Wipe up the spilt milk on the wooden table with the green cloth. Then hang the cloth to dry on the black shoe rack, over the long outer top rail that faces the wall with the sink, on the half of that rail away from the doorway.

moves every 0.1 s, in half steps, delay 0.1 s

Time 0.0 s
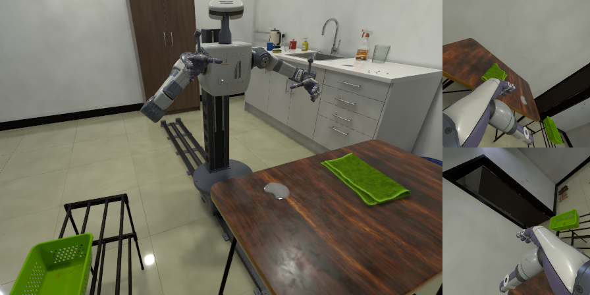C528 R486535469559498419420509441096t515488623i521606624m504606625r487607622l472604602e420592518 L596577538422514439438494578096t515512623i521394624m504394625r487393622l472396602e627587667

hold
B505500500
B518500500
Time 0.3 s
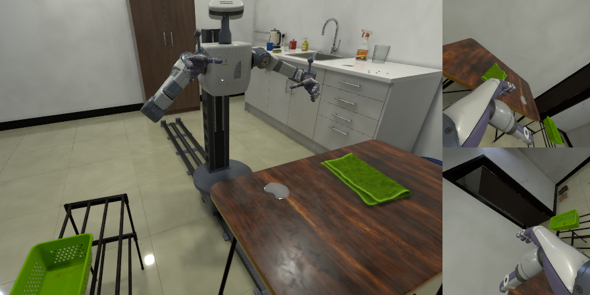C528 R486535469559498419420509441096t515488623i521606624m504606625r487607622l472604602e420592518 L596577538422514439438494578096t515512623i521394624m504394625r487393622l472396602e627587667

B535500500
B546500500
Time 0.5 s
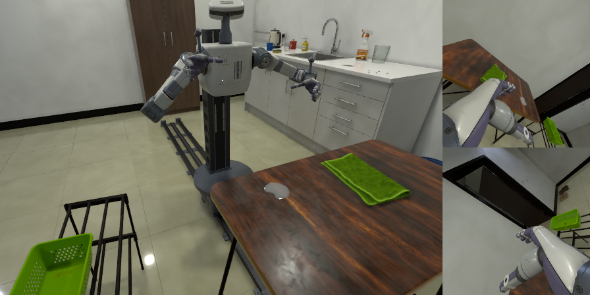C528 R487534466559498419420509441096t515488623i521606624m504606625r487607622l472604602e421592515 L598577535422514439438494578096t515512623i521394624m504394625r487393622l472396602e629587665

B548501500
B542501500
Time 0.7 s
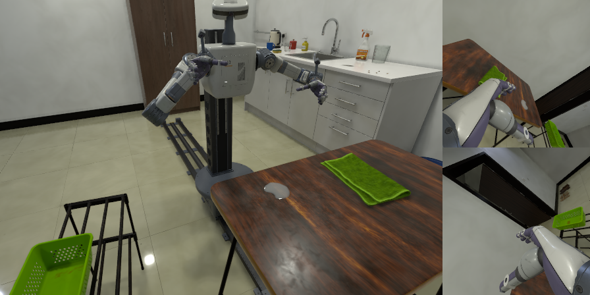C528 R491535458559498419420509441096t515488623i521606624m504606625r487607622l472604602e425592507 L601577527422514439438494578096t515512623i521394624m504394625r487393622l472396602e632587656

B528500500
hold
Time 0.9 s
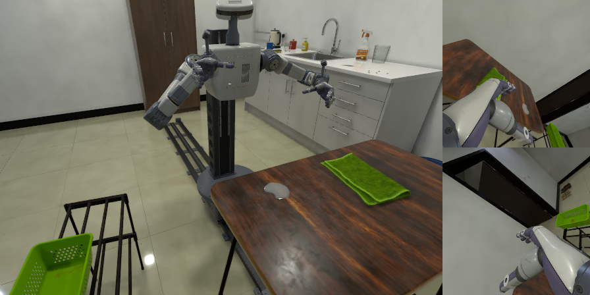C528 R496535447559499419420509441096t515488623i521606624m504606625r487607622l472604602e429592498 L607578516422514439438493578096t515512623i521394624m504394625r487393622l472396602e637587647

hold
hold
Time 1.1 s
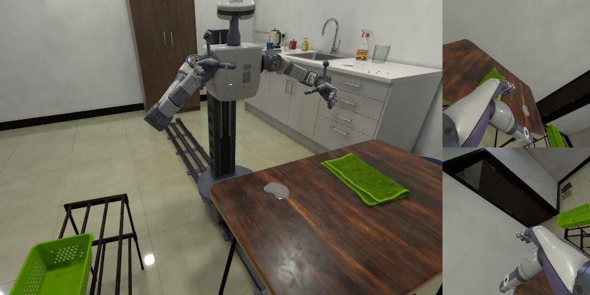C528 R496535445559499419420509441096t515488623i521606624m504606625r487607622l472604602e431592495 L607578515422515439438493578096t515512623i521394624m504394625r487393622l472396602e638586644

hold
hold
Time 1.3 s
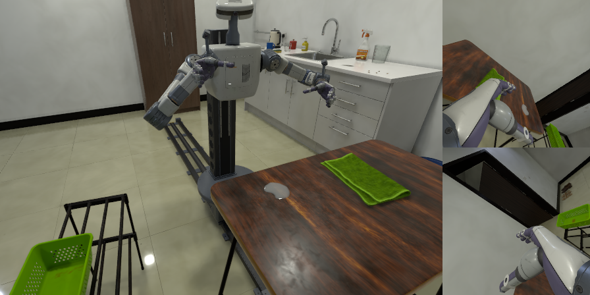C528 R495534448559498419420509441096t515488623i521606624m504606625r487607622l472604602e430592496 L606577517422514439438494578096t515512623i521394624m504394625r487393622l472396602e638586645

hold
hold
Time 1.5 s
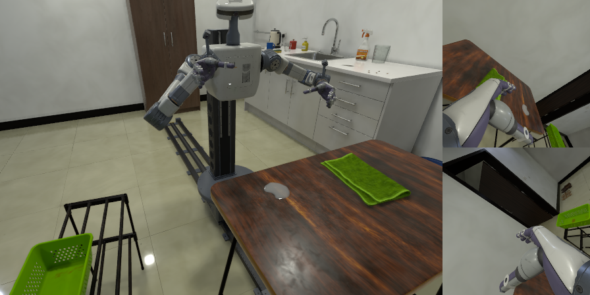C528 R496535447559499419420509441096t515488623i521606624m504606625r487607622l472604602e430592496 L607578516422515439438493578096t515512623i521394624m504394625r487393622l472396602e637587645

hold
hold
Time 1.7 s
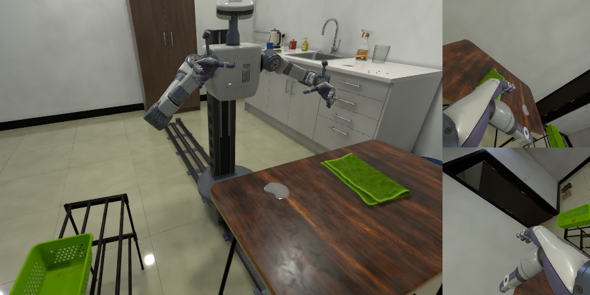C528 R496535447559498419420509441096t515488623i521606624m504606625r487607622l472604602e430592496 L606577516422514439438494578096t515512623i521394624m504394625r487393622l472396602e637587645

hold
R508506501502498502500m500499500r500499500
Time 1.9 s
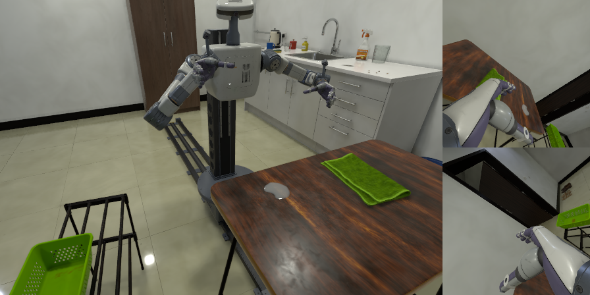C528 R496535447559498419420509441096t515488623i521606624m504606625r487607622l472604602e430592496 L607577516422514439438494578096t515512623i521394624m504394625r487393622l472396602e637587645

R520512502501494506500m500499500r500498500l500498501
R544526505502488514500t500508502i500496501m500498500r500498500
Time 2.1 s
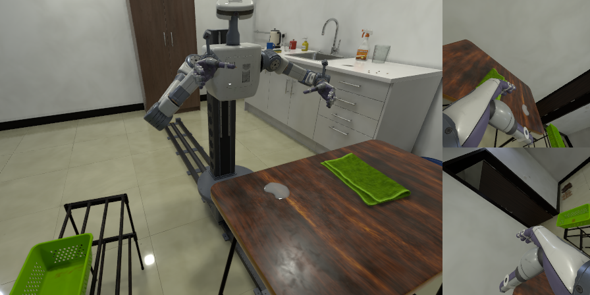C528 R497536447560500420420508440096t515488623i521606624m504606625r487606622l472604602e431592496 L606577516422514439438494578096t515512623i521394624m504394625r487393622l472396602e637587645

R564540505504484521500t500504501m500496500r500496500l500497501
R580548507505480527500t500512503i500493502m500494500l500498501e523506492
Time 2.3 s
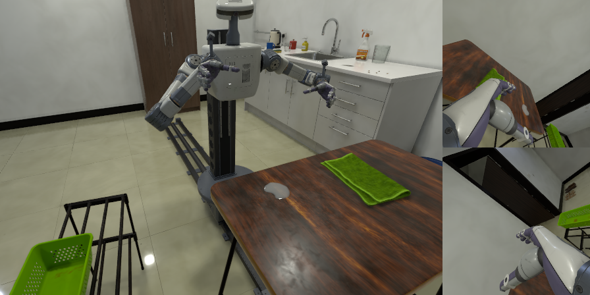C528 R500538447562502422422506438096t515489623i521605625m504605625r488605622l472603603e432593495 L606577516422514439438494578096t515512623i521394624m504394625r487393622l472396602e637587645

R586552507507478529500t500521503i500488502m500491500r500495500l500497502e527500489
R588554507507478529500t500504500i500498500m500499500r500497500e532502487
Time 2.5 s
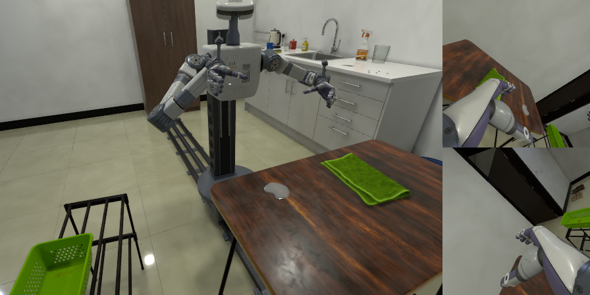C528 R511544448568512428428498431089t515496625i521600626m504601625r488602622l472601604e434594495 L607577516422515439438494578096t515512623i521394624m504394625r487393622l472396602e637587645

R590554508507478529500t500509501i500495501m500498501r500496500l500497502e538504488
R592554508509476529500t500493499i500503499m500498500e542502486
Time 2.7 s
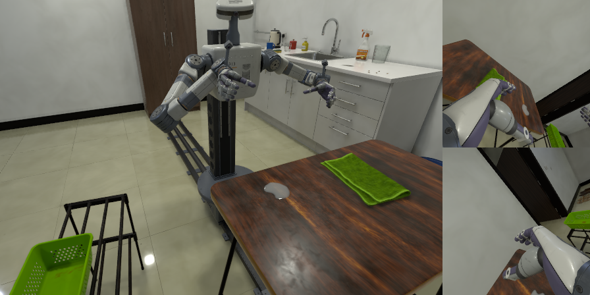C528 R520550449572521434434493426077t515505626i521595626m504599625r488600622l472599605e438594493 L606577516422514439438494578096t515512623i521394624m504394625r487393622l472396602e637587645

R590552508509476529500t500510501i500493501m500492500r500496500l500497502e542500486
R590554508507476529500t500494498i500501499m500496500r500497500e546500487
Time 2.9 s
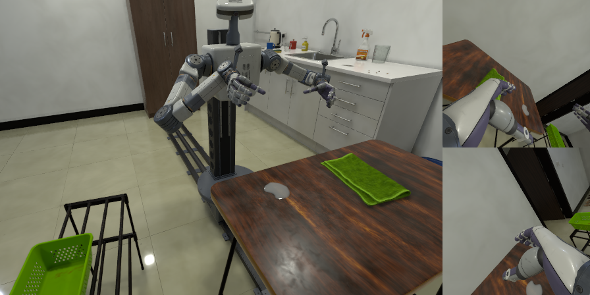C528 R530556450575531441441489420077t515504626i521595627m504597626r488598622l472598606e442594492 L606577516422515439438494578096t515512623i521394624m504394625r487393622l472396602e637586645

R590554508507476529500t500494498i500500499m500496500r500495500l501496502e547502489
R592554508507476529500t500492498m500499500e552498487
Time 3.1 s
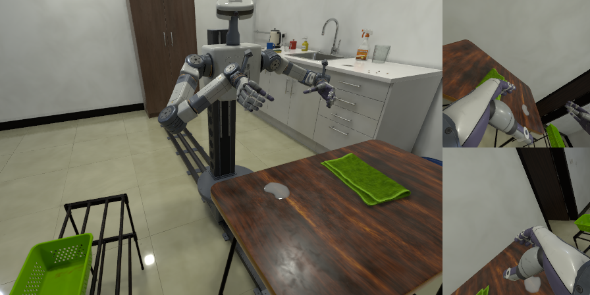C528 R540562452576540448450485415073t515505626i521593627m504593626r488595622l472595607e447594491 L606578516422514439438494578096t515512623i521394624m504394625r487393622l472396602e637587645

R590552508507478529500t500499499i500498499m500496500r500495500l500497501e554494488
R592554508507478529500i500497500l500498501e558492488
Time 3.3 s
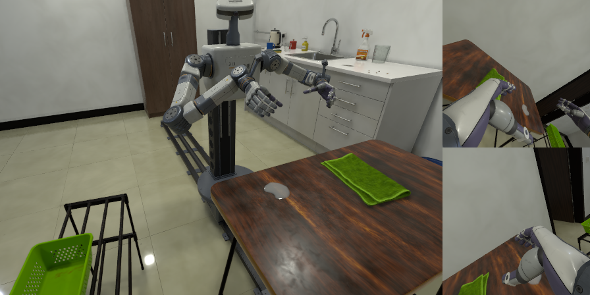C528 R549568453575549455459482411078t515500625i521594626m504592626r488593622l473593608e452594489 L606577516422514439438494578096t515512623i521394624m504394625r487393622l472396602e637587645

R592554508507476529500t500503500i500496500m500495500r500496500l500497501e559490490
R590552508507476529500t500504500i500495500e561488493
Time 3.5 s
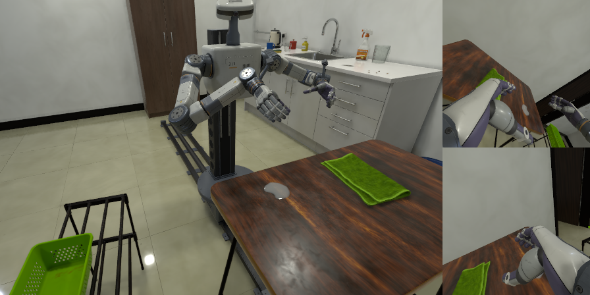C528 R559574454572558463468480407074t515502625i521592626m504590626r488590622l472592608e458593488 L606577516422515439438494578096t515512623i521394624m504394625r487393622l472396602e638587645

R590550508507478529500m500496500r500496500l500496501e563486493
R590552508507478527500t500503500i500496500e567486495
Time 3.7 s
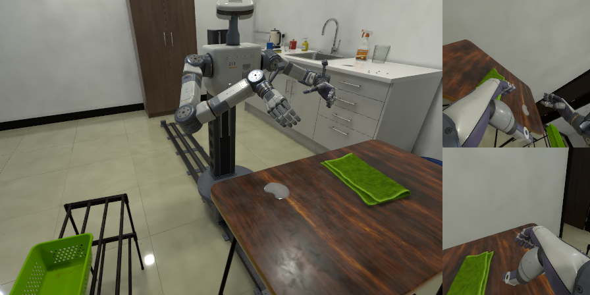C528 R568580455569566470478480405069t515504625i521588625m504587626r488588622l473590609e465592487 L606577516422515439438494578096t515512623i521394624m504394625r487393622l472396602e637586645

R592554506507478527500t500503500i500495500m500496500r500495500l500496500e571482498
R592554506507478529500t500504500i500495500
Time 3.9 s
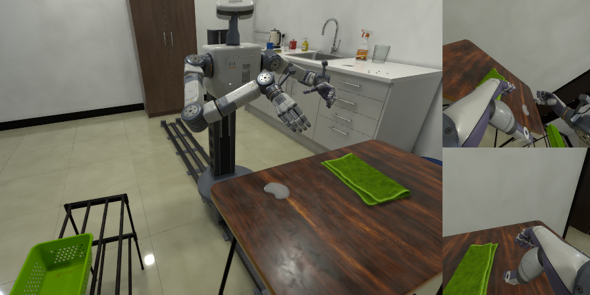C528 R577586456564574477488481403066t515505625i521586625m504585626r488586622l473587609e472591487 L606578516422514439438494578096t515512623i521394624m504394625r487393622l472396602e637587645

R594554508507478529500i500495500m500495500r500495500l500496500
R594554508507476529500t500504500i500496500
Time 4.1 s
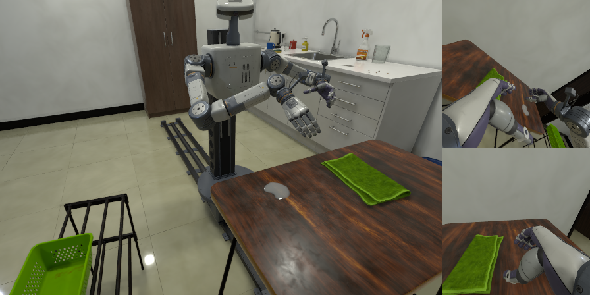C528 R584591456559579482495482402062t515507625i521584625m504583626r488584622l473585609e480589487 L606577516422515439438494578096t515512623i521394624m504394625r487393622l472396602e638587645

R594554508507476529500t500504500i500496500m500496500r500496500l500496500
R592556508505478527500t500504500i500497500
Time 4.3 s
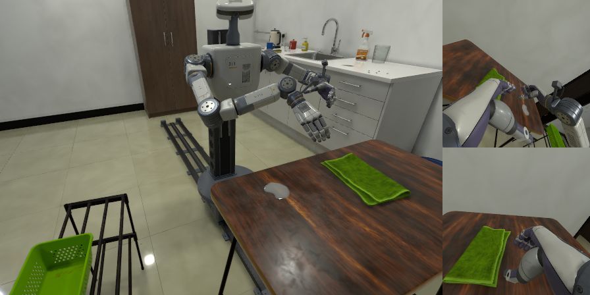C528 R594597457551585489505484401057t515509625i521581625m504581626r488581622l473583609e488587488 L606577516422515439438494578096t515512623i521394624m504394625r487393622l472396602e637587645

R588556507505482525500t500504500i500497500m500497500r500497500l500497500e584460523
R576558506504486519500t500504500l500499500e573450518
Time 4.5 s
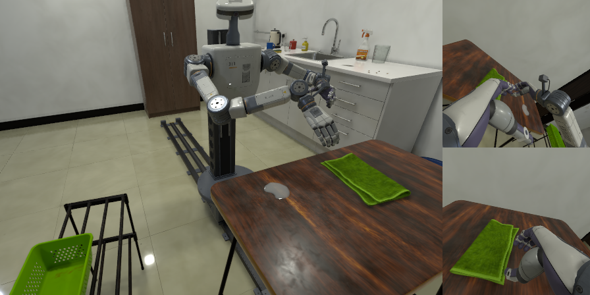C528 R603603458543590495515488402053t515511625i521579625m504579626r488579622l473581609e498584490 L606577516422515439438494578096t515512623i521394624m504394625r487393622l472396602e637587645

R564556505503490512500t500504500i500497500r500499500e562454519
R554558506501494506500t500511499i500494499m500497499e554468524
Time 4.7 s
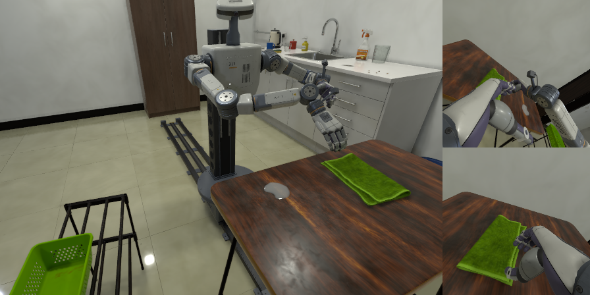C528 R613610460535594500522491403048t515514625i521577625m504577626r488578622l473580609e506579493 L607577516422514439438494578096t515512623i521394624m504394625r487393622l472396602e637587645

R550558505500498504500t500502500i500501500m500500499e553472530
R544556503500498502500t500499500i500502500m500501500e553476532
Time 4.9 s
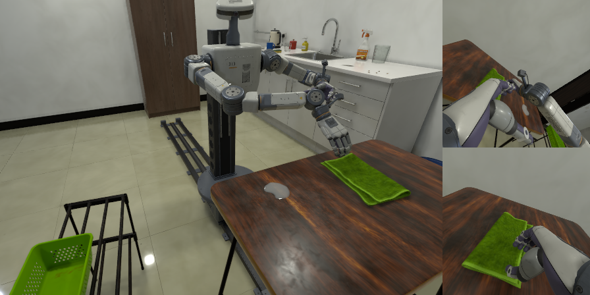C528 R618616460533594501524492403040t515519624i521574625m504576625r488578622l473580609e512575495 L606577516422515439438494578096t515512623i521394624m504394625r487393622l472396602e638587645

R540550502500498502500e550492540
R528534501e539502534
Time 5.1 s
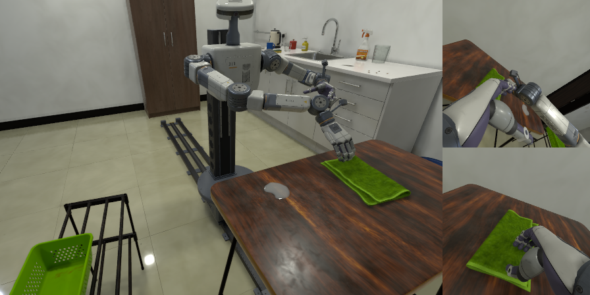C528 R622621461532595501525492403043t515518624i521576625m504577625r488578622l473580609e517573498 L606577516422515439438494578096t515512623i521394624m504394625r487393622l472396602e637587645

R516520504
R506508501500500500500
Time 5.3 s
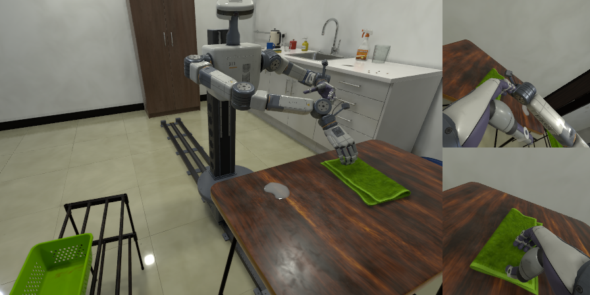C528 R626625461532595501526493404046t515517625i521577625m504577625r488578622l473580609e522573502 L607577516422514439438494578096t515512623i521394624m504394625r487393622l472396602e637587645

hold
hold
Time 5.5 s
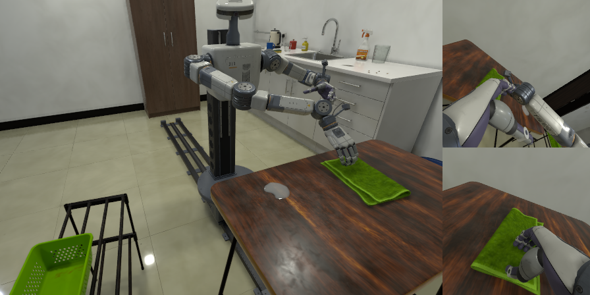C528 R626626461532595501526493404046t515516625i521577625m504577625r488578622l473580609e523573504 L606577516422515439438494578096t515512623i521394624m504394625r487393622l472396602e637586645

hold
R500506500
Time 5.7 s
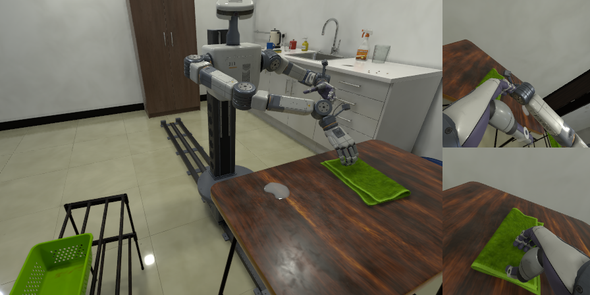C528 R626626461532595501526493404046t515516625i521577625m504577625r488578622l473580609e523573504 L607577516422514439438494578096t515512623i521394624m504394625r487393622l472396602e637586645

R500518500
R500524502
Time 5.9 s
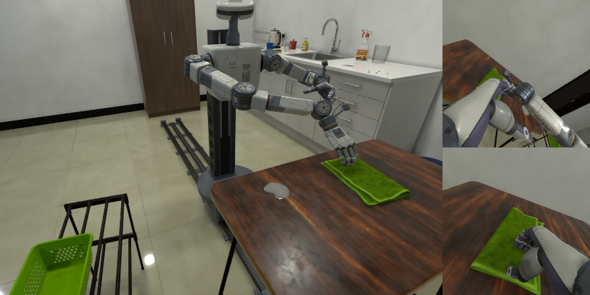C528 R626627461532595501526493404046t515516625i521577625m504577625r488578622l473580609e523573504 L606577516422514439438494578096t515512623i521394624m504394625r487393622l472396602e637586645

R500524500
R500520500
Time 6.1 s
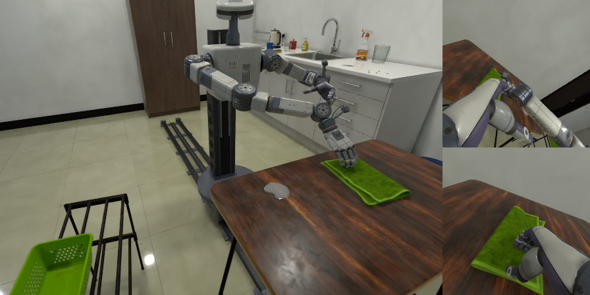C528 R626629461532595501526493404046t515516625i521577625m504577625r488578622l473580609e524575505 L607577516422514439438494578096t515512623i521394624m504394625r487393622l472396602e637587645

R500516500
R500514502
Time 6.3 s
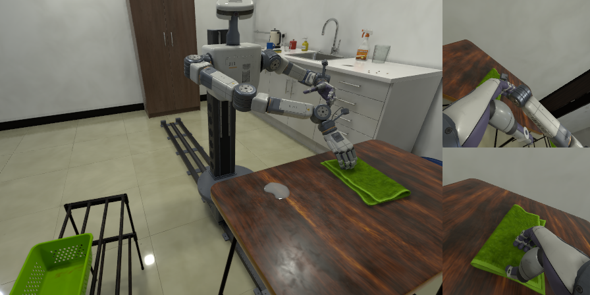C528 R626631461532595501526493404046t515516625i521577625m504577625r488578621l473580609e524575505 L606577516422514439438494578096t515512623i521394624m504394625r487393622l472396602e637586645

hold
R500510500r499500500
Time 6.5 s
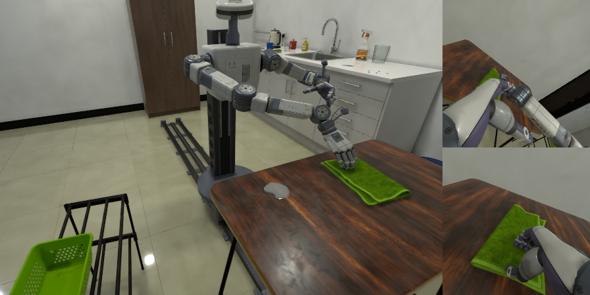C528 R626631461532595501526492404046t516517624i521577625m504578625r488578621l473580609e524576506 L606577516422515439438494578096t515512623i521394624m504394625r487393622l472396602e637586645

Rt499499500
Rt499505500i500495500m500495500r499495500l500496500
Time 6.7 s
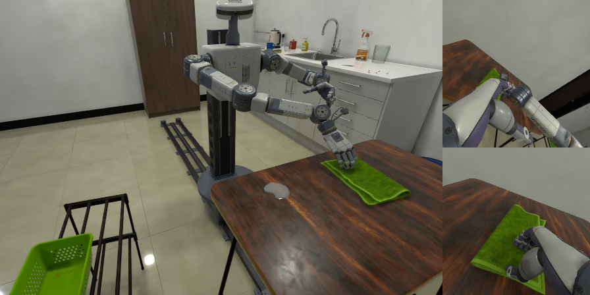C528 R626631461532595501526493404045t516517624i521577625m504578625r488578621l473580609e524576506 L606577516422515439438494578096t515512623i521394624m504394625r487393622l472396602e637586645

hold
Ri500495500m500495500l500496500
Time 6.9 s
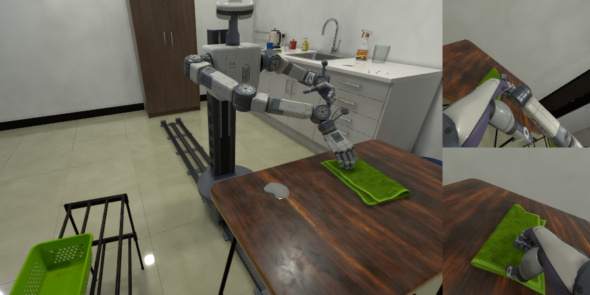C528 R626631461532595501526493404044t516517624i521576625m504577625r488578621l473579609e524576505 L606577516422514439438494578096t515512623i521394624m504394625r487393622l472396602e637587645

Rt499504500i500495500m500495500r500495500l500496500
Rt499504500i500495500m500495500l500496500
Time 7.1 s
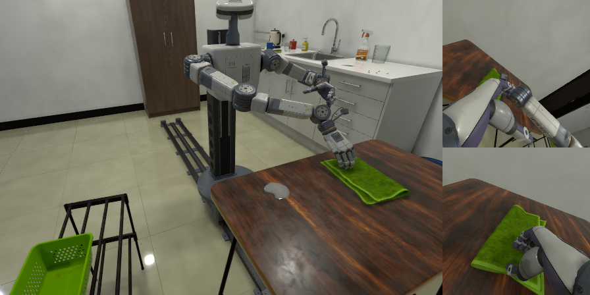C528 R626631461532595501526492404038t516521624i521572625m504574625r488575621l473576609e524576506 L606577516422514439438494578096t515512623i521394624m504394625r487393622l472396602e637587645

R500508500t499504500i500495500m500495500r500496500l500496500
Rt499504500i500495500m500495500r500496500l500495500
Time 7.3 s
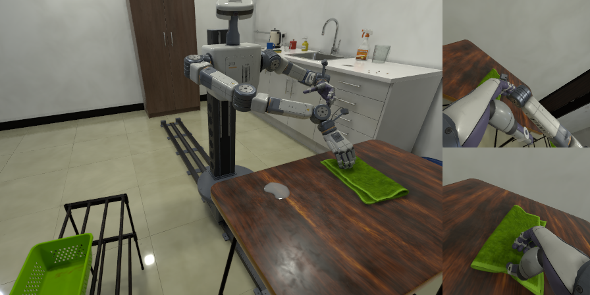C528 R626631461532595501526492404032t516523624i521568625m504571626r488572621l473573609e524576506 L606577516422514439438494578096t515512623i521394624m504394625r487393622l472396602e637587645

Rt499504500i500495500m500494500r500496500l500495500
R500510500t499505500i500495500m500494500r500496500l500495500
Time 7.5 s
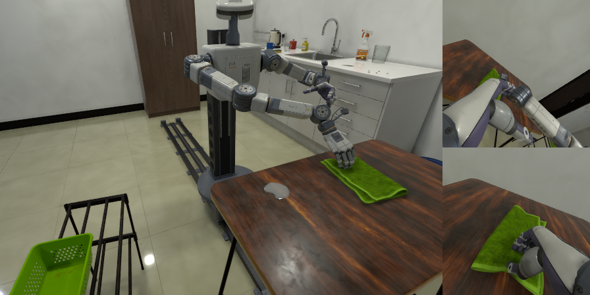C528 R626631461532595501526492404027t516525625i521565625m504568626r488570621l473570609e524576505 L606577516422514439438494578096t515512623i521394624m504394625r487393622l472396602e637587645

Rt499505500i500495500m500494500r500496501l500495500
Rt499505500i500495500m500494500r499496501l500495500
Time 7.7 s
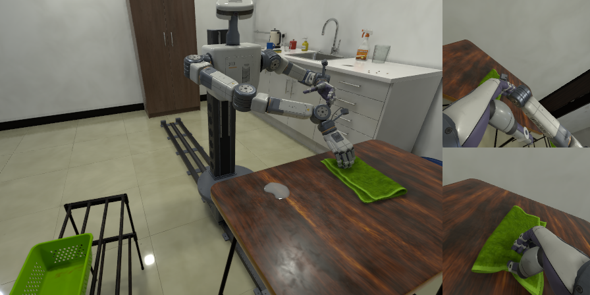C528 R626631461532595501526492404021t516527625i521562625m504565626r488567621l472567609e524576505 L606577516422514439438494578096t515512623i521394624m504394625r487393622l472396602e637587645

Rt499505500i500495500m500494500r499496501l500495500
R502510502t499505500i500495500m500494500r499496500l500495500
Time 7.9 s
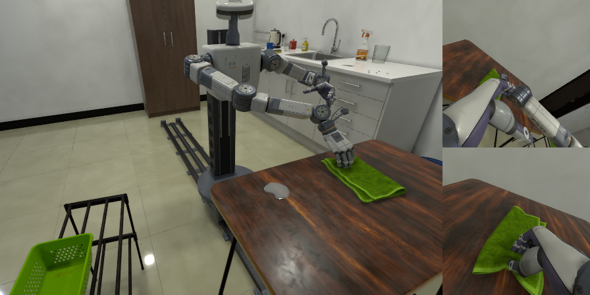C528 R626631461532595501526492404016t515530625i521559626m504562626r488564621l472564609e524576506 L606577516422514439438494578096t515512623i521394624m504394625r487393622l472396602e637586645

Rt500505500i500494500m500494500r500496500l500495500
Rt500506500i500494500m500494500r500496500l500494500
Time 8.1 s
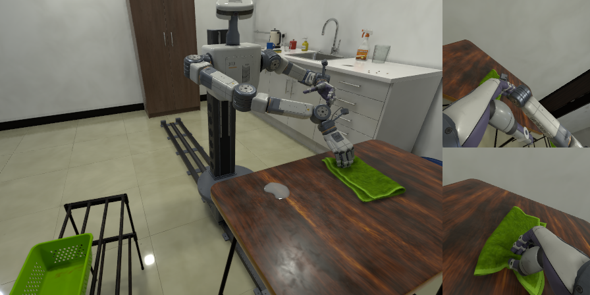C528 R626631461532595500526492404010t515533625i521557626m504559626r488561621l472561609e524576506 L606577516422515439438494578096t515512623i521394624m504394625r487393622l472396602e637586645

R500508500t500506499i500493499m500494499r500496501l500494500
Rt500507499i500493498m500499499r500497501l500494500
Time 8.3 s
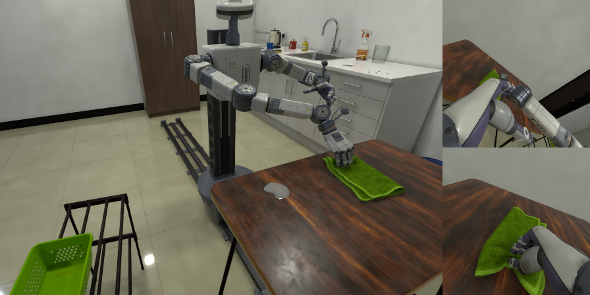C528 R626631461532595501526492404007t515534625i521554626m504556626r488559621l472557609e524576506 L606577516422514439438494578096t515512623i521394624m504394625r487393622l472396602e637586645

R500510500t500505499i500496499m500499499r500493501l500493500
R500510502t502522492i499488495m500494497r500490500
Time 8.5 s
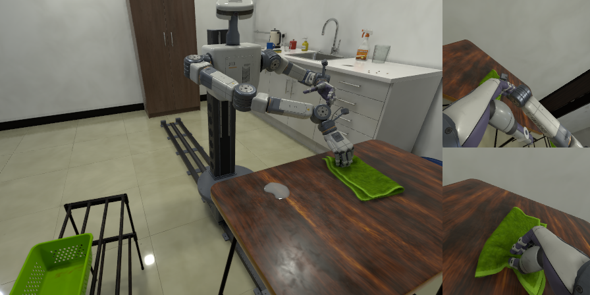C528 R626631461532595501526492404006t515534625i521553626m504556625r488556621l472553610e524575506 L606577516422514439438494578096t515512623i521394624m504394625r487393622l472396602e637587645

Rt504537481i498479490m500489495
Rt506547471i497473485m501486493r501495497
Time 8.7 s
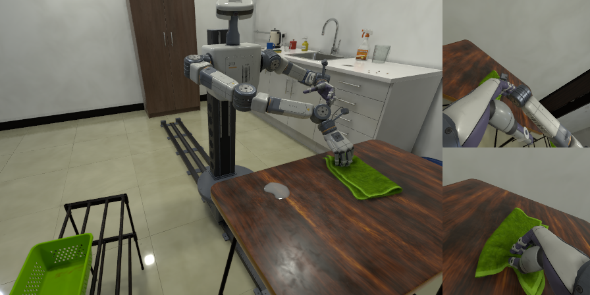C528 R626631461532595501526492404004t516535625i522553626m504555625r488552622l472550610e524575506 L606577516422514439438494578096t515512623i521394624m504394625r487393622l472396602e637586645

R500510500t506545472r501495498
Rm501488494r500497499
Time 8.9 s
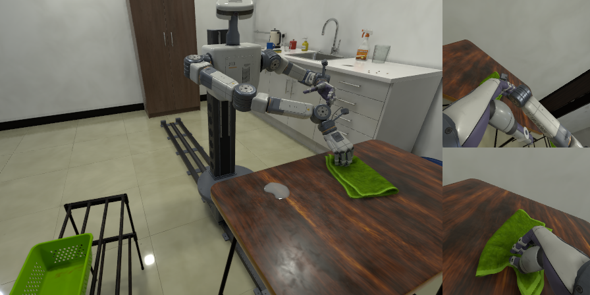C528 R626631461532595501526492404001t515537624i521553626m504554624r488547620l472549609e524576506 L606577516422514439438494578096t515512623i521394624m504394625r487393622l472396602e637586645

Ri497472486r500499500
Rt506544473m500487494r500499499
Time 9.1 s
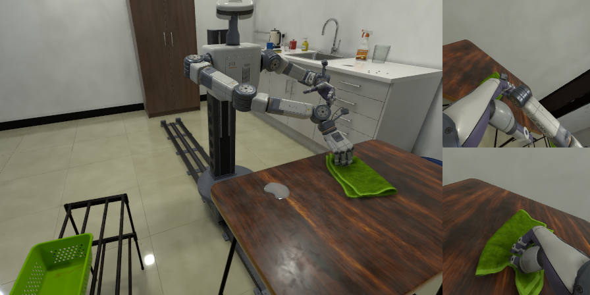C528 R626631461532595501526492404001t516538624i521553626m504554625r488545620l472549609e524576506 L606577516422514439438494578096t515512623i521394624m504394625r487393622l472396602e637587645

Rr500499500
Ri497471485
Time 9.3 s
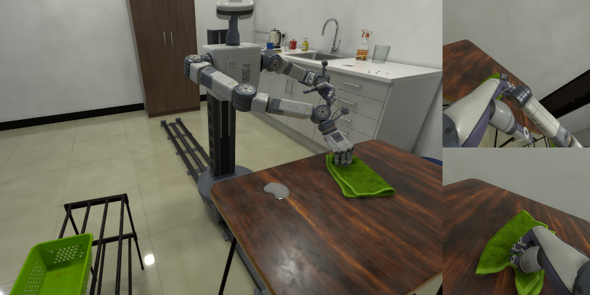C528 R626631461532595501526492404000t515538624i522553626m502553624r489545619l472549609e524576506 L606577516422514439438494578096t515512623i521394624m504394625r487393622l472396602e637586645

R498506500t507545473
R496500498r500499500
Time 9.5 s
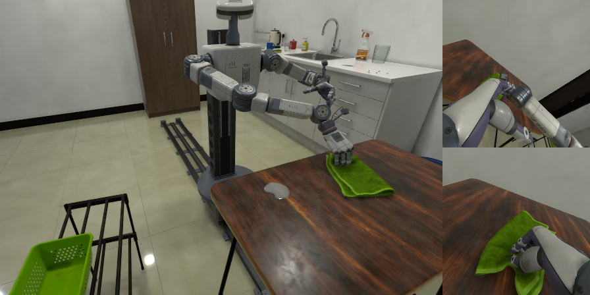C528 R626631461532595501526492404000t515538624i522553626m502552624r488544619l472549609e524576506 L606577516422514439438494578096t515512623i521394624m504394625r487393622l472396602e637586645

R491492493i497471485
R482472484
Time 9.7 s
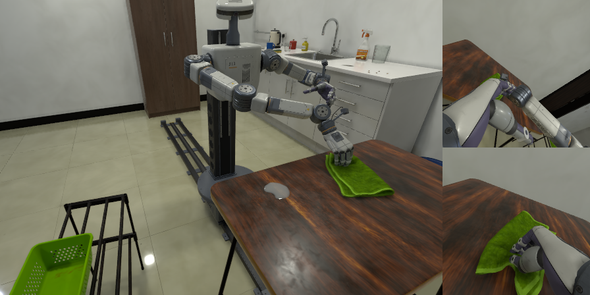C528 R626630461532595501526493404000t515538624i521553626m501553625r488544619l472549609e524576505 L606577516422514439438494578096t515512623i521394624m504394625r487393622l472396602e637587645

R471454473r500498499
R460450461500500500500t507545472
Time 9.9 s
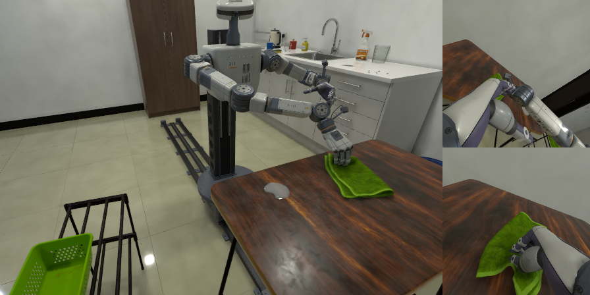C528 R623627459532595501526493404000t515538624i521553627m501553625r488544619l472549609e521575503 L607577516422514439438493578096t515512623i521394624m504394625r487393622l472396602e637587645

R451458448498500500500
R445476436496500502500
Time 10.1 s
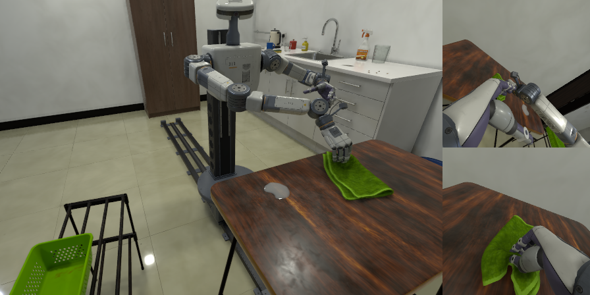C528 R619622454532595501525492404000t515538624i521553627m501553625r488543619l472549609e517573498 L606577516422514439438494578096t515512623i521394624m504394625r487393622l472396602e637586645

R440490425494500501500e450492464
R436500419494500501500e451494469
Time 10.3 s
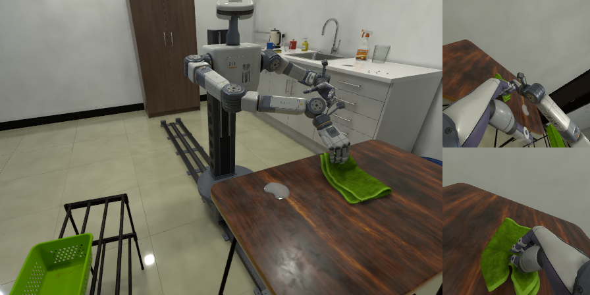C528 R615620449531595499525491404000t515538624i521553627m501553625r488543619l472549609e512572494 L607577516422514439438494578096t515512623i521394624m504394625r487393622l472396602e637586645

R437502417494500499500e453498473
R436504419494500499500e454502477
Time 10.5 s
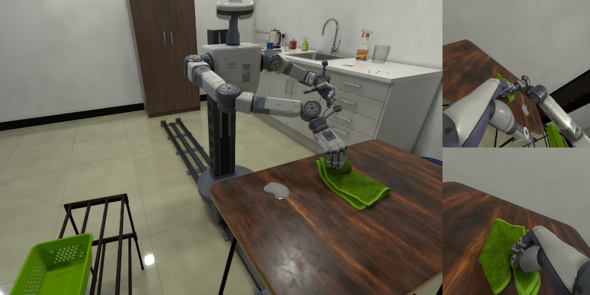C528 R608620441531595497525489404000t515538624i521554627m501553625r488543619l472549609e507571491 L607577516422514439438494578096t515512623i521394624m504394625r487393622l472396602e637586645

R436506423494502501500e458502481
R437510433494502501500e458506483
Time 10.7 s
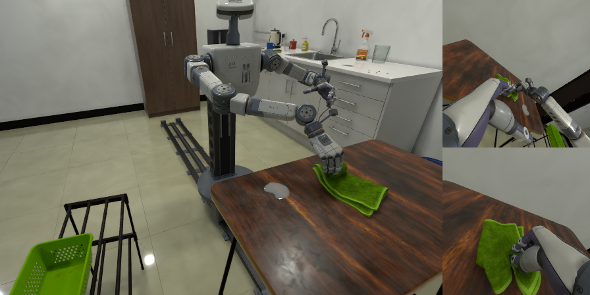C528 R600620430531595494525486404000t515538624i521554627m501553625r488543619l472549609e502571488 L607577516422514439438494578096t515512623i521394624m504394625r487393622l472396602e637586645

R439518449e456508483
R437528471498500500500
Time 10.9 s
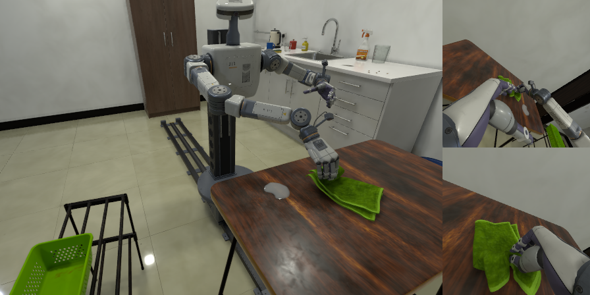C528 R593622423531595492525484404000t515539624i521554627m501553625r488543619l472549609e498572486 L607577516422514439438493578096t515512623i521394624m504394625r487393622l472396602e637586645

R437534489498500500500
R442536498
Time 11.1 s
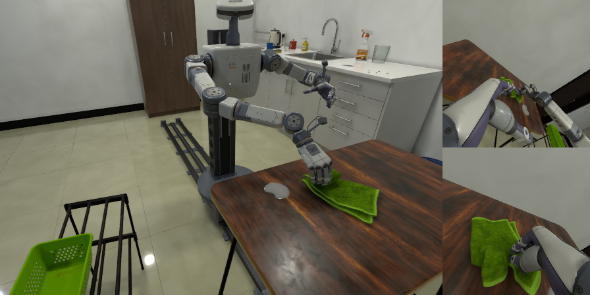C528 R586625421531595492525484405000t515539624i521554627m501553625r488543619l472549609e492573485 L607577516422514439438494578096t515512623i521394624m504394625r487393622l472396602e637587645

R454532501
R468524503
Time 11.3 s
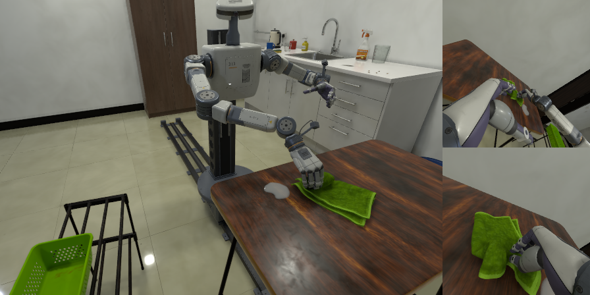C528 R582627421531595491525483405000t515539624i521554627m501553625r488543619l472549609e485576483 L606577516422515439438494578096t515512623i521394624m504394625r487393622l472396602e637587645

R482516502
R492510501
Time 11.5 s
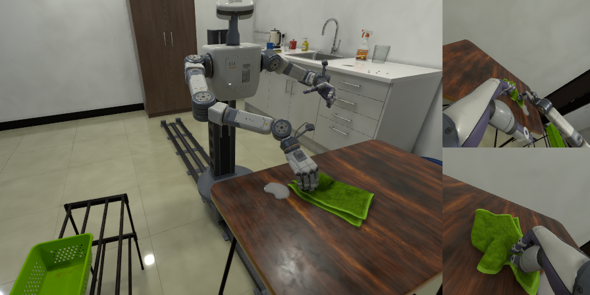C528 R578630421531595491525483405000t516539624i522554627m501553625r488543619l472549609e481577483 L606577516422514439438494578096t515512623i521394624m504394625r487393622l472396602e637587645

R496508500
hold
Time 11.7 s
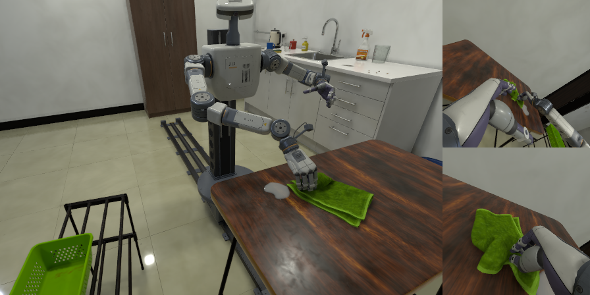C528 R577630421531595491525483405000t516539624i522554627m501553625r488543619l472549609e480577483 L606577516422514439438494578096t515512623i521394624m504394625r487393622l472396602e637587645

hold
R496508500
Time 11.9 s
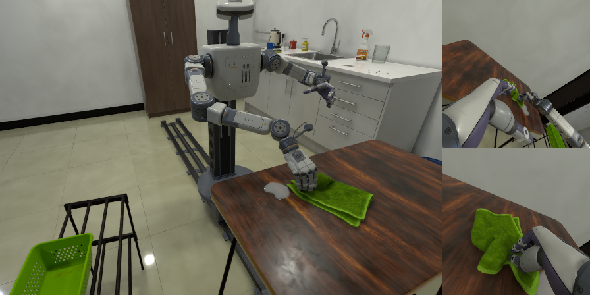C528 R577630421531595491525483405000t516539624i522554627m501553625r488543619l472549609e480578483 L606577516422514439438494578096t515512623i521394624m504394625r487393622l472396602e637587645

R488508499
R474508499
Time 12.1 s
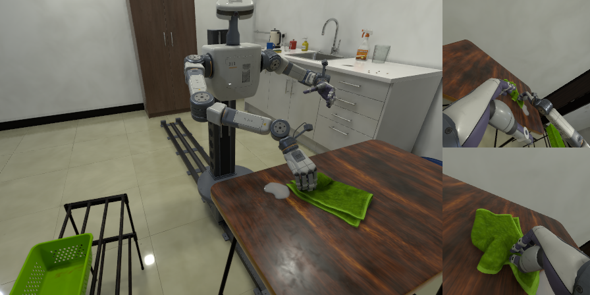C528 R577630421531595491525483405000t516539624i522554627m501553625r488543619l472549609e480578483 L606577516422514439438494578096t515512623i521394624m504394625r487393622l472396602e637587645

R458508501
R443510502
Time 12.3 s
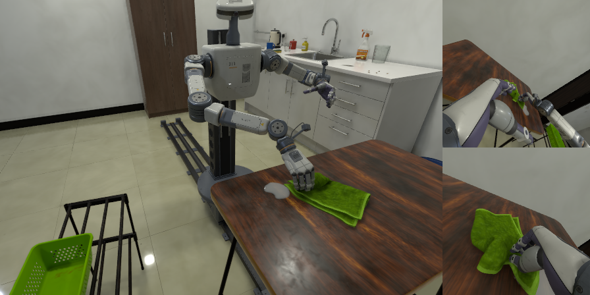C528 R575630421531595491525483405000t516539624i522554627m501553625r488543619l472549609e478578482 L607577516422514439438494578096t515512623i521394624m504394625r487393622l472396602e637587645

R437510501
R437508501
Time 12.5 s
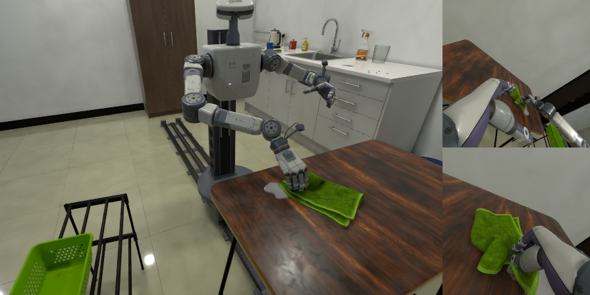C528 R568630422531594491525483405000t516539624i522554627m501553625r488543619l472549609e472578482 L606577516422514439438494578096t515512623i521394624m504394625r487393622l472396602e637587645

R437508501
R437510503
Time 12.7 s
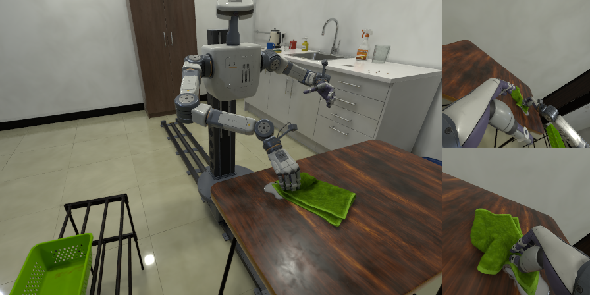C528 R562630422532594491525483405000t516539624i522554627m501553625r488543619l472549609e465578482 L606577516422514439438494578096t515512623i521394624m504394625r487393622l472396602e637587645

R435510503
R435510503
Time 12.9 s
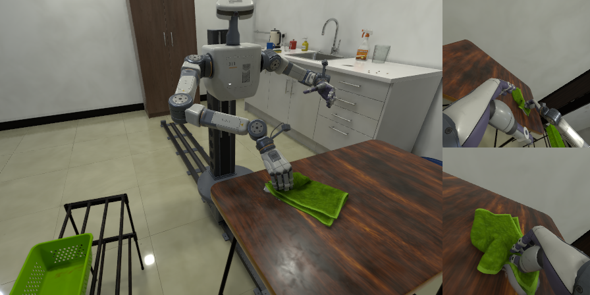C528 R555630422532594491525482405000t516539624i522554627m501553625r488543619l472549609e459579482 L607577516422514439438494578096t515512623i521394624m504394625r487393622l472396602e637587645

R436510501
R436510501
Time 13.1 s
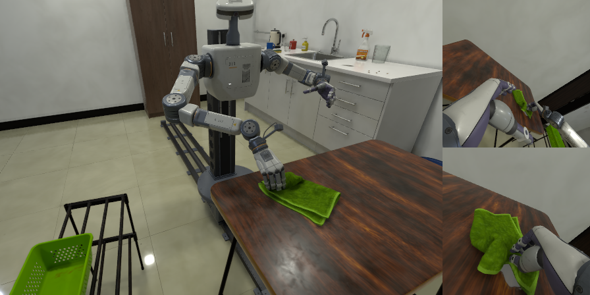C528 R549630423531594491525482405000t516539624i522554627m501553625r488543619l472549609e453579483 L607577516422514439438494578096t515512623i521394624m504394625r487393622l472396602e637587645

R437510501
R437510501
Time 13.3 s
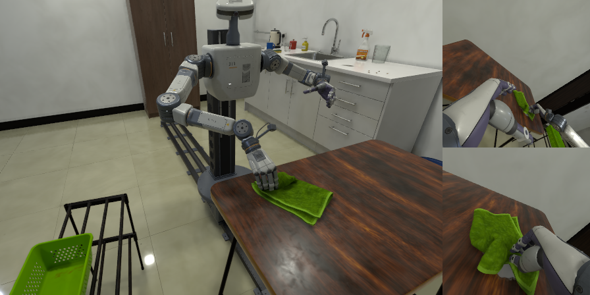C528 R543630423532594491525482405000t516539624i522554627m501553625r488543619l472549609e447578484 L607577516422514439438494578096t515512623i521394624m504394625r487393622l472396602e637587645

R436510501
R437510501
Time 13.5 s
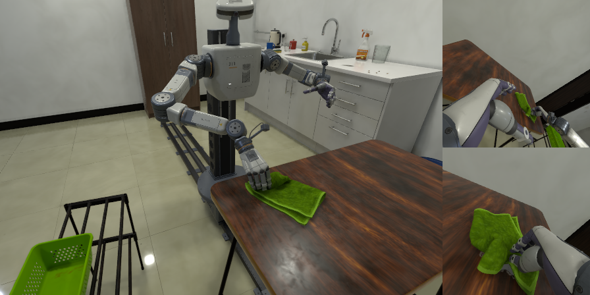C528 R537630423532594491525482405000t516539624i522554627m501553625r488543619l472549609e441578485 L607577516422514439438494578096t515512623i521394624m504394625r487393622l472396602e637587645

R450510501
R466510500
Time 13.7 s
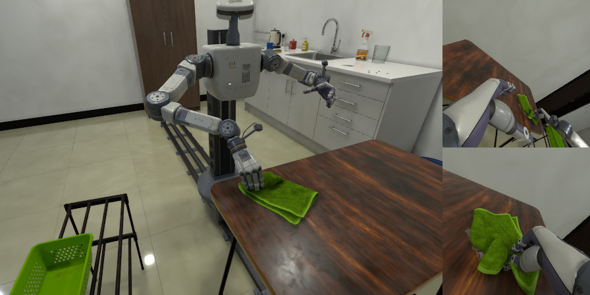C528 R531630423532594491525482405000t516539624i522554627m501553625r488543619l472549609e436577487 L607577516422514439438494578096t515512623i521394624m504394625r487393622l472396602e637587645

R482510500
hold
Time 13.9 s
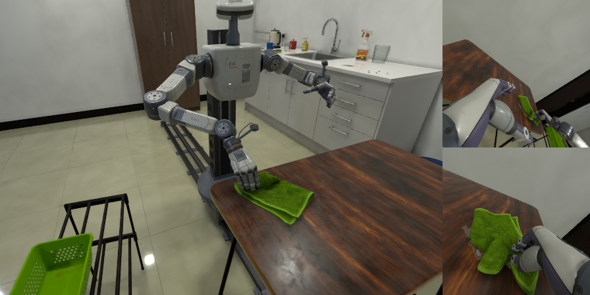C528 R528630423532594491525482405000t516539624i522554627m501553625r488543619l472549609e433577488 L607577516422514439438494578096t515512623i521394624m504394625r487393622l472396602e637587645

hold
R496508500
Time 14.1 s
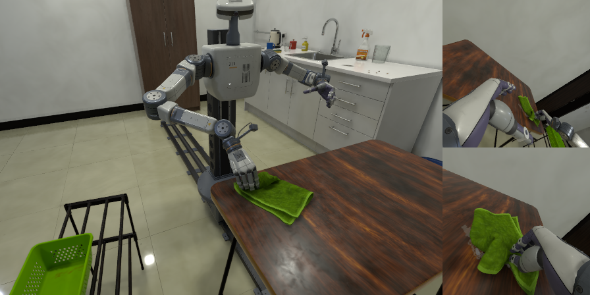C528 R528630423532594491525483405000t516539624i522554627m501553625r488543619l472549609e432577488 L607577516422514439438494578096t515512623i521394624m504394625r487393622l472396602e637587645

R488504501502502502500
R474496503502508502500
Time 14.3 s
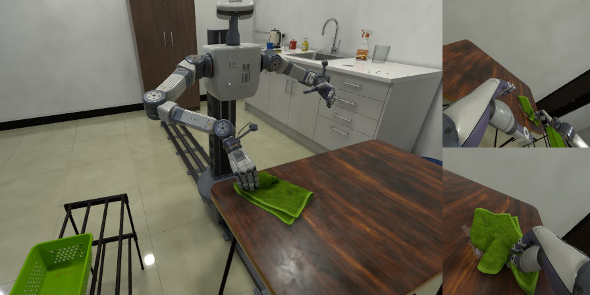C528 R527630423532594491525483405000t516539624i522554627m501553625r488543619l472549609e432577488 L607577516422514439438494578096t515512623i521394624m504394625r487393622l472396602e637587645

R449478507502516502500
R428460512500524502500
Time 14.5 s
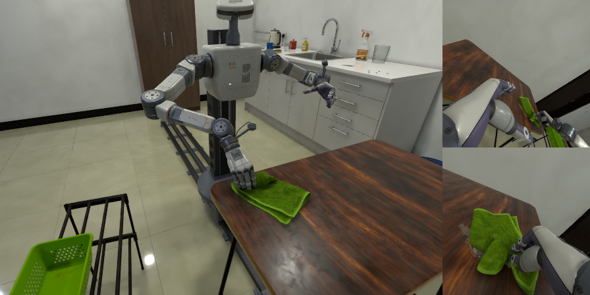C528 R524629424531595490521483404000t516539624i522554627m501553625r488543619l472549609e430576489 L607578516422514439438494578096t515512623i521394624m504394625r487393622l472396602e637587645

R414446515500528500500
R408442518500530500500e436464531
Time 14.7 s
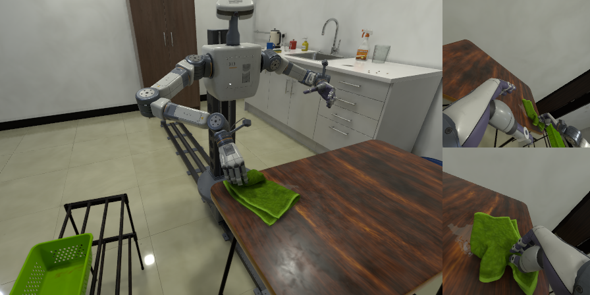C528 R515624425529595487512483402000t515539624i522554627m501553625r488543619l472549609e425575491 L606577516422514439438494578096t515512623i521394624m504394625r487393622l472396602e638587645

R406444518502530502500m504487493e440460532
R406448518502532502500
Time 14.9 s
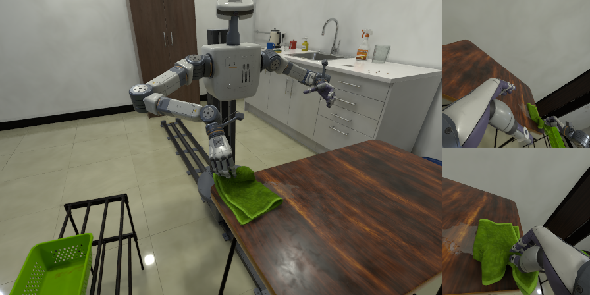C528 R506618427528595484502483401000t515539624i522554627m502553625r488542619l472549609e418571494 L606577516422514439438494578096t515512623i521394624m504394625r487393622l472396602e638586645

R402460518502534500500
R398472517500536500500
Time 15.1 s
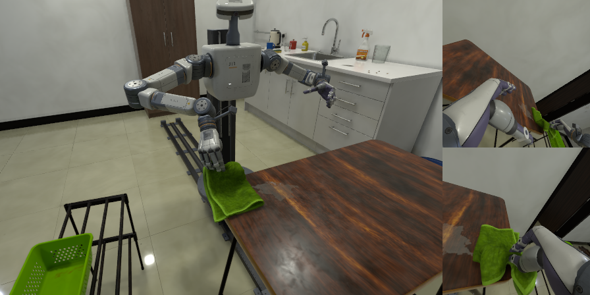C528 R496613429525595482490484402000t517539624i523554627m508554626r488542619l472549609e412568498 L607577516422514439438494578096t515512623i521394624m504394625r487393622l472396602e637586645

R393486519502538502500
R393494521502538502500
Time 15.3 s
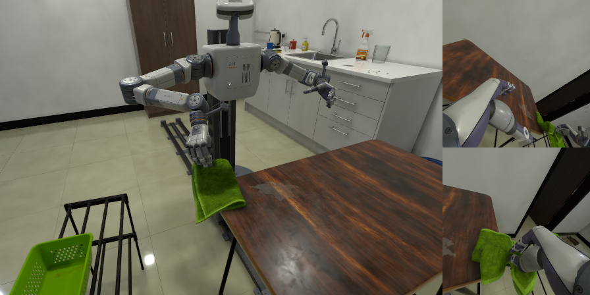C528 R487611430524595479480484403000t517539624i523554627m508554626r488542619l472549609e406565503 L607577516422514439438494578096t515512623i521394624m504394625r487393622l472396602e637586645

R393500521502538502500
R393504519500538500500
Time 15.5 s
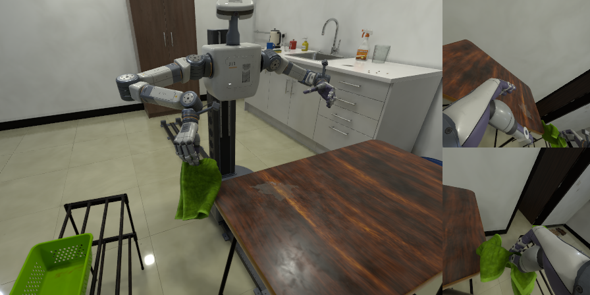C528 R476610432520595477467484407000t517539624i523554627m508554626r488542619l472549609e401563508 L606577516422514439438494578096t515512623i521394624m504394625r487393622l472396602e637586645

R393512519500536500500
R395520519502532502500
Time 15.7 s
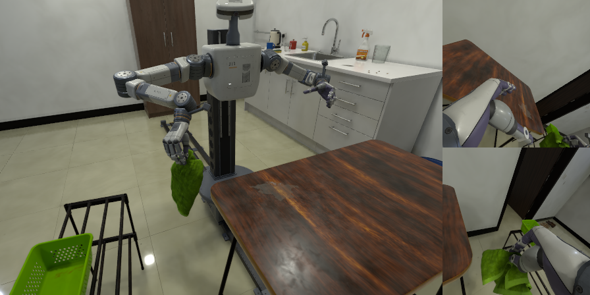C528 R465611434517595474455484412000t516539624i523554627m508554626r488542619l472549609e397561513 L607577516422514439438494578096t515512623i521394624m504394625r487393622l472396602e637586645

R395530519502528502500
R395538519500526500500
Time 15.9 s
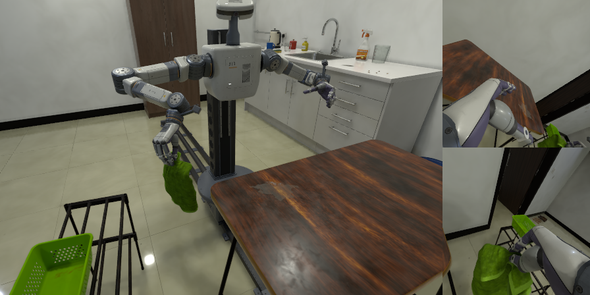C528 R451613437512595472443484420000t516539624i523554627m508555626r488542619l472549609e393558518 L606577516422514439438494578096t515512623i521394624m504394625r487393622l472396602e637586645

R397542519500524500500
R397542519502524502500
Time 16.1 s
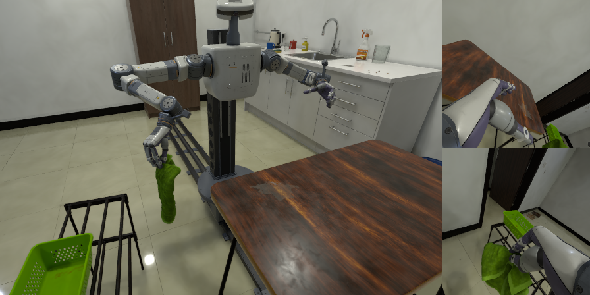C528 R442616438510595471437484424000t516539624i523554627m508555626r488542619l472549609e390556523 L607577516422514439438494578096t515512623i521394624m504394625r487393622l472396602e637586645

R398542517502524502500
R398542517500524502500
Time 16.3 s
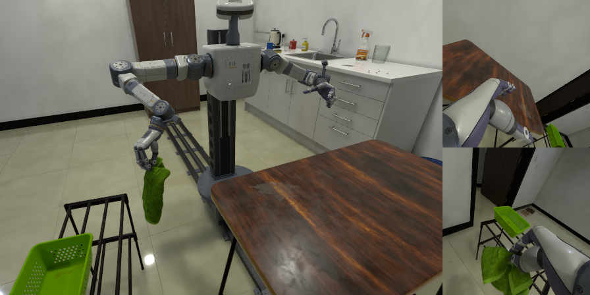C528 R429622440507596471430484431000t516539624i523554627m509555626r488542619l472549609e388553527 L606577516422514439438494578096t515512623i521394624m504394625r487393622l472396602e637586645

R398542517500522500500
R398540517500522500500e489488525
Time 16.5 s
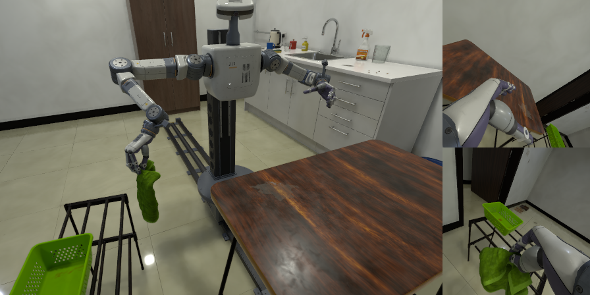C528 R421625442505595471426484435000t516539624i523554627m509555626r488542619l472549609e387551530 L607577516422514439438494578096t515512623i521394624m504394625r487393622l472396602e637586645

R402534512500520500500e492494521
R407526502500516500500
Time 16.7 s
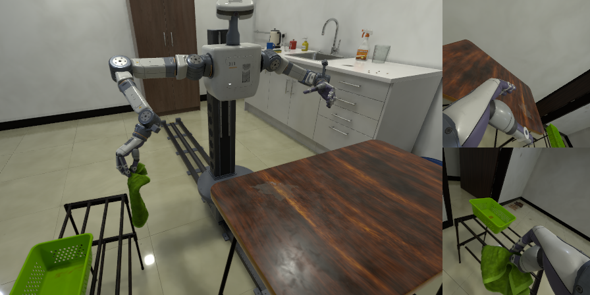C528 R407630444502595470420484443000t516539624i523554627m509555626r488542619l472549609e386549533 L606577516422514439438494578096t515512623i521394624m504394625r487393622l472396602e637587645

R412516493
R417508483502504502500
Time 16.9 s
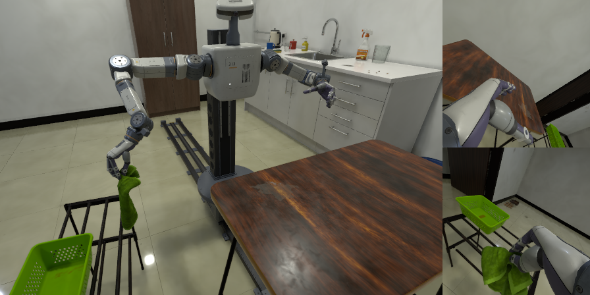C528 R397633444501595470417484447000t516539624i523553627m509555626r488542619l472549609e385549534 L606577516422514439438494578096t515512623i521394624m504394625r487393622l472396602e637587645

R420502477
R422502474
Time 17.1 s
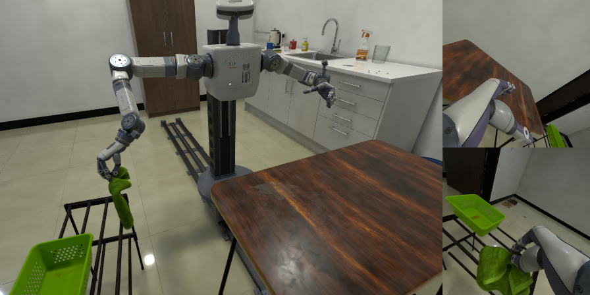C528 R391633442500596471417484447000t516539624i523553627m509555626r488542619l472549609e385548535 L606577516422514439438494578096t515512623i521394624m504394625r487393622l472396602e638587645

R422500474
R424500474
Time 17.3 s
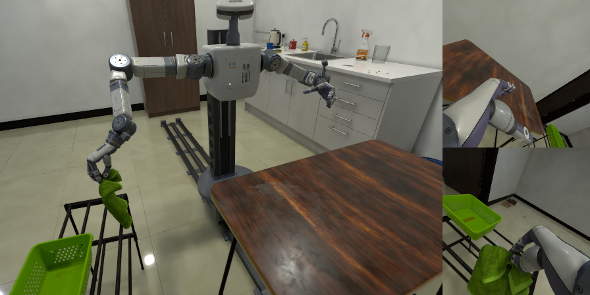C528 R381634439500596471416484447000t516539624i523553627m509555626r488542619l472549609e385548535 L607577516422514439438494578096t515512623i521394624m504394625r487393622l472396602e638587645

R426500476
R434502479
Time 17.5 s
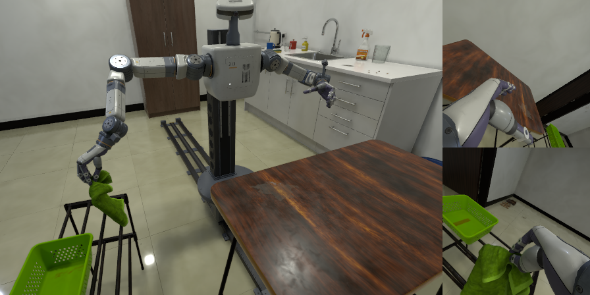C528 R375634437500596471416484447000t516539624i523553627m509555626r488542619l472549609e385548534 L606577516422514439438494578096t515512623i521394624m504394625r487393622l472396602e638587645

R451500485
R471500491
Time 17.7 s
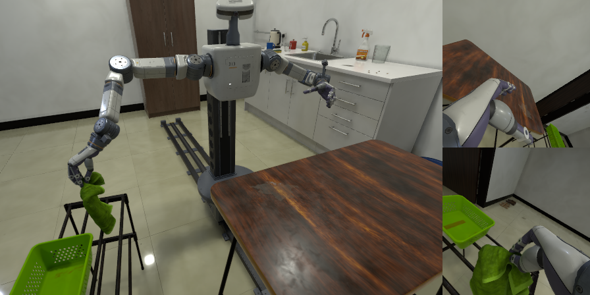C528 R366634434500596471416484447000t516539624i523553627m509555626r488542619l472549609e386549533 L606577516422515439438494578096t515512623i521394624m504394625r487393622l472396602e638587645

R486500497
hold
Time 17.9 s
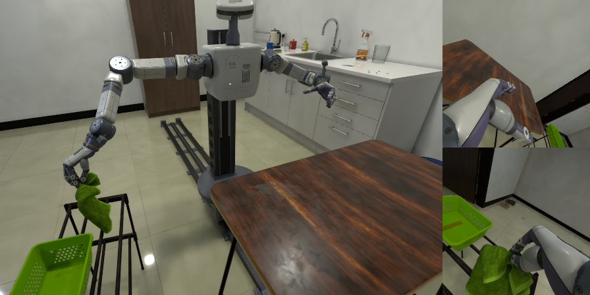C528 R364634433500596471417484447000t516539624i523553627m509555626r488542619l472549609e386550532 L606577516422515439438494578096t515512623i521394624m504394625r487393622l472396602e638587645

hold
hold
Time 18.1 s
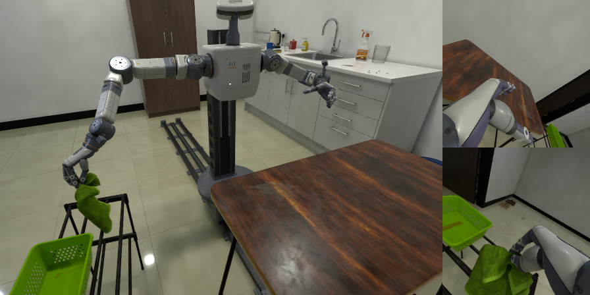C528 R363634433500596471417484447000t516539624i523553627m509555626r488542619l472549609e386550532 L607577516422514439438494578096t515512623i521394624m504394625r487393622l472396602e638587645

hold
hold
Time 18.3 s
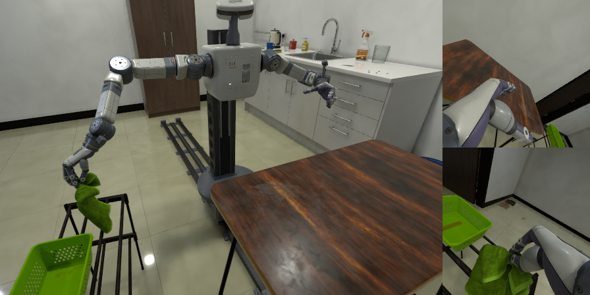C528 R363634433500596471416484447000t516539624i523553627m509555626r488542619l472549609e386550532 L606577516422514439438494578096t515512623i521394624m504394625r487393622l472396602e638587645

hold
hold
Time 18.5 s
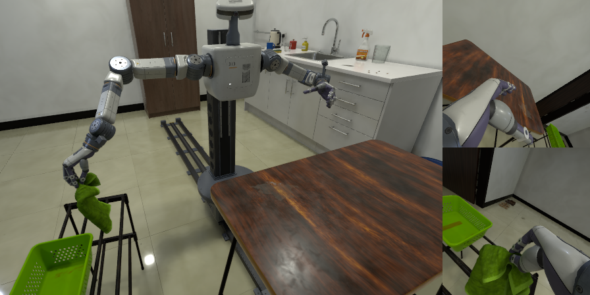C528 R363634433500596471416484448000t516539624i523553627m509555626r488542619l472549609e386550532 L606577516422514439438494578096t515512623i521394624m504394625r487393622l472396602e638587645

hold
R508492499
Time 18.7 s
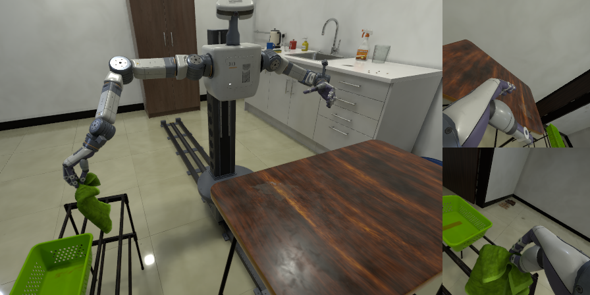C528 R363634433500596471416484448000t516539624i523553627m509555626r488542619l472549609e386550532 L606577516422514439438494578096t515512623i521394624m504394625r487393622l472396602e638587645

R518482500
R538464498
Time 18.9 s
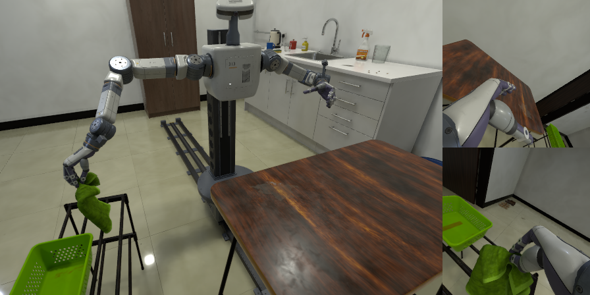C528 R364633433500596471416484448000t516539624i523553627m509555626r488542619l472549609e386550532 L606577516422515439438494578096t515512623i521394624m504394625r487393622l472396602e638587645

R557448498
R569436497
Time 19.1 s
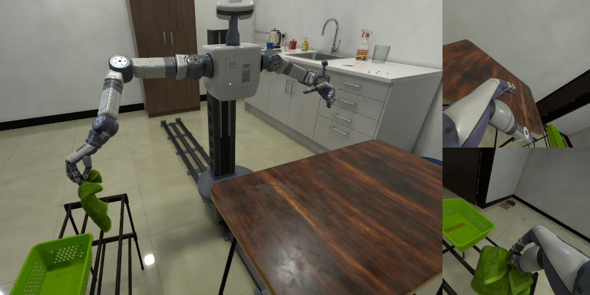C528 R369629433500596471416484448000t516539624i523553627m509555626r488542619l472549609e386549533 L606577516422515439438494578096t515512623i521394624m504394625r487393622l472396602e638587645

R577434496
R585438493500498498500
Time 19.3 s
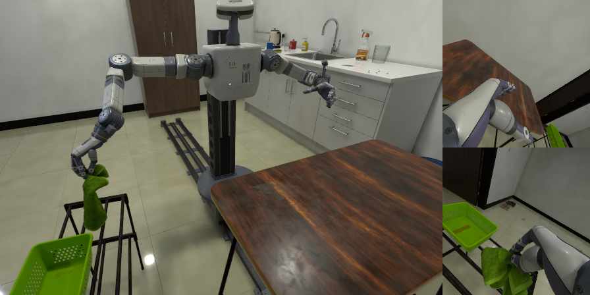C528 R376622433499596471416483448000t516539624i523553627m509555626r488542619l472549609e385547535 L606577516422514439438494578096t515512623i521394624m504394625r487393622l472396602e638587645

R591446492
R598454488500496500500
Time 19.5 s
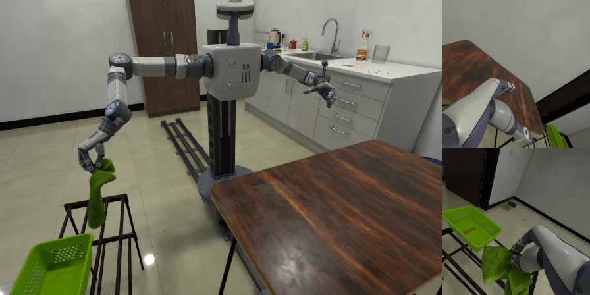C528 R385616432500596471417484447000t516539624i523553627m509555626r488542619l472549609e385547536 L606577516422514439438494578096t515512623i521394624m504394625r487393622l472396602e638587645

R604464487500494500500
R608466488498494500500
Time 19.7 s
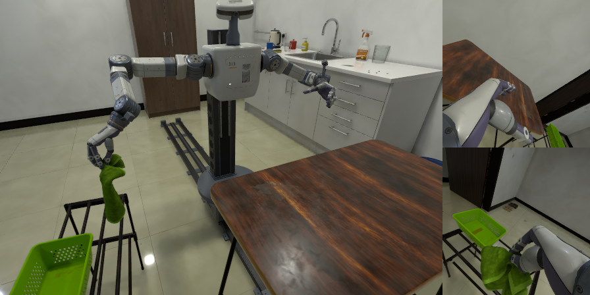C528 R396611431500596470418483446000t516539624i523553627m509555626r488542619l472549609e385548534 L606577516422514439438494578096t515512623i521394624m504394625r487393622l472396602e638587645

R608466488498496500500
R608466488500496498500
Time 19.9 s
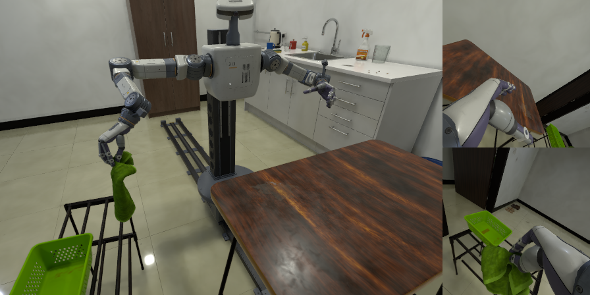C528 R407607430501595470419483444000t516539624i523553627m509555626r488542619l472549609e386550531 L606577516422514439438494578096t515512623i521394624m504394625r487393622l472396602e638587645

R606468485500494498500
R606466485500494500500
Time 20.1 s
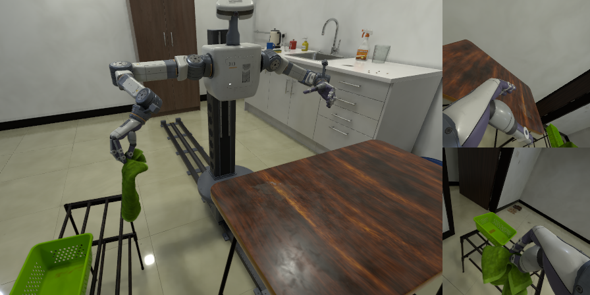C528 R416605429501595470419483444000t516539624i523553627m509555626r488542619l472549609e388553526 L606577516422514439438494578096t515512623i521394624m504394625r487393622l472396602e638587645

R608466486500494500500
R608464488500494500500e543520434
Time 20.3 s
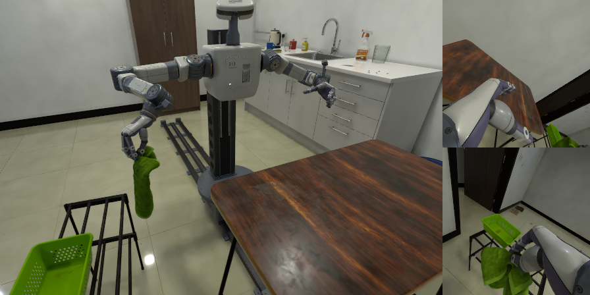C528 R430600427502595470421483441000t516539624i523553627m509555626r488542619l472549609e392556520 L606577516422515439438494578096t515512623i521394624m504394625r487393622l472396602e638587645

R608468488498494500500e549518435
R608472488498496500500e555518434
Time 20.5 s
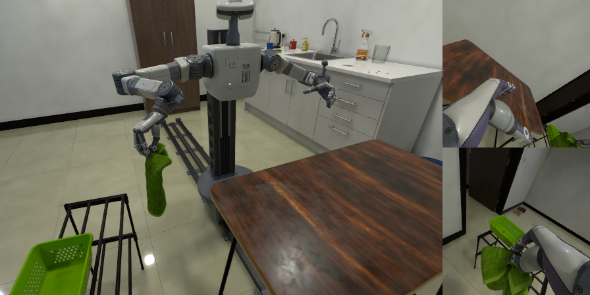C528 R441597426503595470422483440000t516539624i523553627m509555626r488542619l472549609e396559514 L606577516422515439438494578096t515512623i521394624m504394625r487393622l472396602e638587645

R610486488500496498500
R608500488500494500500
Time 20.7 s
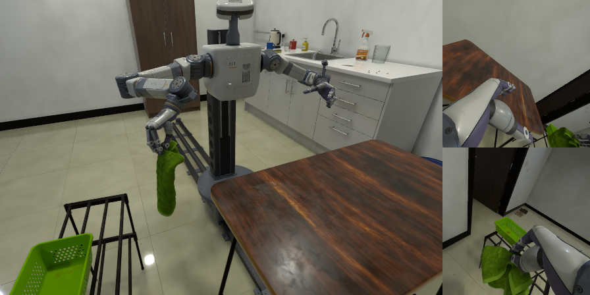C528 R452594424504595469423483439000t516539624i523553627m509555626r488542619l472549609e402561507 L606577516422515439438494578096t515512623i521394624m504394625r487393622l472396602e637586645

R606518489500494500500
R608530491500496500500
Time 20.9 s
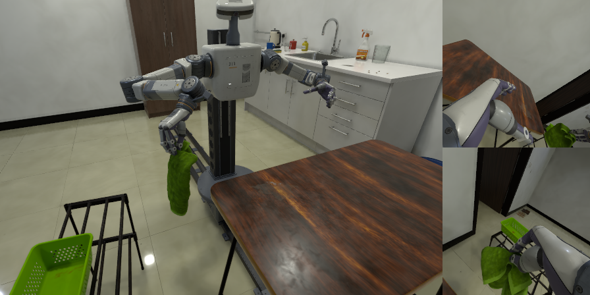C528 R464595423504595469424483437000t516539624i523553627m509555626r488542619l472549609e409563500 L607577516422515439438494578096t515512623i521394624m504394625r487393622l472396602e637586645

R607534493498496500500
R607534493498494500500e579524456
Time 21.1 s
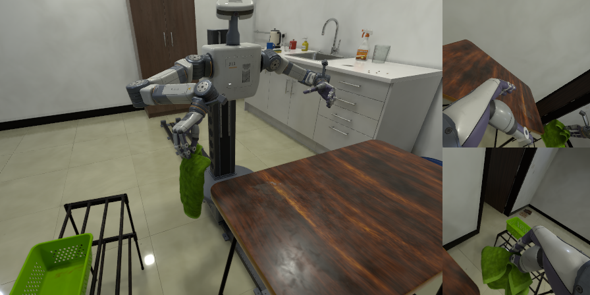C528 R475598422505595469425483436000t516539624i523553627m509555626r488542619l472549609e417566494 L606577516422515439438494578096t515512623i521394624m504394625r487393622l472396602e637586645

R606534491e583522461
R608534491500496498500e586520465
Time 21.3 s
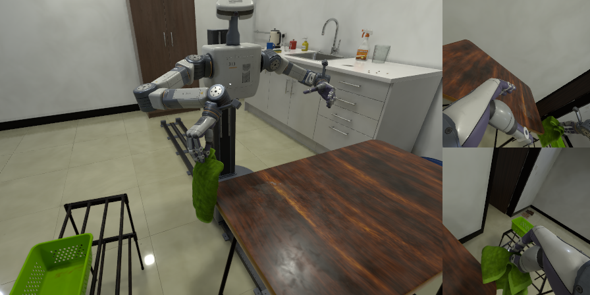C528 R483601422505595469426483435000t516539624i523554627m509555626r488542619l472549609e425569490 L607578516422515439438493578096t515512623i521394624m504394625r487393622l472396602e638587645

R607536493498494498500e588522471
R601538497e581522479
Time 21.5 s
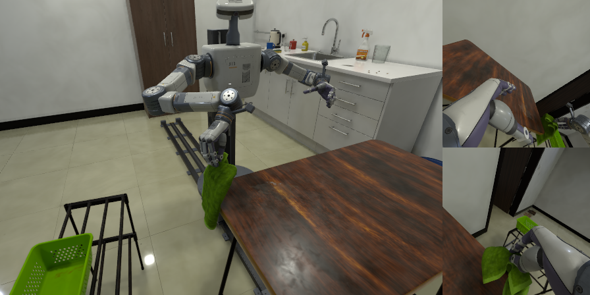C528 R497605421506595469427483434000t516539624i523554627m509555626r488542619l472549609e434571486 L606577516422515439438494578096t515512623i521394624m504394625r487393622l472396602e638586645

R590540502500496500500e578522484
R580546509500498500500e569524491
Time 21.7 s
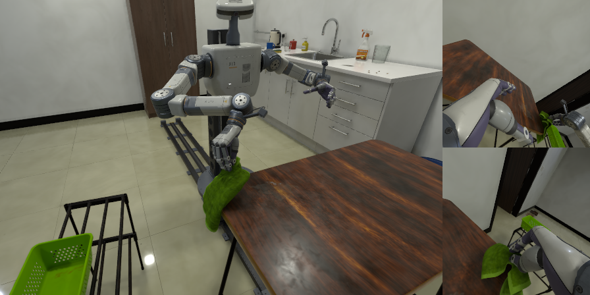C528 R505608420507595468428483433000t516539624i523554627m509555626r488542619l472549609e443574483 L607578516422514439438493578096t515512623i521394624m504394625r487393622l472396602e637586645

R569550513e561526496
R561554517
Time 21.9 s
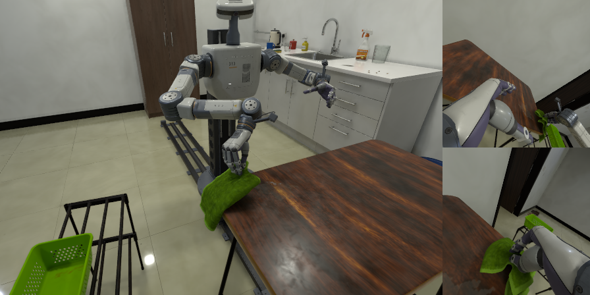C528 R516614421507595468429483432000t516539624i523554627m509555626r488542619l472549609e451576482 L607577516422515439438494578096t515512623i521394624m504394625r487393622l472396602e637586645

R559550516
R557548516
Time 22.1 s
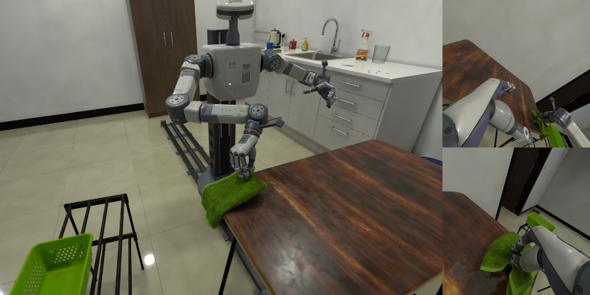C528 R522620423507595468428483432000t516539624i523554627m509555626r488542619l472549609e457579482 L607578516422515439438493578096t515512623i521394624m504394625r487393622l472396602e637587645

R553546516
R537532510
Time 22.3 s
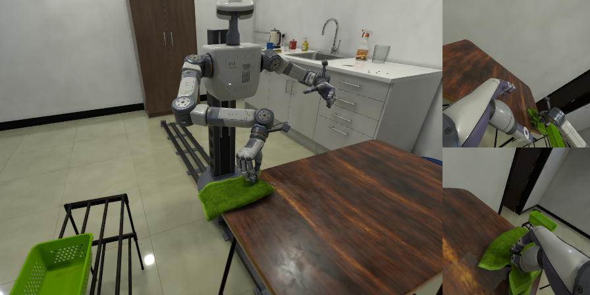C528 R528625425507595468429483432000t516539624i523554627m509555626r488542619l472549609e462582483 L607577516422515439438494578096t515512623i521394624m504394625r487393622l472396602e637586645

R521520506
R508508503
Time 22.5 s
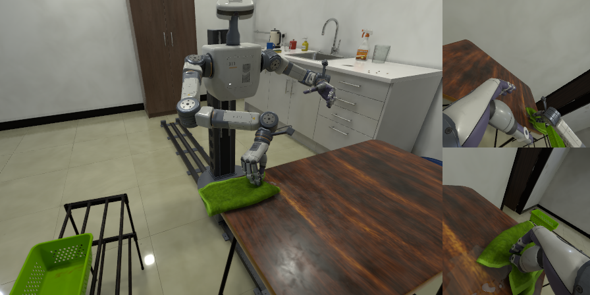C528 R531628426507595468429483432000t516539624i523554627m509555626r488542619l472549609e466584483 L607577516422514439438494578096t515512623i521394624m504394625r487393622l472396602e637586645

hold
hold
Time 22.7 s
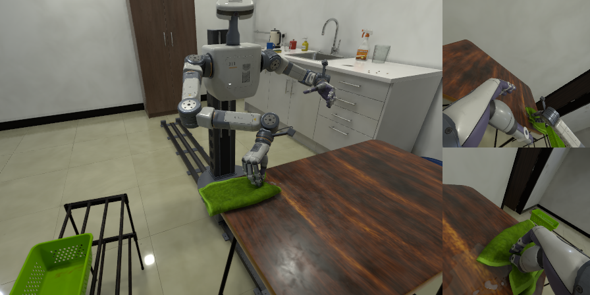C528 R532629426507595468428483432000t516539624i523554627m509555626r488542619l472549609e468584484 L606577516422515439438494578096t515512623i521394624m504394625r487393622l472396602e638586645

R504500500
R512502505
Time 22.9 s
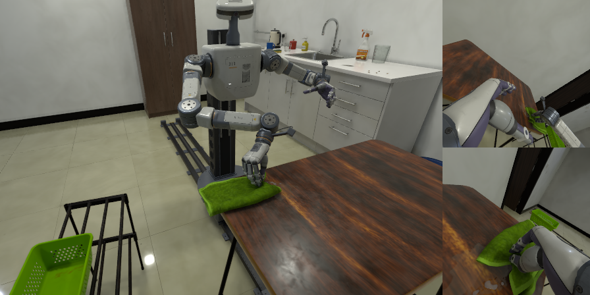C528 R532628426507595468429483432000t516539624i523554627m509555626r488542619l472549609e468584484 L606577516422515439438494578096t515512623i521394624m504394625r487393622l472396602e637586645

R521506510
R533508516
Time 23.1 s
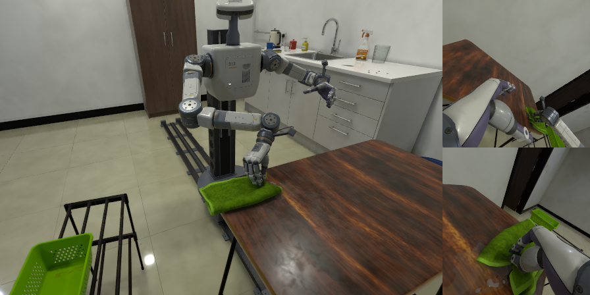C528 R533629427507595468429483432000t516539624i523554627m509555626r488542619l472549609e468585484 L606577516422515439438494578096t515512623i521394624m504394625r487393622l472396602e637586645

R542508519
R548508521
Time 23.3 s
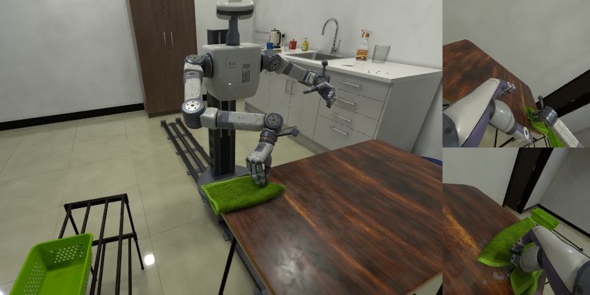C528 R537630428507595468429483432000t516539624i523554627m509555626r488542619l472549609e471585484 L606577516422515439438494578096t515512623i521394624m504394625r487393622l472396602e637586645

R550508521
R550508521
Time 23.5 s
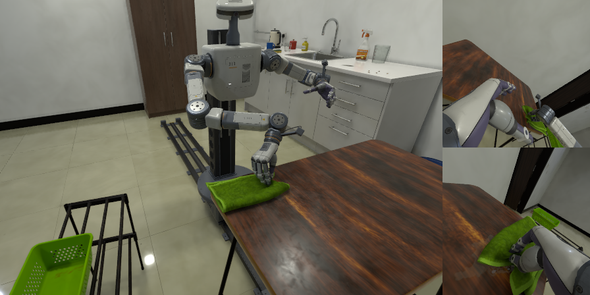C528 R542630430507595468428483432000t516539624i523554627m509555626r488542619l472549609e476586485 L606577516422514439438494578096t515512623i521394624m504394625r487393622l472396602e637586645

R548508523
R548508523
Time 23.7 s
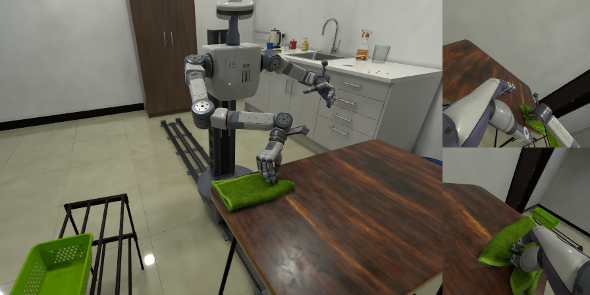C528 R547631433507594468429483432000t516539624i523554627m509555626r488542619l472549609e481587486 L606577516422514439438494578096t515512623i521394624m504394625r487393622l472396602e637586645

R546508521
R538508516
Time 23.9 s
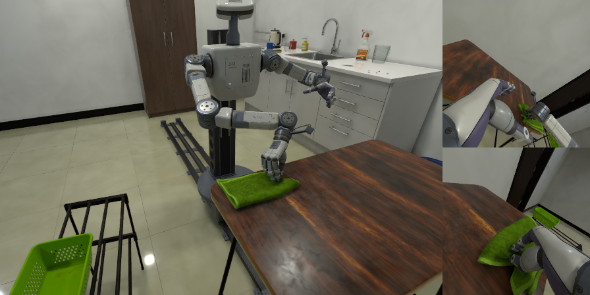C528 R551631435507595468429483432000t516539624i523554627m509555626r488542619l472549609e485587487 L606577516422514439438494578096t515512623i521394624m504394625r487393622l472396602e637586645

R527508511
R513508505
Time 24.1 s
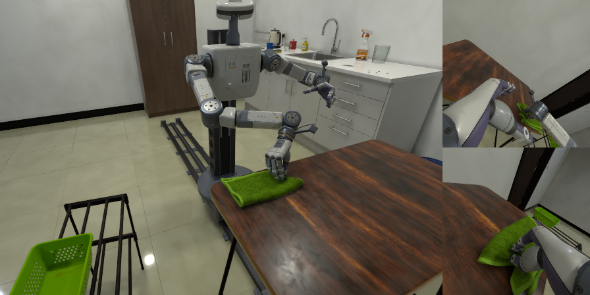C528 R556631437507595468429482432000t516539624i523554627m509555626r488542618l472549609e489587489 L606577516422514439438494578096t515512623i521394624m504394625r487393622l472396602e637586645

hold
hold
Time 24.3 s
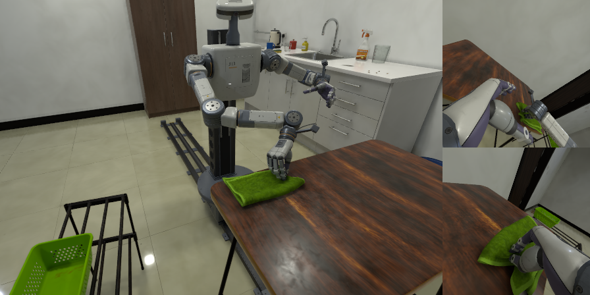C528 R557631437507595468429482432000t516539624i523554627m509555626r488542618l472549609e491587489 L606577516422514439438494578096t515512623i521394624m504394625r487393622l472396602e637586645

R496500500
R486488500
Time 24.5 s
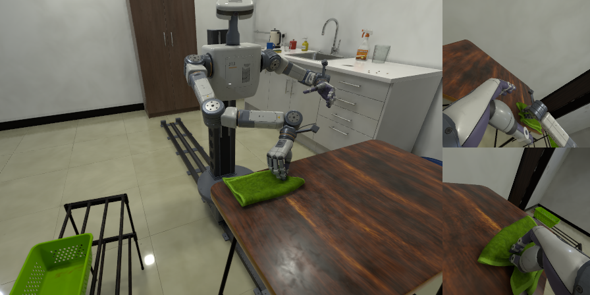C528 R557631437507595468429482432000t516539624i523554627m509555626r488542618l472549609e491587489 L606577516422514439438494578096t515512623i521394624m504394625r487393622l472396602e637586645

R468464501500502500500
R452438501500504500500
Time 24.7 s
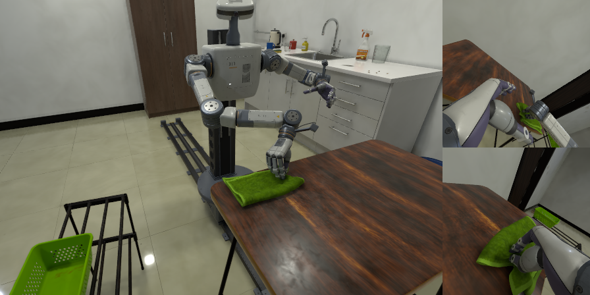C528 R555629437507595468429483432000t516539624i523554627m509555626r488542619l472549609e490587489 L607578516422514439438493578096t515512623i521394624m504394625r487393622l472396602e637587645

R439418502502506500500e444468474
R434410501502506500500e437444467
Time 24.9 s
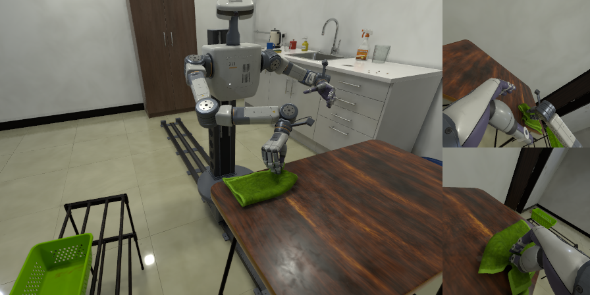C528 R549622438507595468427483433000t516539624i523554627m509555626r488542619l472549609e485586487 L607577516422514439438494578096t515512623i521394624m504394625r487393622l472396602e637587645

R431414503e432408460
R427426504502504500500e431390464
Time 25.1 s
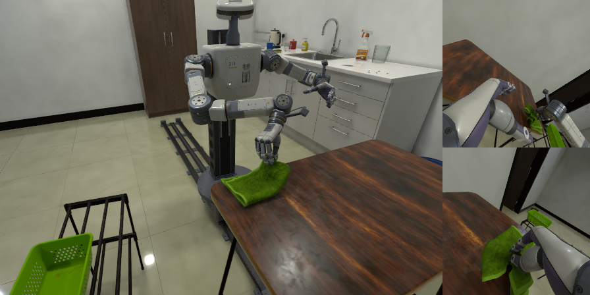C528 R542612438506595468426483435000t516539624i523553627m509555626r488542619l472549609e479581483 L607577516422514439438494578096t515512623i521394624m504394625r487393622l472396602e637586645

R415446503502506500500e422410477
R405466504502506500500e413440491
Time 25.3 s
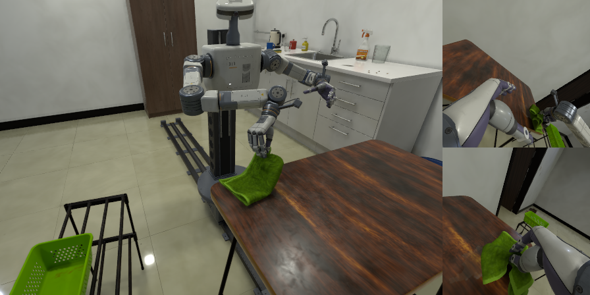C528 R537607438506595468426483435000t516539624i523553627m509555626r488542619l472549609e471570480 L607577516422514439438494578096t515512623i521394624m504394625r487393622l472396602e637586645

R397486505502504500500e405450500
R391494504502504500500e399440507
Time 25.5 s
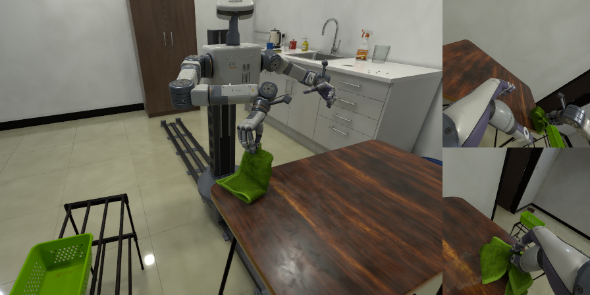C528 R525602439505595469424483437000t516539624i523553627m509555626r488542619l472549609e462563478 L607577516422514439438494578096t515512623i521394624m504394625r487393622l472396602e637587645

R385498506502506500500e396442515
R385500506e395462527
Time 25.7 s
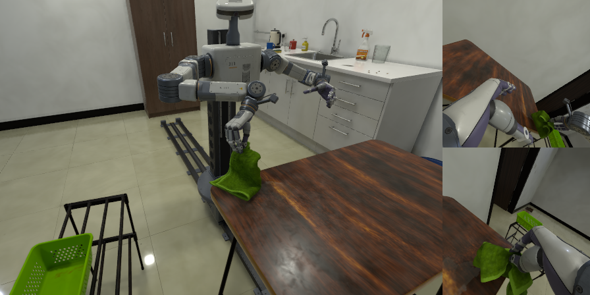C528 R513602439505595469423484438000t516539624i523553627m509555626r488542619l472549609e451557479 L606577516422514439438494578096t515512623i521394624m504394625r487393622l472396602e637586645

R385500506502504500500e398482533
R387502506502504500500e401498540
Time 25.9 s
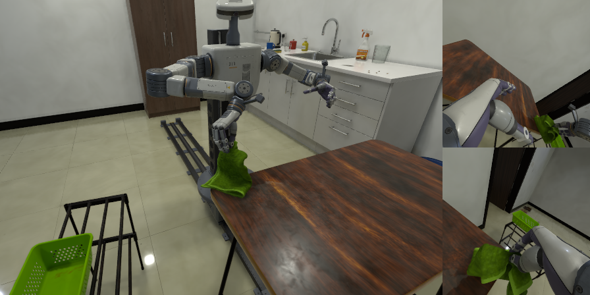C528 R501602440505595469422484439000t516539624i523553627m509555626r488542619l472549609e440552481 L607578516422514439438493578096t515512623i521394624m504394625r487393622l472396602e637586645

R389502506500506500500e405502546
R391506506e408504552
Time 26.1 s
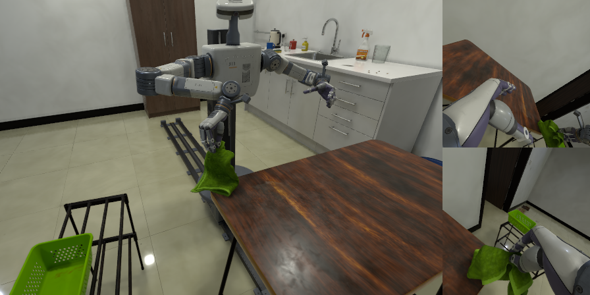C528 R489602440504595469421484440000t516539624i523553627m509555626r488542619l472549609e429552486 L606577516422514439438494578096t515512623i521394624m504394625r487393622l472396602e638586645

R393514505502504502500e411504557
R395524505502504502500e419506560
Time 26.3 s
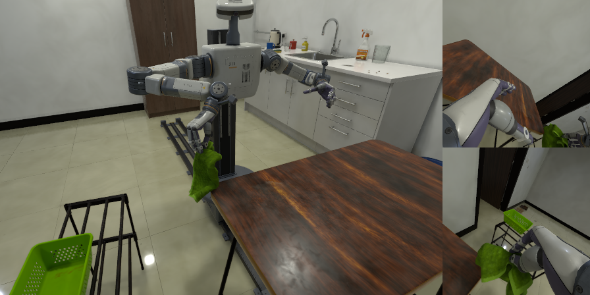C528 R481603441504595469421484441000t516539624i523553627m509555626r488542619l472549609e419552491 L606577516422514439438494578096t515512623i521394624m504394625r487393622l472396602e637586645

R397534505e425508564
R397540505500504500500e428514571
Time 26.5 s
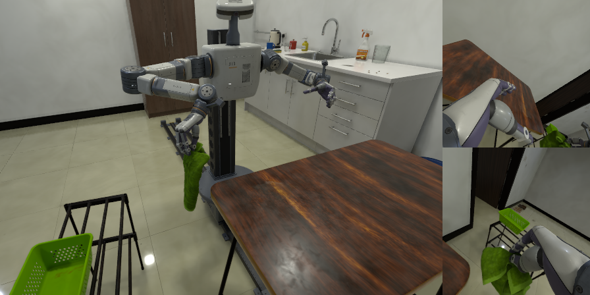C528 R467606442503595470420484442000t516539624i523553627m509555626r488542619l472549609e411553497 L607577516422514439438494578096t515512623i521394624m504394625r487393622l472396602e637586645

R399542505
R401544505500504500500
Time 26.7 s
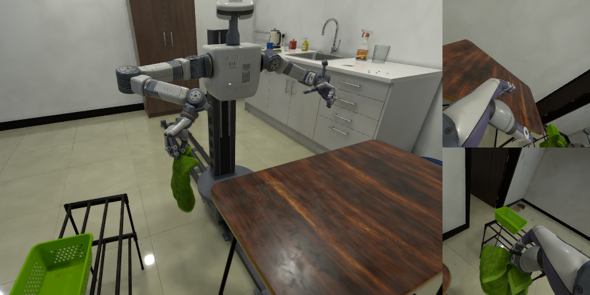C528 R459609442503595470419484443000t516539624i523553627m509555626r488542619l472549609e403554505 L607577516422514439438494578096t515512623i521394624m504394625r487393622l472396602e638586645

R403542506500504500500
R401544505
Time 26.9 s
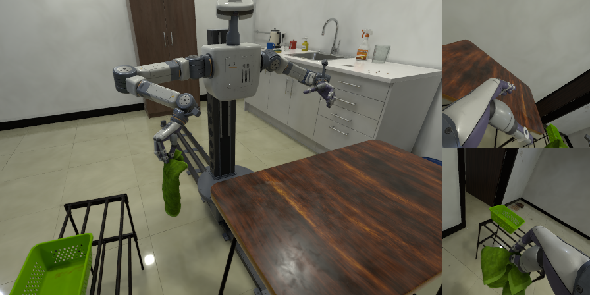C528 R446615443502595470419484444000t516539624i523553627m509555626r488542619l472549609e397555512 L606577516422514439438494578096t515512623i521394624m504394625r487393622l472396602e638586645

R399542505500502500500
R401542505500504500500
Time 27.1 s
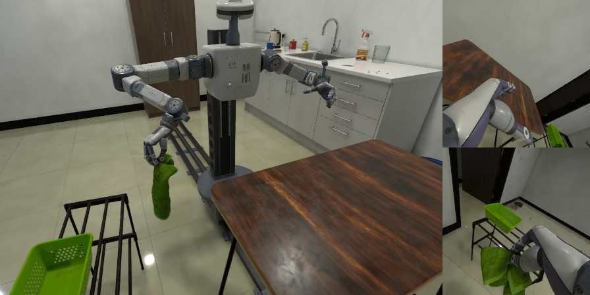C528 R435620443502595470418484445000t516539624i523553627m509555626r488542619l472549609e393555519 L607577516422514439438494578096t515512623i521394624m504394625r487393622l472396602e638586645

R401542505
R401542505500504500500
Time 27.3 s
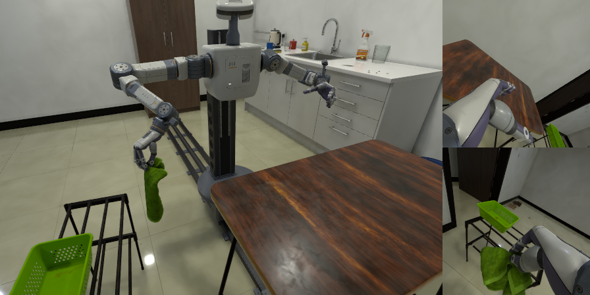C528 R425624444502595470417484446000t516539624i523553627m509555626r488542619l472549609e389555525 L606577516422514439438494578096t515512623i521394624m504394625r487393622l472396602e638586645

R399542505
R399542505500504500500
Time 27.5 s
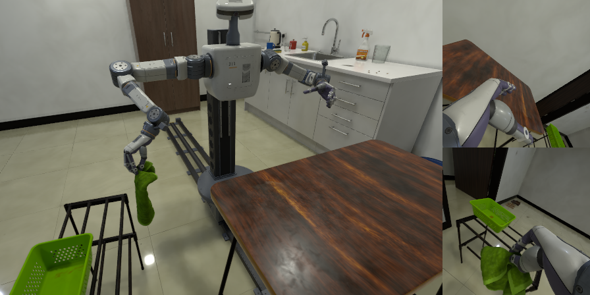C528 R415628444501595470417484447000t516539624i523553627m509555626r488542619l472549609e387554530 L607577516422514439438494578096t515512623i521394624m504394625r487393622l472396602e638586645

R404532498e489496529
R413522491e489500523
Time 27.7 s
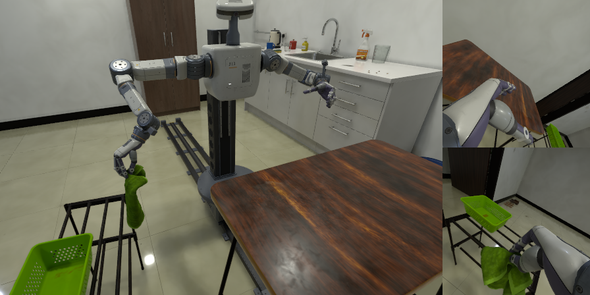C528 R404633445501595470416485447000t516539624i523553627m509555626r488542619l472549609e385553534 L606577516422514439438494578096t515512623i521394624m504394625r487393622l472396602e638586645

R417512483e492500515
R424506480e497498506
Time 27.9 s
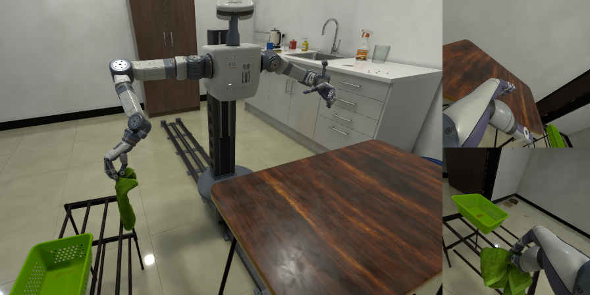C528 R395635443501595470416485448000t516539624i523553627m509555626r488542619l472549609e384553537 L606577516422514439438493578096t515512623i521394624m504394625r487393622l472396602e638587645

R424502476e500498500
R426502476e500500496
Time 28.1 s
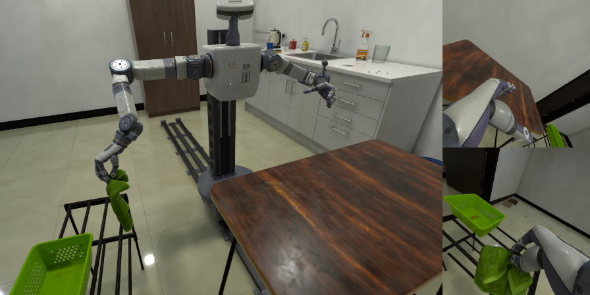C528 R387635441501595470416485447000t516539624i523553627m509555626r488542619l472549609e384553537 L606577516422515439438494578096t515512623i521394624m504394625r487393622l472396602e638586645

R424502476e503502492
R426502476e503502488
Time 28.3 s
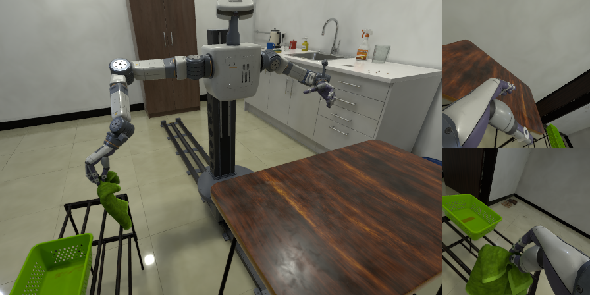C528 R381635439501595470416485448000t516539624i523553627m509555626r488542619l472549609e384553537 L606577516422514439438494578096t515512623i521394624m504394625r487393622l472396602e638586645

R430502478e503504486
R436500479
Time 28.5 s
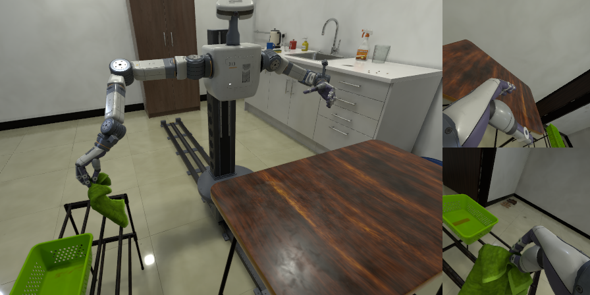C528 R371636436501595470416485447000t516539624i523553627m509555626r488542619l472549609e385553536 L606577516422514439438494578096t515512623i521394624m504394625r487393622l472396602e638586645

R453500485
R475498491
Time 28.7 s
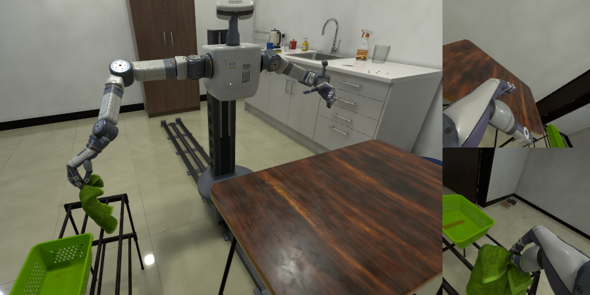C528 R366636434501595470416485447000t516539624i523553627m509555626r488542619l472549609e385554534 L607578516422514439438493578096t515512623i521394624m504394625r487393622l472396602e638587645

R490498497
hold
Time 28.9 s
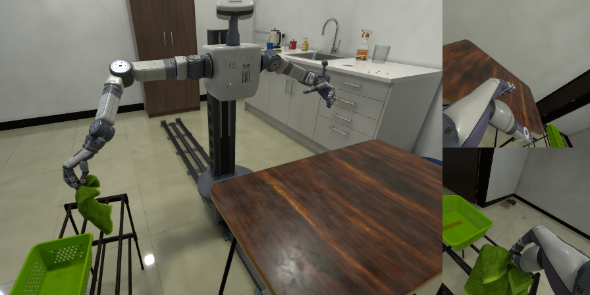C528 R363636433501595470416485448000t516539624i523553627m509555626r488542619l472549609e385554533 L606577516422515439438494578096t515512623i521394624m504394625r487393622l472396602e638587645

hold
hold
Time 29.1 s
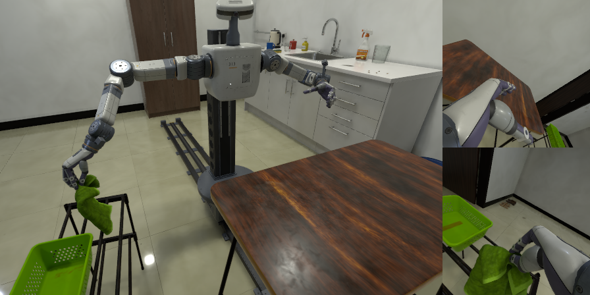C528 R363636433501595470416484448000t516539624i523553627m509555626r488542619l472549609e385554533 L607577516422514439438494578096t515512623i521394624m504394625r487393622l472396602e638587645

hold
hold
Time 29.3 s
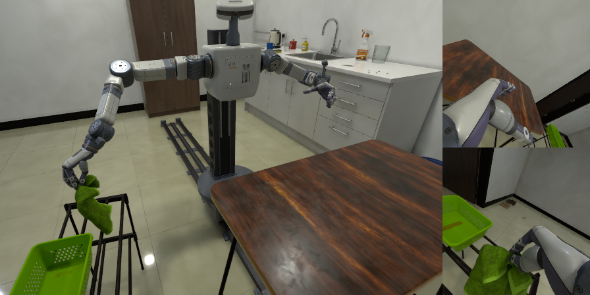C528 R363636433501595470416484448000t516539624i523553627m509555626r488542619l472549609e385554533 L606577516422514439438494578096t515512623i521394624m504394625r487393622l472396602e638587645

R508504503
R517508506500502500500
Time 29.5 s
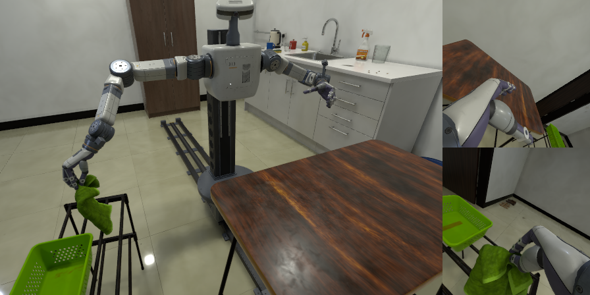C528 R363636433501595470416484448000t516539624i523553627m509555626r488542619l472549609e385554533 L606577516422514439438494578096t515512623i521394624m504394625r487393622l472396602e638587645

R537514512502504502500
R552520518504504504500
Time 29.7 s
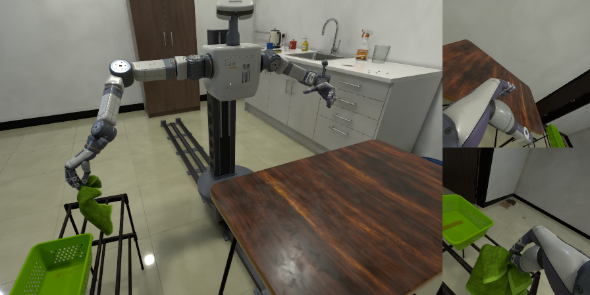C528 R365637434501595470416484448000t516539624i523553627m509555626r488542619l472549609e385554533 L606577516422515439438494578096t515512623i521394624m504394625r487393622l472396602e638587645

R560528521504504504500
R556536518503506506500
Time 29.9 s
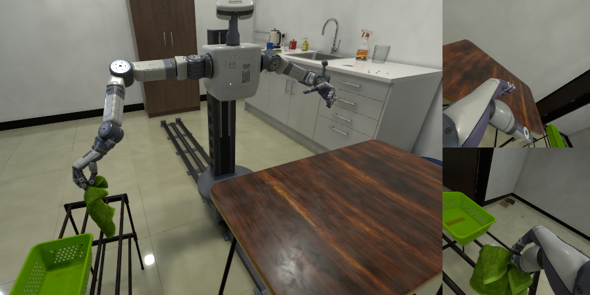C528 R370638435499596471416484449000t516539624i523553627m509555626r488542619l472549609e385554533 L606577516422515439438494578096t515512623i521394624m504394625r487393622l472396602e638587645

R547552513503506506500
R537566510505506507500
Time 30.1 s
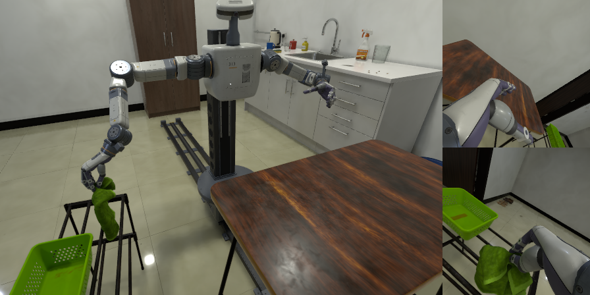C528 R375642438496596472415482451000t515539624i523553627m509555626r488542619l472549609e386554531 L607577516422514439438494578096t515512623i521394624m504394625r487393622l472396602e638587645

R531572509505508507500
R529574509505508507500
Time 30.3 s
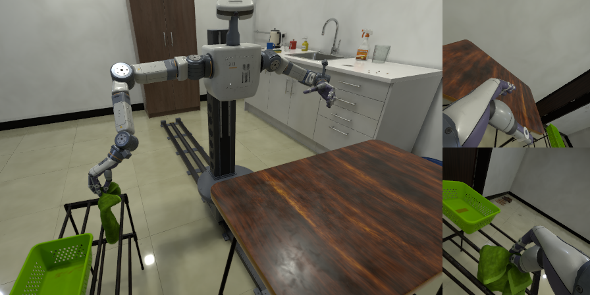C528 R380651439493596474414481452000t515539624i523553627m509555626r488542619l472549609e388556527 L606577516422515439438494578096t515512623i521394624m504394625r487393622l472396602e638587645

R531574507503506508500e537528440
R531572509503506508500
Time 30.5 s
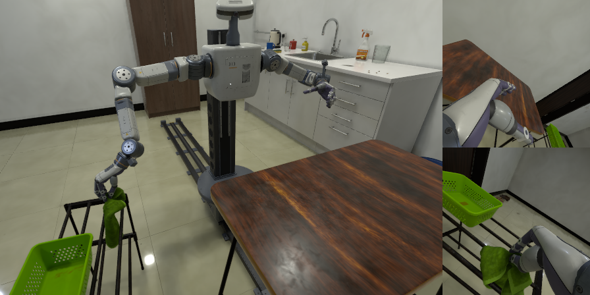C528 R383659440489596476413479455000t515539624i523553627m509555626r488542619l472549609e391559521 L606577516422515439438494578096t515512623i521394624m504394625r487393622l472396602e638587645

R537566508503506508500
R541564514503504508500
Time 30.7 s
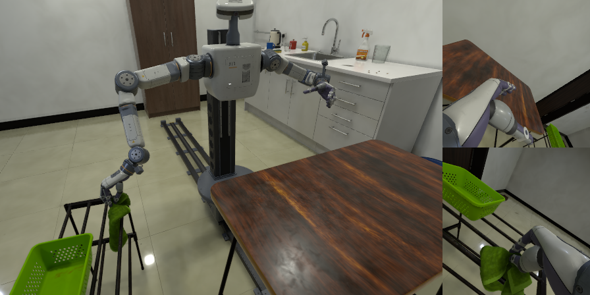C528 R386666441486596477413477456000t515539624i523553627m509555626r488542619l472549609e396562515 L606577516422515439438494578096t515512623i521394624m504394625r487393622l472396602e638586645

R547556513501504508500
R549546515499504506500
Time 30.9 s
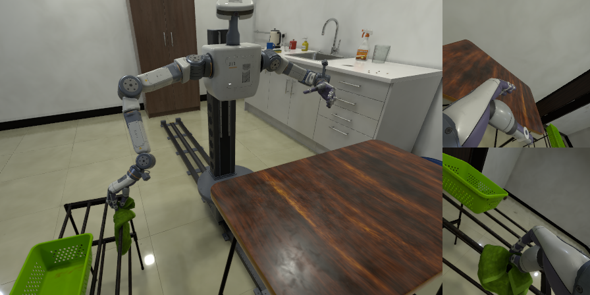C528 R391672442483596478413475457000t515539624i523553627m509555626r488542619l472549609e400566510 L607577516422515439438493578096t515512623i521394624m504394625r487393622l472396602e637586645

R551540516499504506500
R547534515
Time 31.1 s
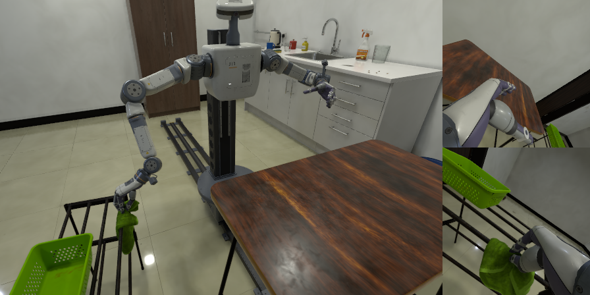C528 R396677444481596478413473458000t515539624i523553627m509555626r488542619l472549609e403570507 L607577516422515439438493578096t515512623i521394624m504394625r487393622l472396602e637586645

R537524512502502504500
R521514506
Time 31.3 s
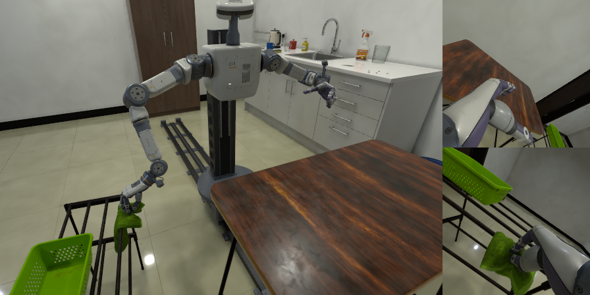C528 R399680445479595478413471459000t515539624i523553627m509555626r488542619l472549609e407573505 L607577516422515439438494578096t515512623i521394624m504394625r487393622l472396602e637586645

R510506503
hold
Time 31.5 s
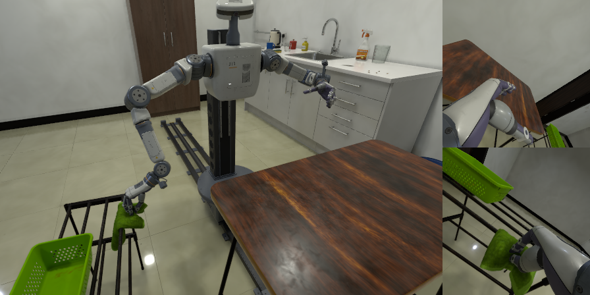C528 R402682446478595478414470459000t515540624i523553627m509555626r488542619l472549609e408575503 L607577516422514439438494578096t515512623i521394624m504394625r487393622l472396602e637586645

hold
hold
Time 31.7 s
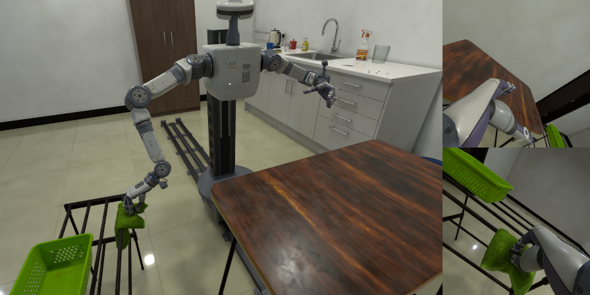C528 R402682446478595478414471459000t515540624i523553627m509555626r488542619l472549609e408575503 L606577516422514439438494578096t515512623i521394624m504394625r487393622l472396602e637586645

hold
hold
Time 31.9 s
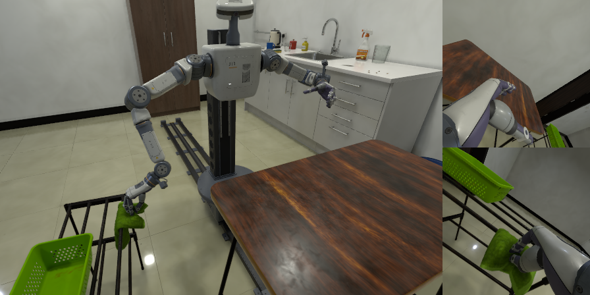C528 R402682446478595478414471459000t515540624i523553627m509555626r488542619l472549609e408575503 L607577516422514439438494578096t515512623i521394624m504394625r487393622l472396602e638586645

Rt506542474i496472485m496485492
Rt503527486i497485493m496493495r499510503l498508501
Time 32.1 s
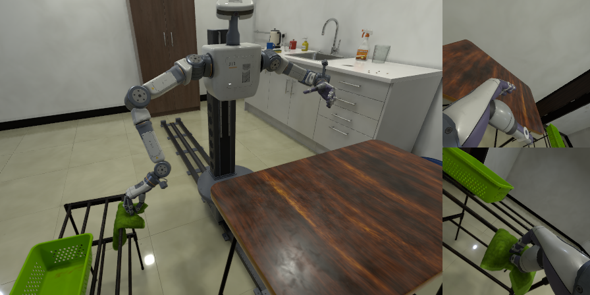C528 R402682446478595478414471459000t515540624i523553627m509555626r488542619l472549609e408575503 L606577516422514439438494578096t515512623i521394624m504394625r487393622l472396602e638586645

Rt501497498i499509499m498512499r497526504l497520502
Rt501475501i500522500m500520500r499537503l499527501
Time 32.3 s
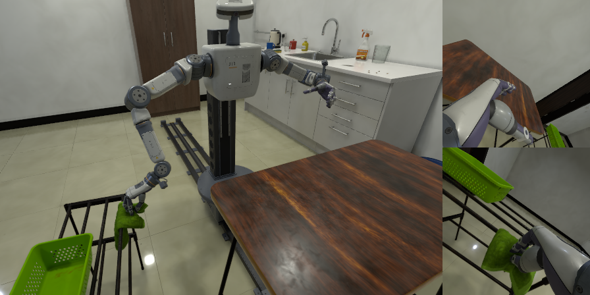C528 R402682446478595478414471459000t513540624i521555627m504556626r487547620l471553610e408575503 L607577516422514439438494578096t515512623i521394624m504394625r487393622l472396602e637586645

Rt502470501i500525499m500519500r500524501l502525499
Rt501473501i500522499m499517500r502510499
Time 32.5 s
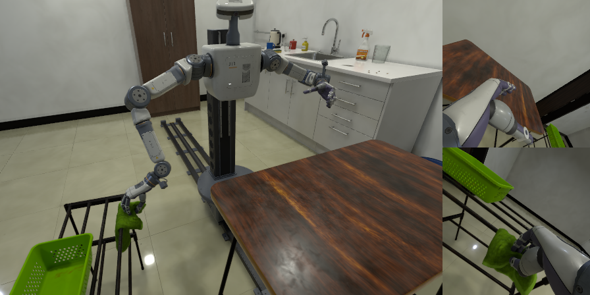C528 R402682446478595478414471459025t515528624i521567626m505570626r486572623l470571611e408575503 L607577516422514439438494578096t515512623i521394624m504394625r487393622l472396602e637586645

Rt500490500i500509499m500508500r501506499l502508498
Rt500499500m500504500l501503499
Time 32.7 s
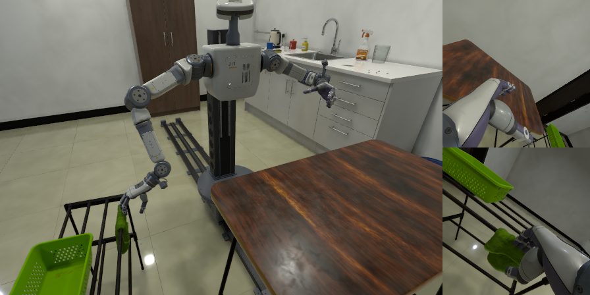C528 R402682446478595478414471459053t515512624i521581625m504579625r487576622l472581610e408575503 L606577516422514439438494578096t515512623i521394624m504394625r487393622l472396602e637586645

Ri500499500
Rt500502500i500499500r500501500
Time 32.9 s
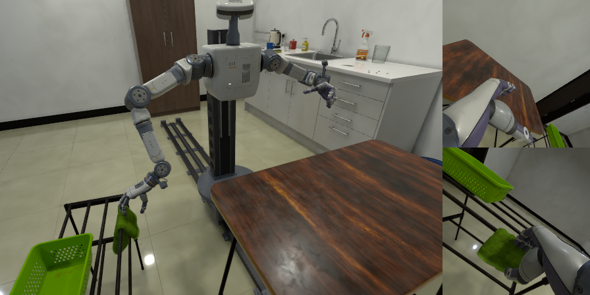C528 R402682446478595478414471459054t515512624i521581625m504581626r487581622l472583609e408575503 L607577516422514439438494578096t515512623i521394624m504394625r487393622l472396602e637586645

R500498500
R502492500
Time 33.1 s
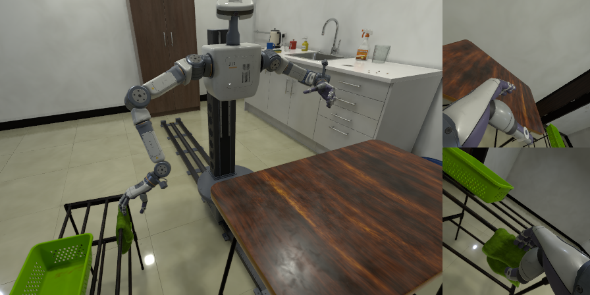C528 R402682446478595478414471459053t515513624i521581625m504581626r487581622l473583609e408575503 L607577516422514439438494578096t515512623i521394624m504394625r487393622l472396602e637586645

R504480502
R508460503
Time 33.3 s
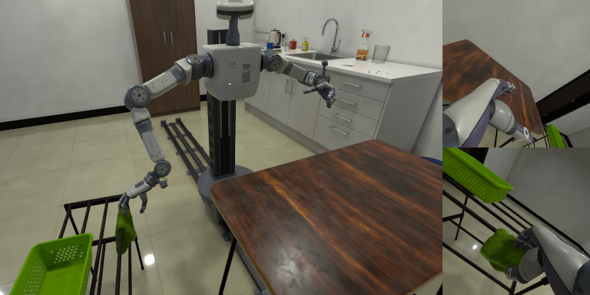C528 R403680446478595478414471459053t515513624i521581625m504581626r487581622l473583609e408574504 L606577516422514439438494578096t515512623i521394624m504394625r487393622l472396602e637586645

R512442505
R519430506
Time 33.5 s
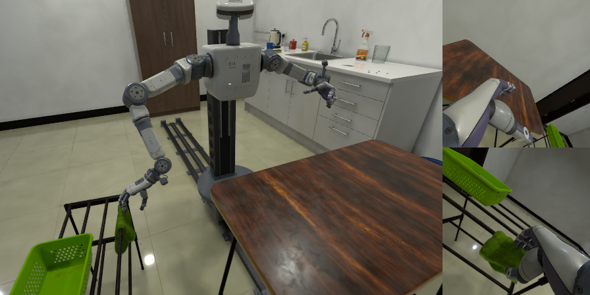C528 R404676446478595478414471459053t515513624i521581625m504581626r487581622l473583609e406572505 L606577516422514439438494578096t515512623i521394624m504394625r487393622l472396602e637586645

R527424509500502500500
R541418512500504502500
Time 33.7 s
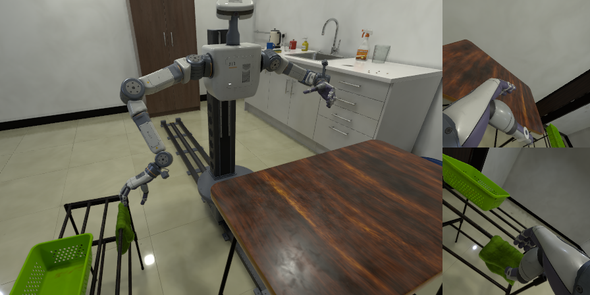C528 R406668447478595478414471459053t515513624i521581625m504581625r487581622l473583609e403568507 L606577516422514439438494578096t515512623i521394624m504394625r487393622l472396602e637586645

R551414516500506504500
R553416516500506504500
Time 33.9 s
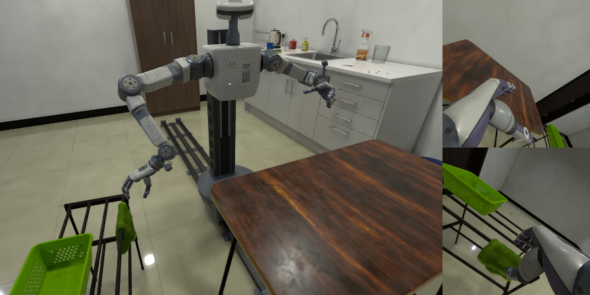C528 R410659449477595479413470461053t515513624i521581625m504581625r487581622l473583609e400565509 L606577516422514439438494578096t515512623i521394624m504394625r487393622l472396602e637586645

R547426515500506504500
R531448509
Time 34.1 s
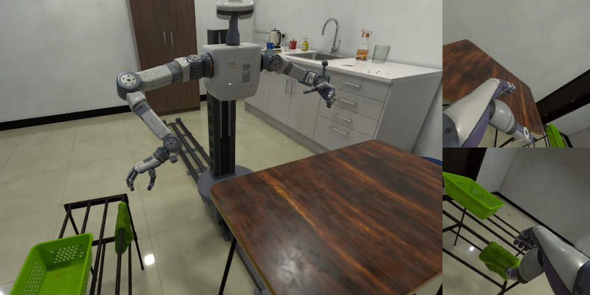C528 R416650450475594479413468463053t515513624i521581625m504581625r487581622l473583609e399563511 L607577516422514439438494578096t515512623i521394624m504394625r487393622l472396602e637586645

R519472506
R508490503
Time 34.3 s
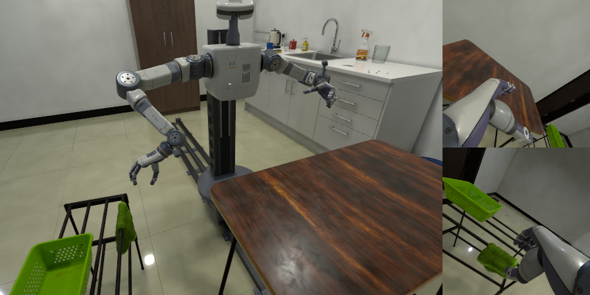C528 R418646451474594479413468464053t515513624i521581625m504581625r487581622l473583609e398562511 L607577516422514439438494578096t515512623i521394624m504394625r487393622l472396602e637586645

R502498500500502500500
hold
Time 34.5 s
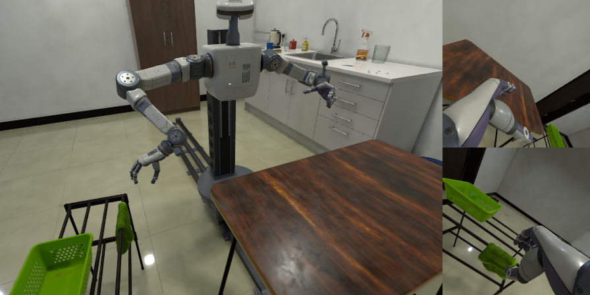C528 R419645452474594479413468464053t515513624i521581625m504581625r487581622l473583609e398562511 L606577516422514439438494578096t515512623i521394624m504394625r487393622l472396602e637586645

hold
R500500500
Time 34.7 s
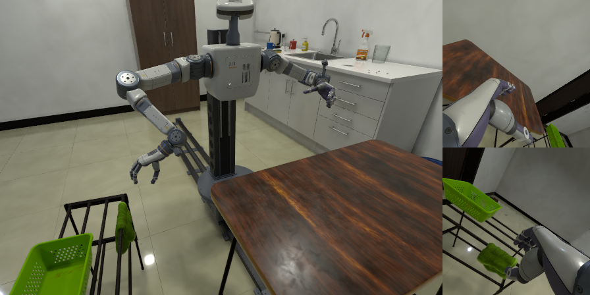C528 R419645452474594479412468465053t515513624i521581625m504581625r487581622l473583609e398562511 L607577516422514439438494578096t515512623i521394624m504394625r487393622l472396602e637586645

hold
hold
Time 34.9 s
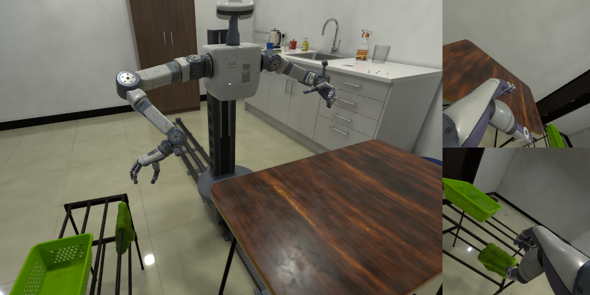C528 R419645452474594479412468465053t515513624i521581625m504581625r487581622l473583609e399562511 L607577516422514439438494578096t515512623i521394624m504394625r487393622l472396602e637586645

hold
hold
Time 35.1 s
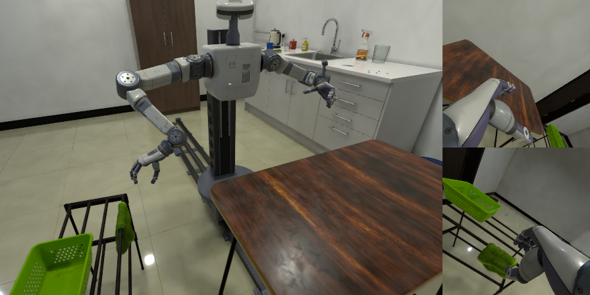C528 R419645452474594479412468464053t515513624i521581625m504581625r487581622l473583609e398562511 L606577516422514439438494578096t515512623i521394624m504394625r487393622l472396602e637586645

hold
hold
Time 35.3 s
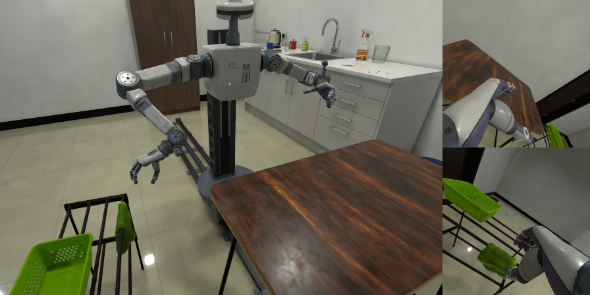C528 R419645452474594479412468464053t515513624i521581625m504581625r487581622l473583609e398562511 L607577516422514439438494578096t515512623i521394624m504394625r487393622l472396602e637586645

hold
hold
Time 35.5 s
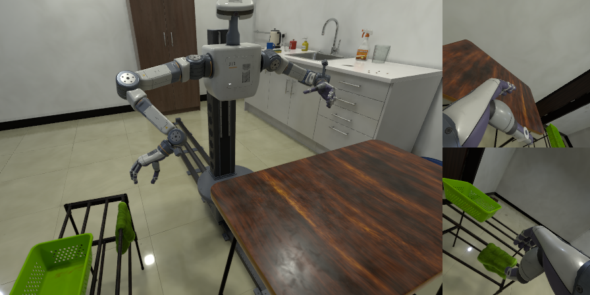C528 R419645452474594479412468464053t515513624i521581625m504581625r487581622l473583609e398562511 L607577516422514439438494578096t515512623i521394624m504394625r487393622l472396602e637586645

hold
hold
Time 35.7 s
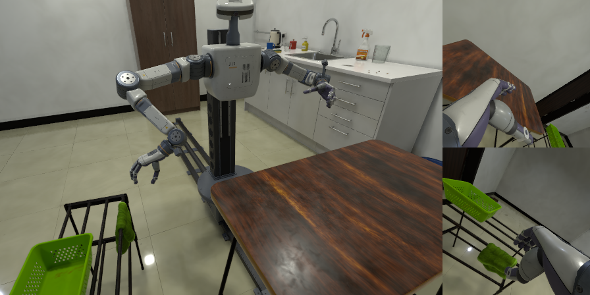C528 R419645452474594479412468464053t515513624i521581625m504581625r487581622l473583609e398562511 L607577516422514439438494578096t515512623i521394624m504394625r487393622l472396602e637586645

hold
hold
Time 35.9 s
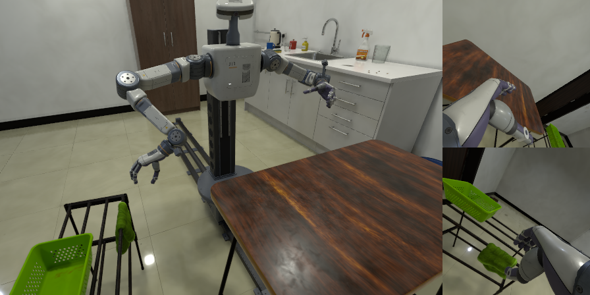C528 R419645452474594479412468464053t515513624i521581625m504581625r487581622l473583609e398562511 L607577516422514439438494578096t515512623i521394624m504394625r487393622l472396602e637586645

hold
hold
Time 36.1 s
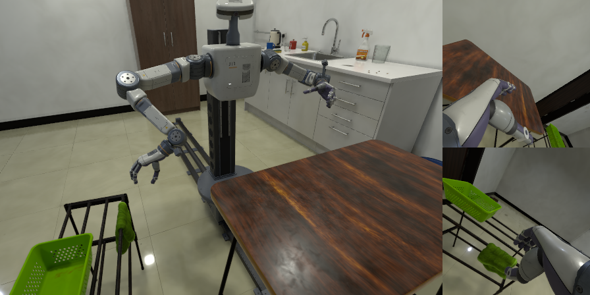C528 R419645452474594479412468464053t515513624i521581625m504581625r487581622l473583609e398562511 L607577516422514439438494578096t515512623i521394624m504394625r487393622l472396602e637586645

hold
hold
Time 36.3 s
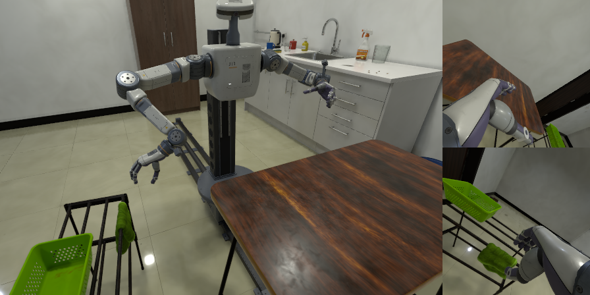C528 R419645452474594479412468464053t515513624i521581625m504581625r487581622l473583609e398562511 L607577516422514439438494578096t515512623i521394624m504394625r487393622l472396602e637586645

hold
hold
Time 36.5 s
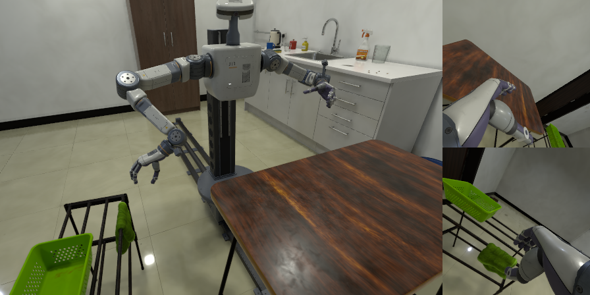C528 R419645452474594479412468464053t515513624i521581625m504581625r487581622l473583609e398562511 L606577516422514439438494578096t515512623i521394624m504394625r487393622l472396602e637586645

done
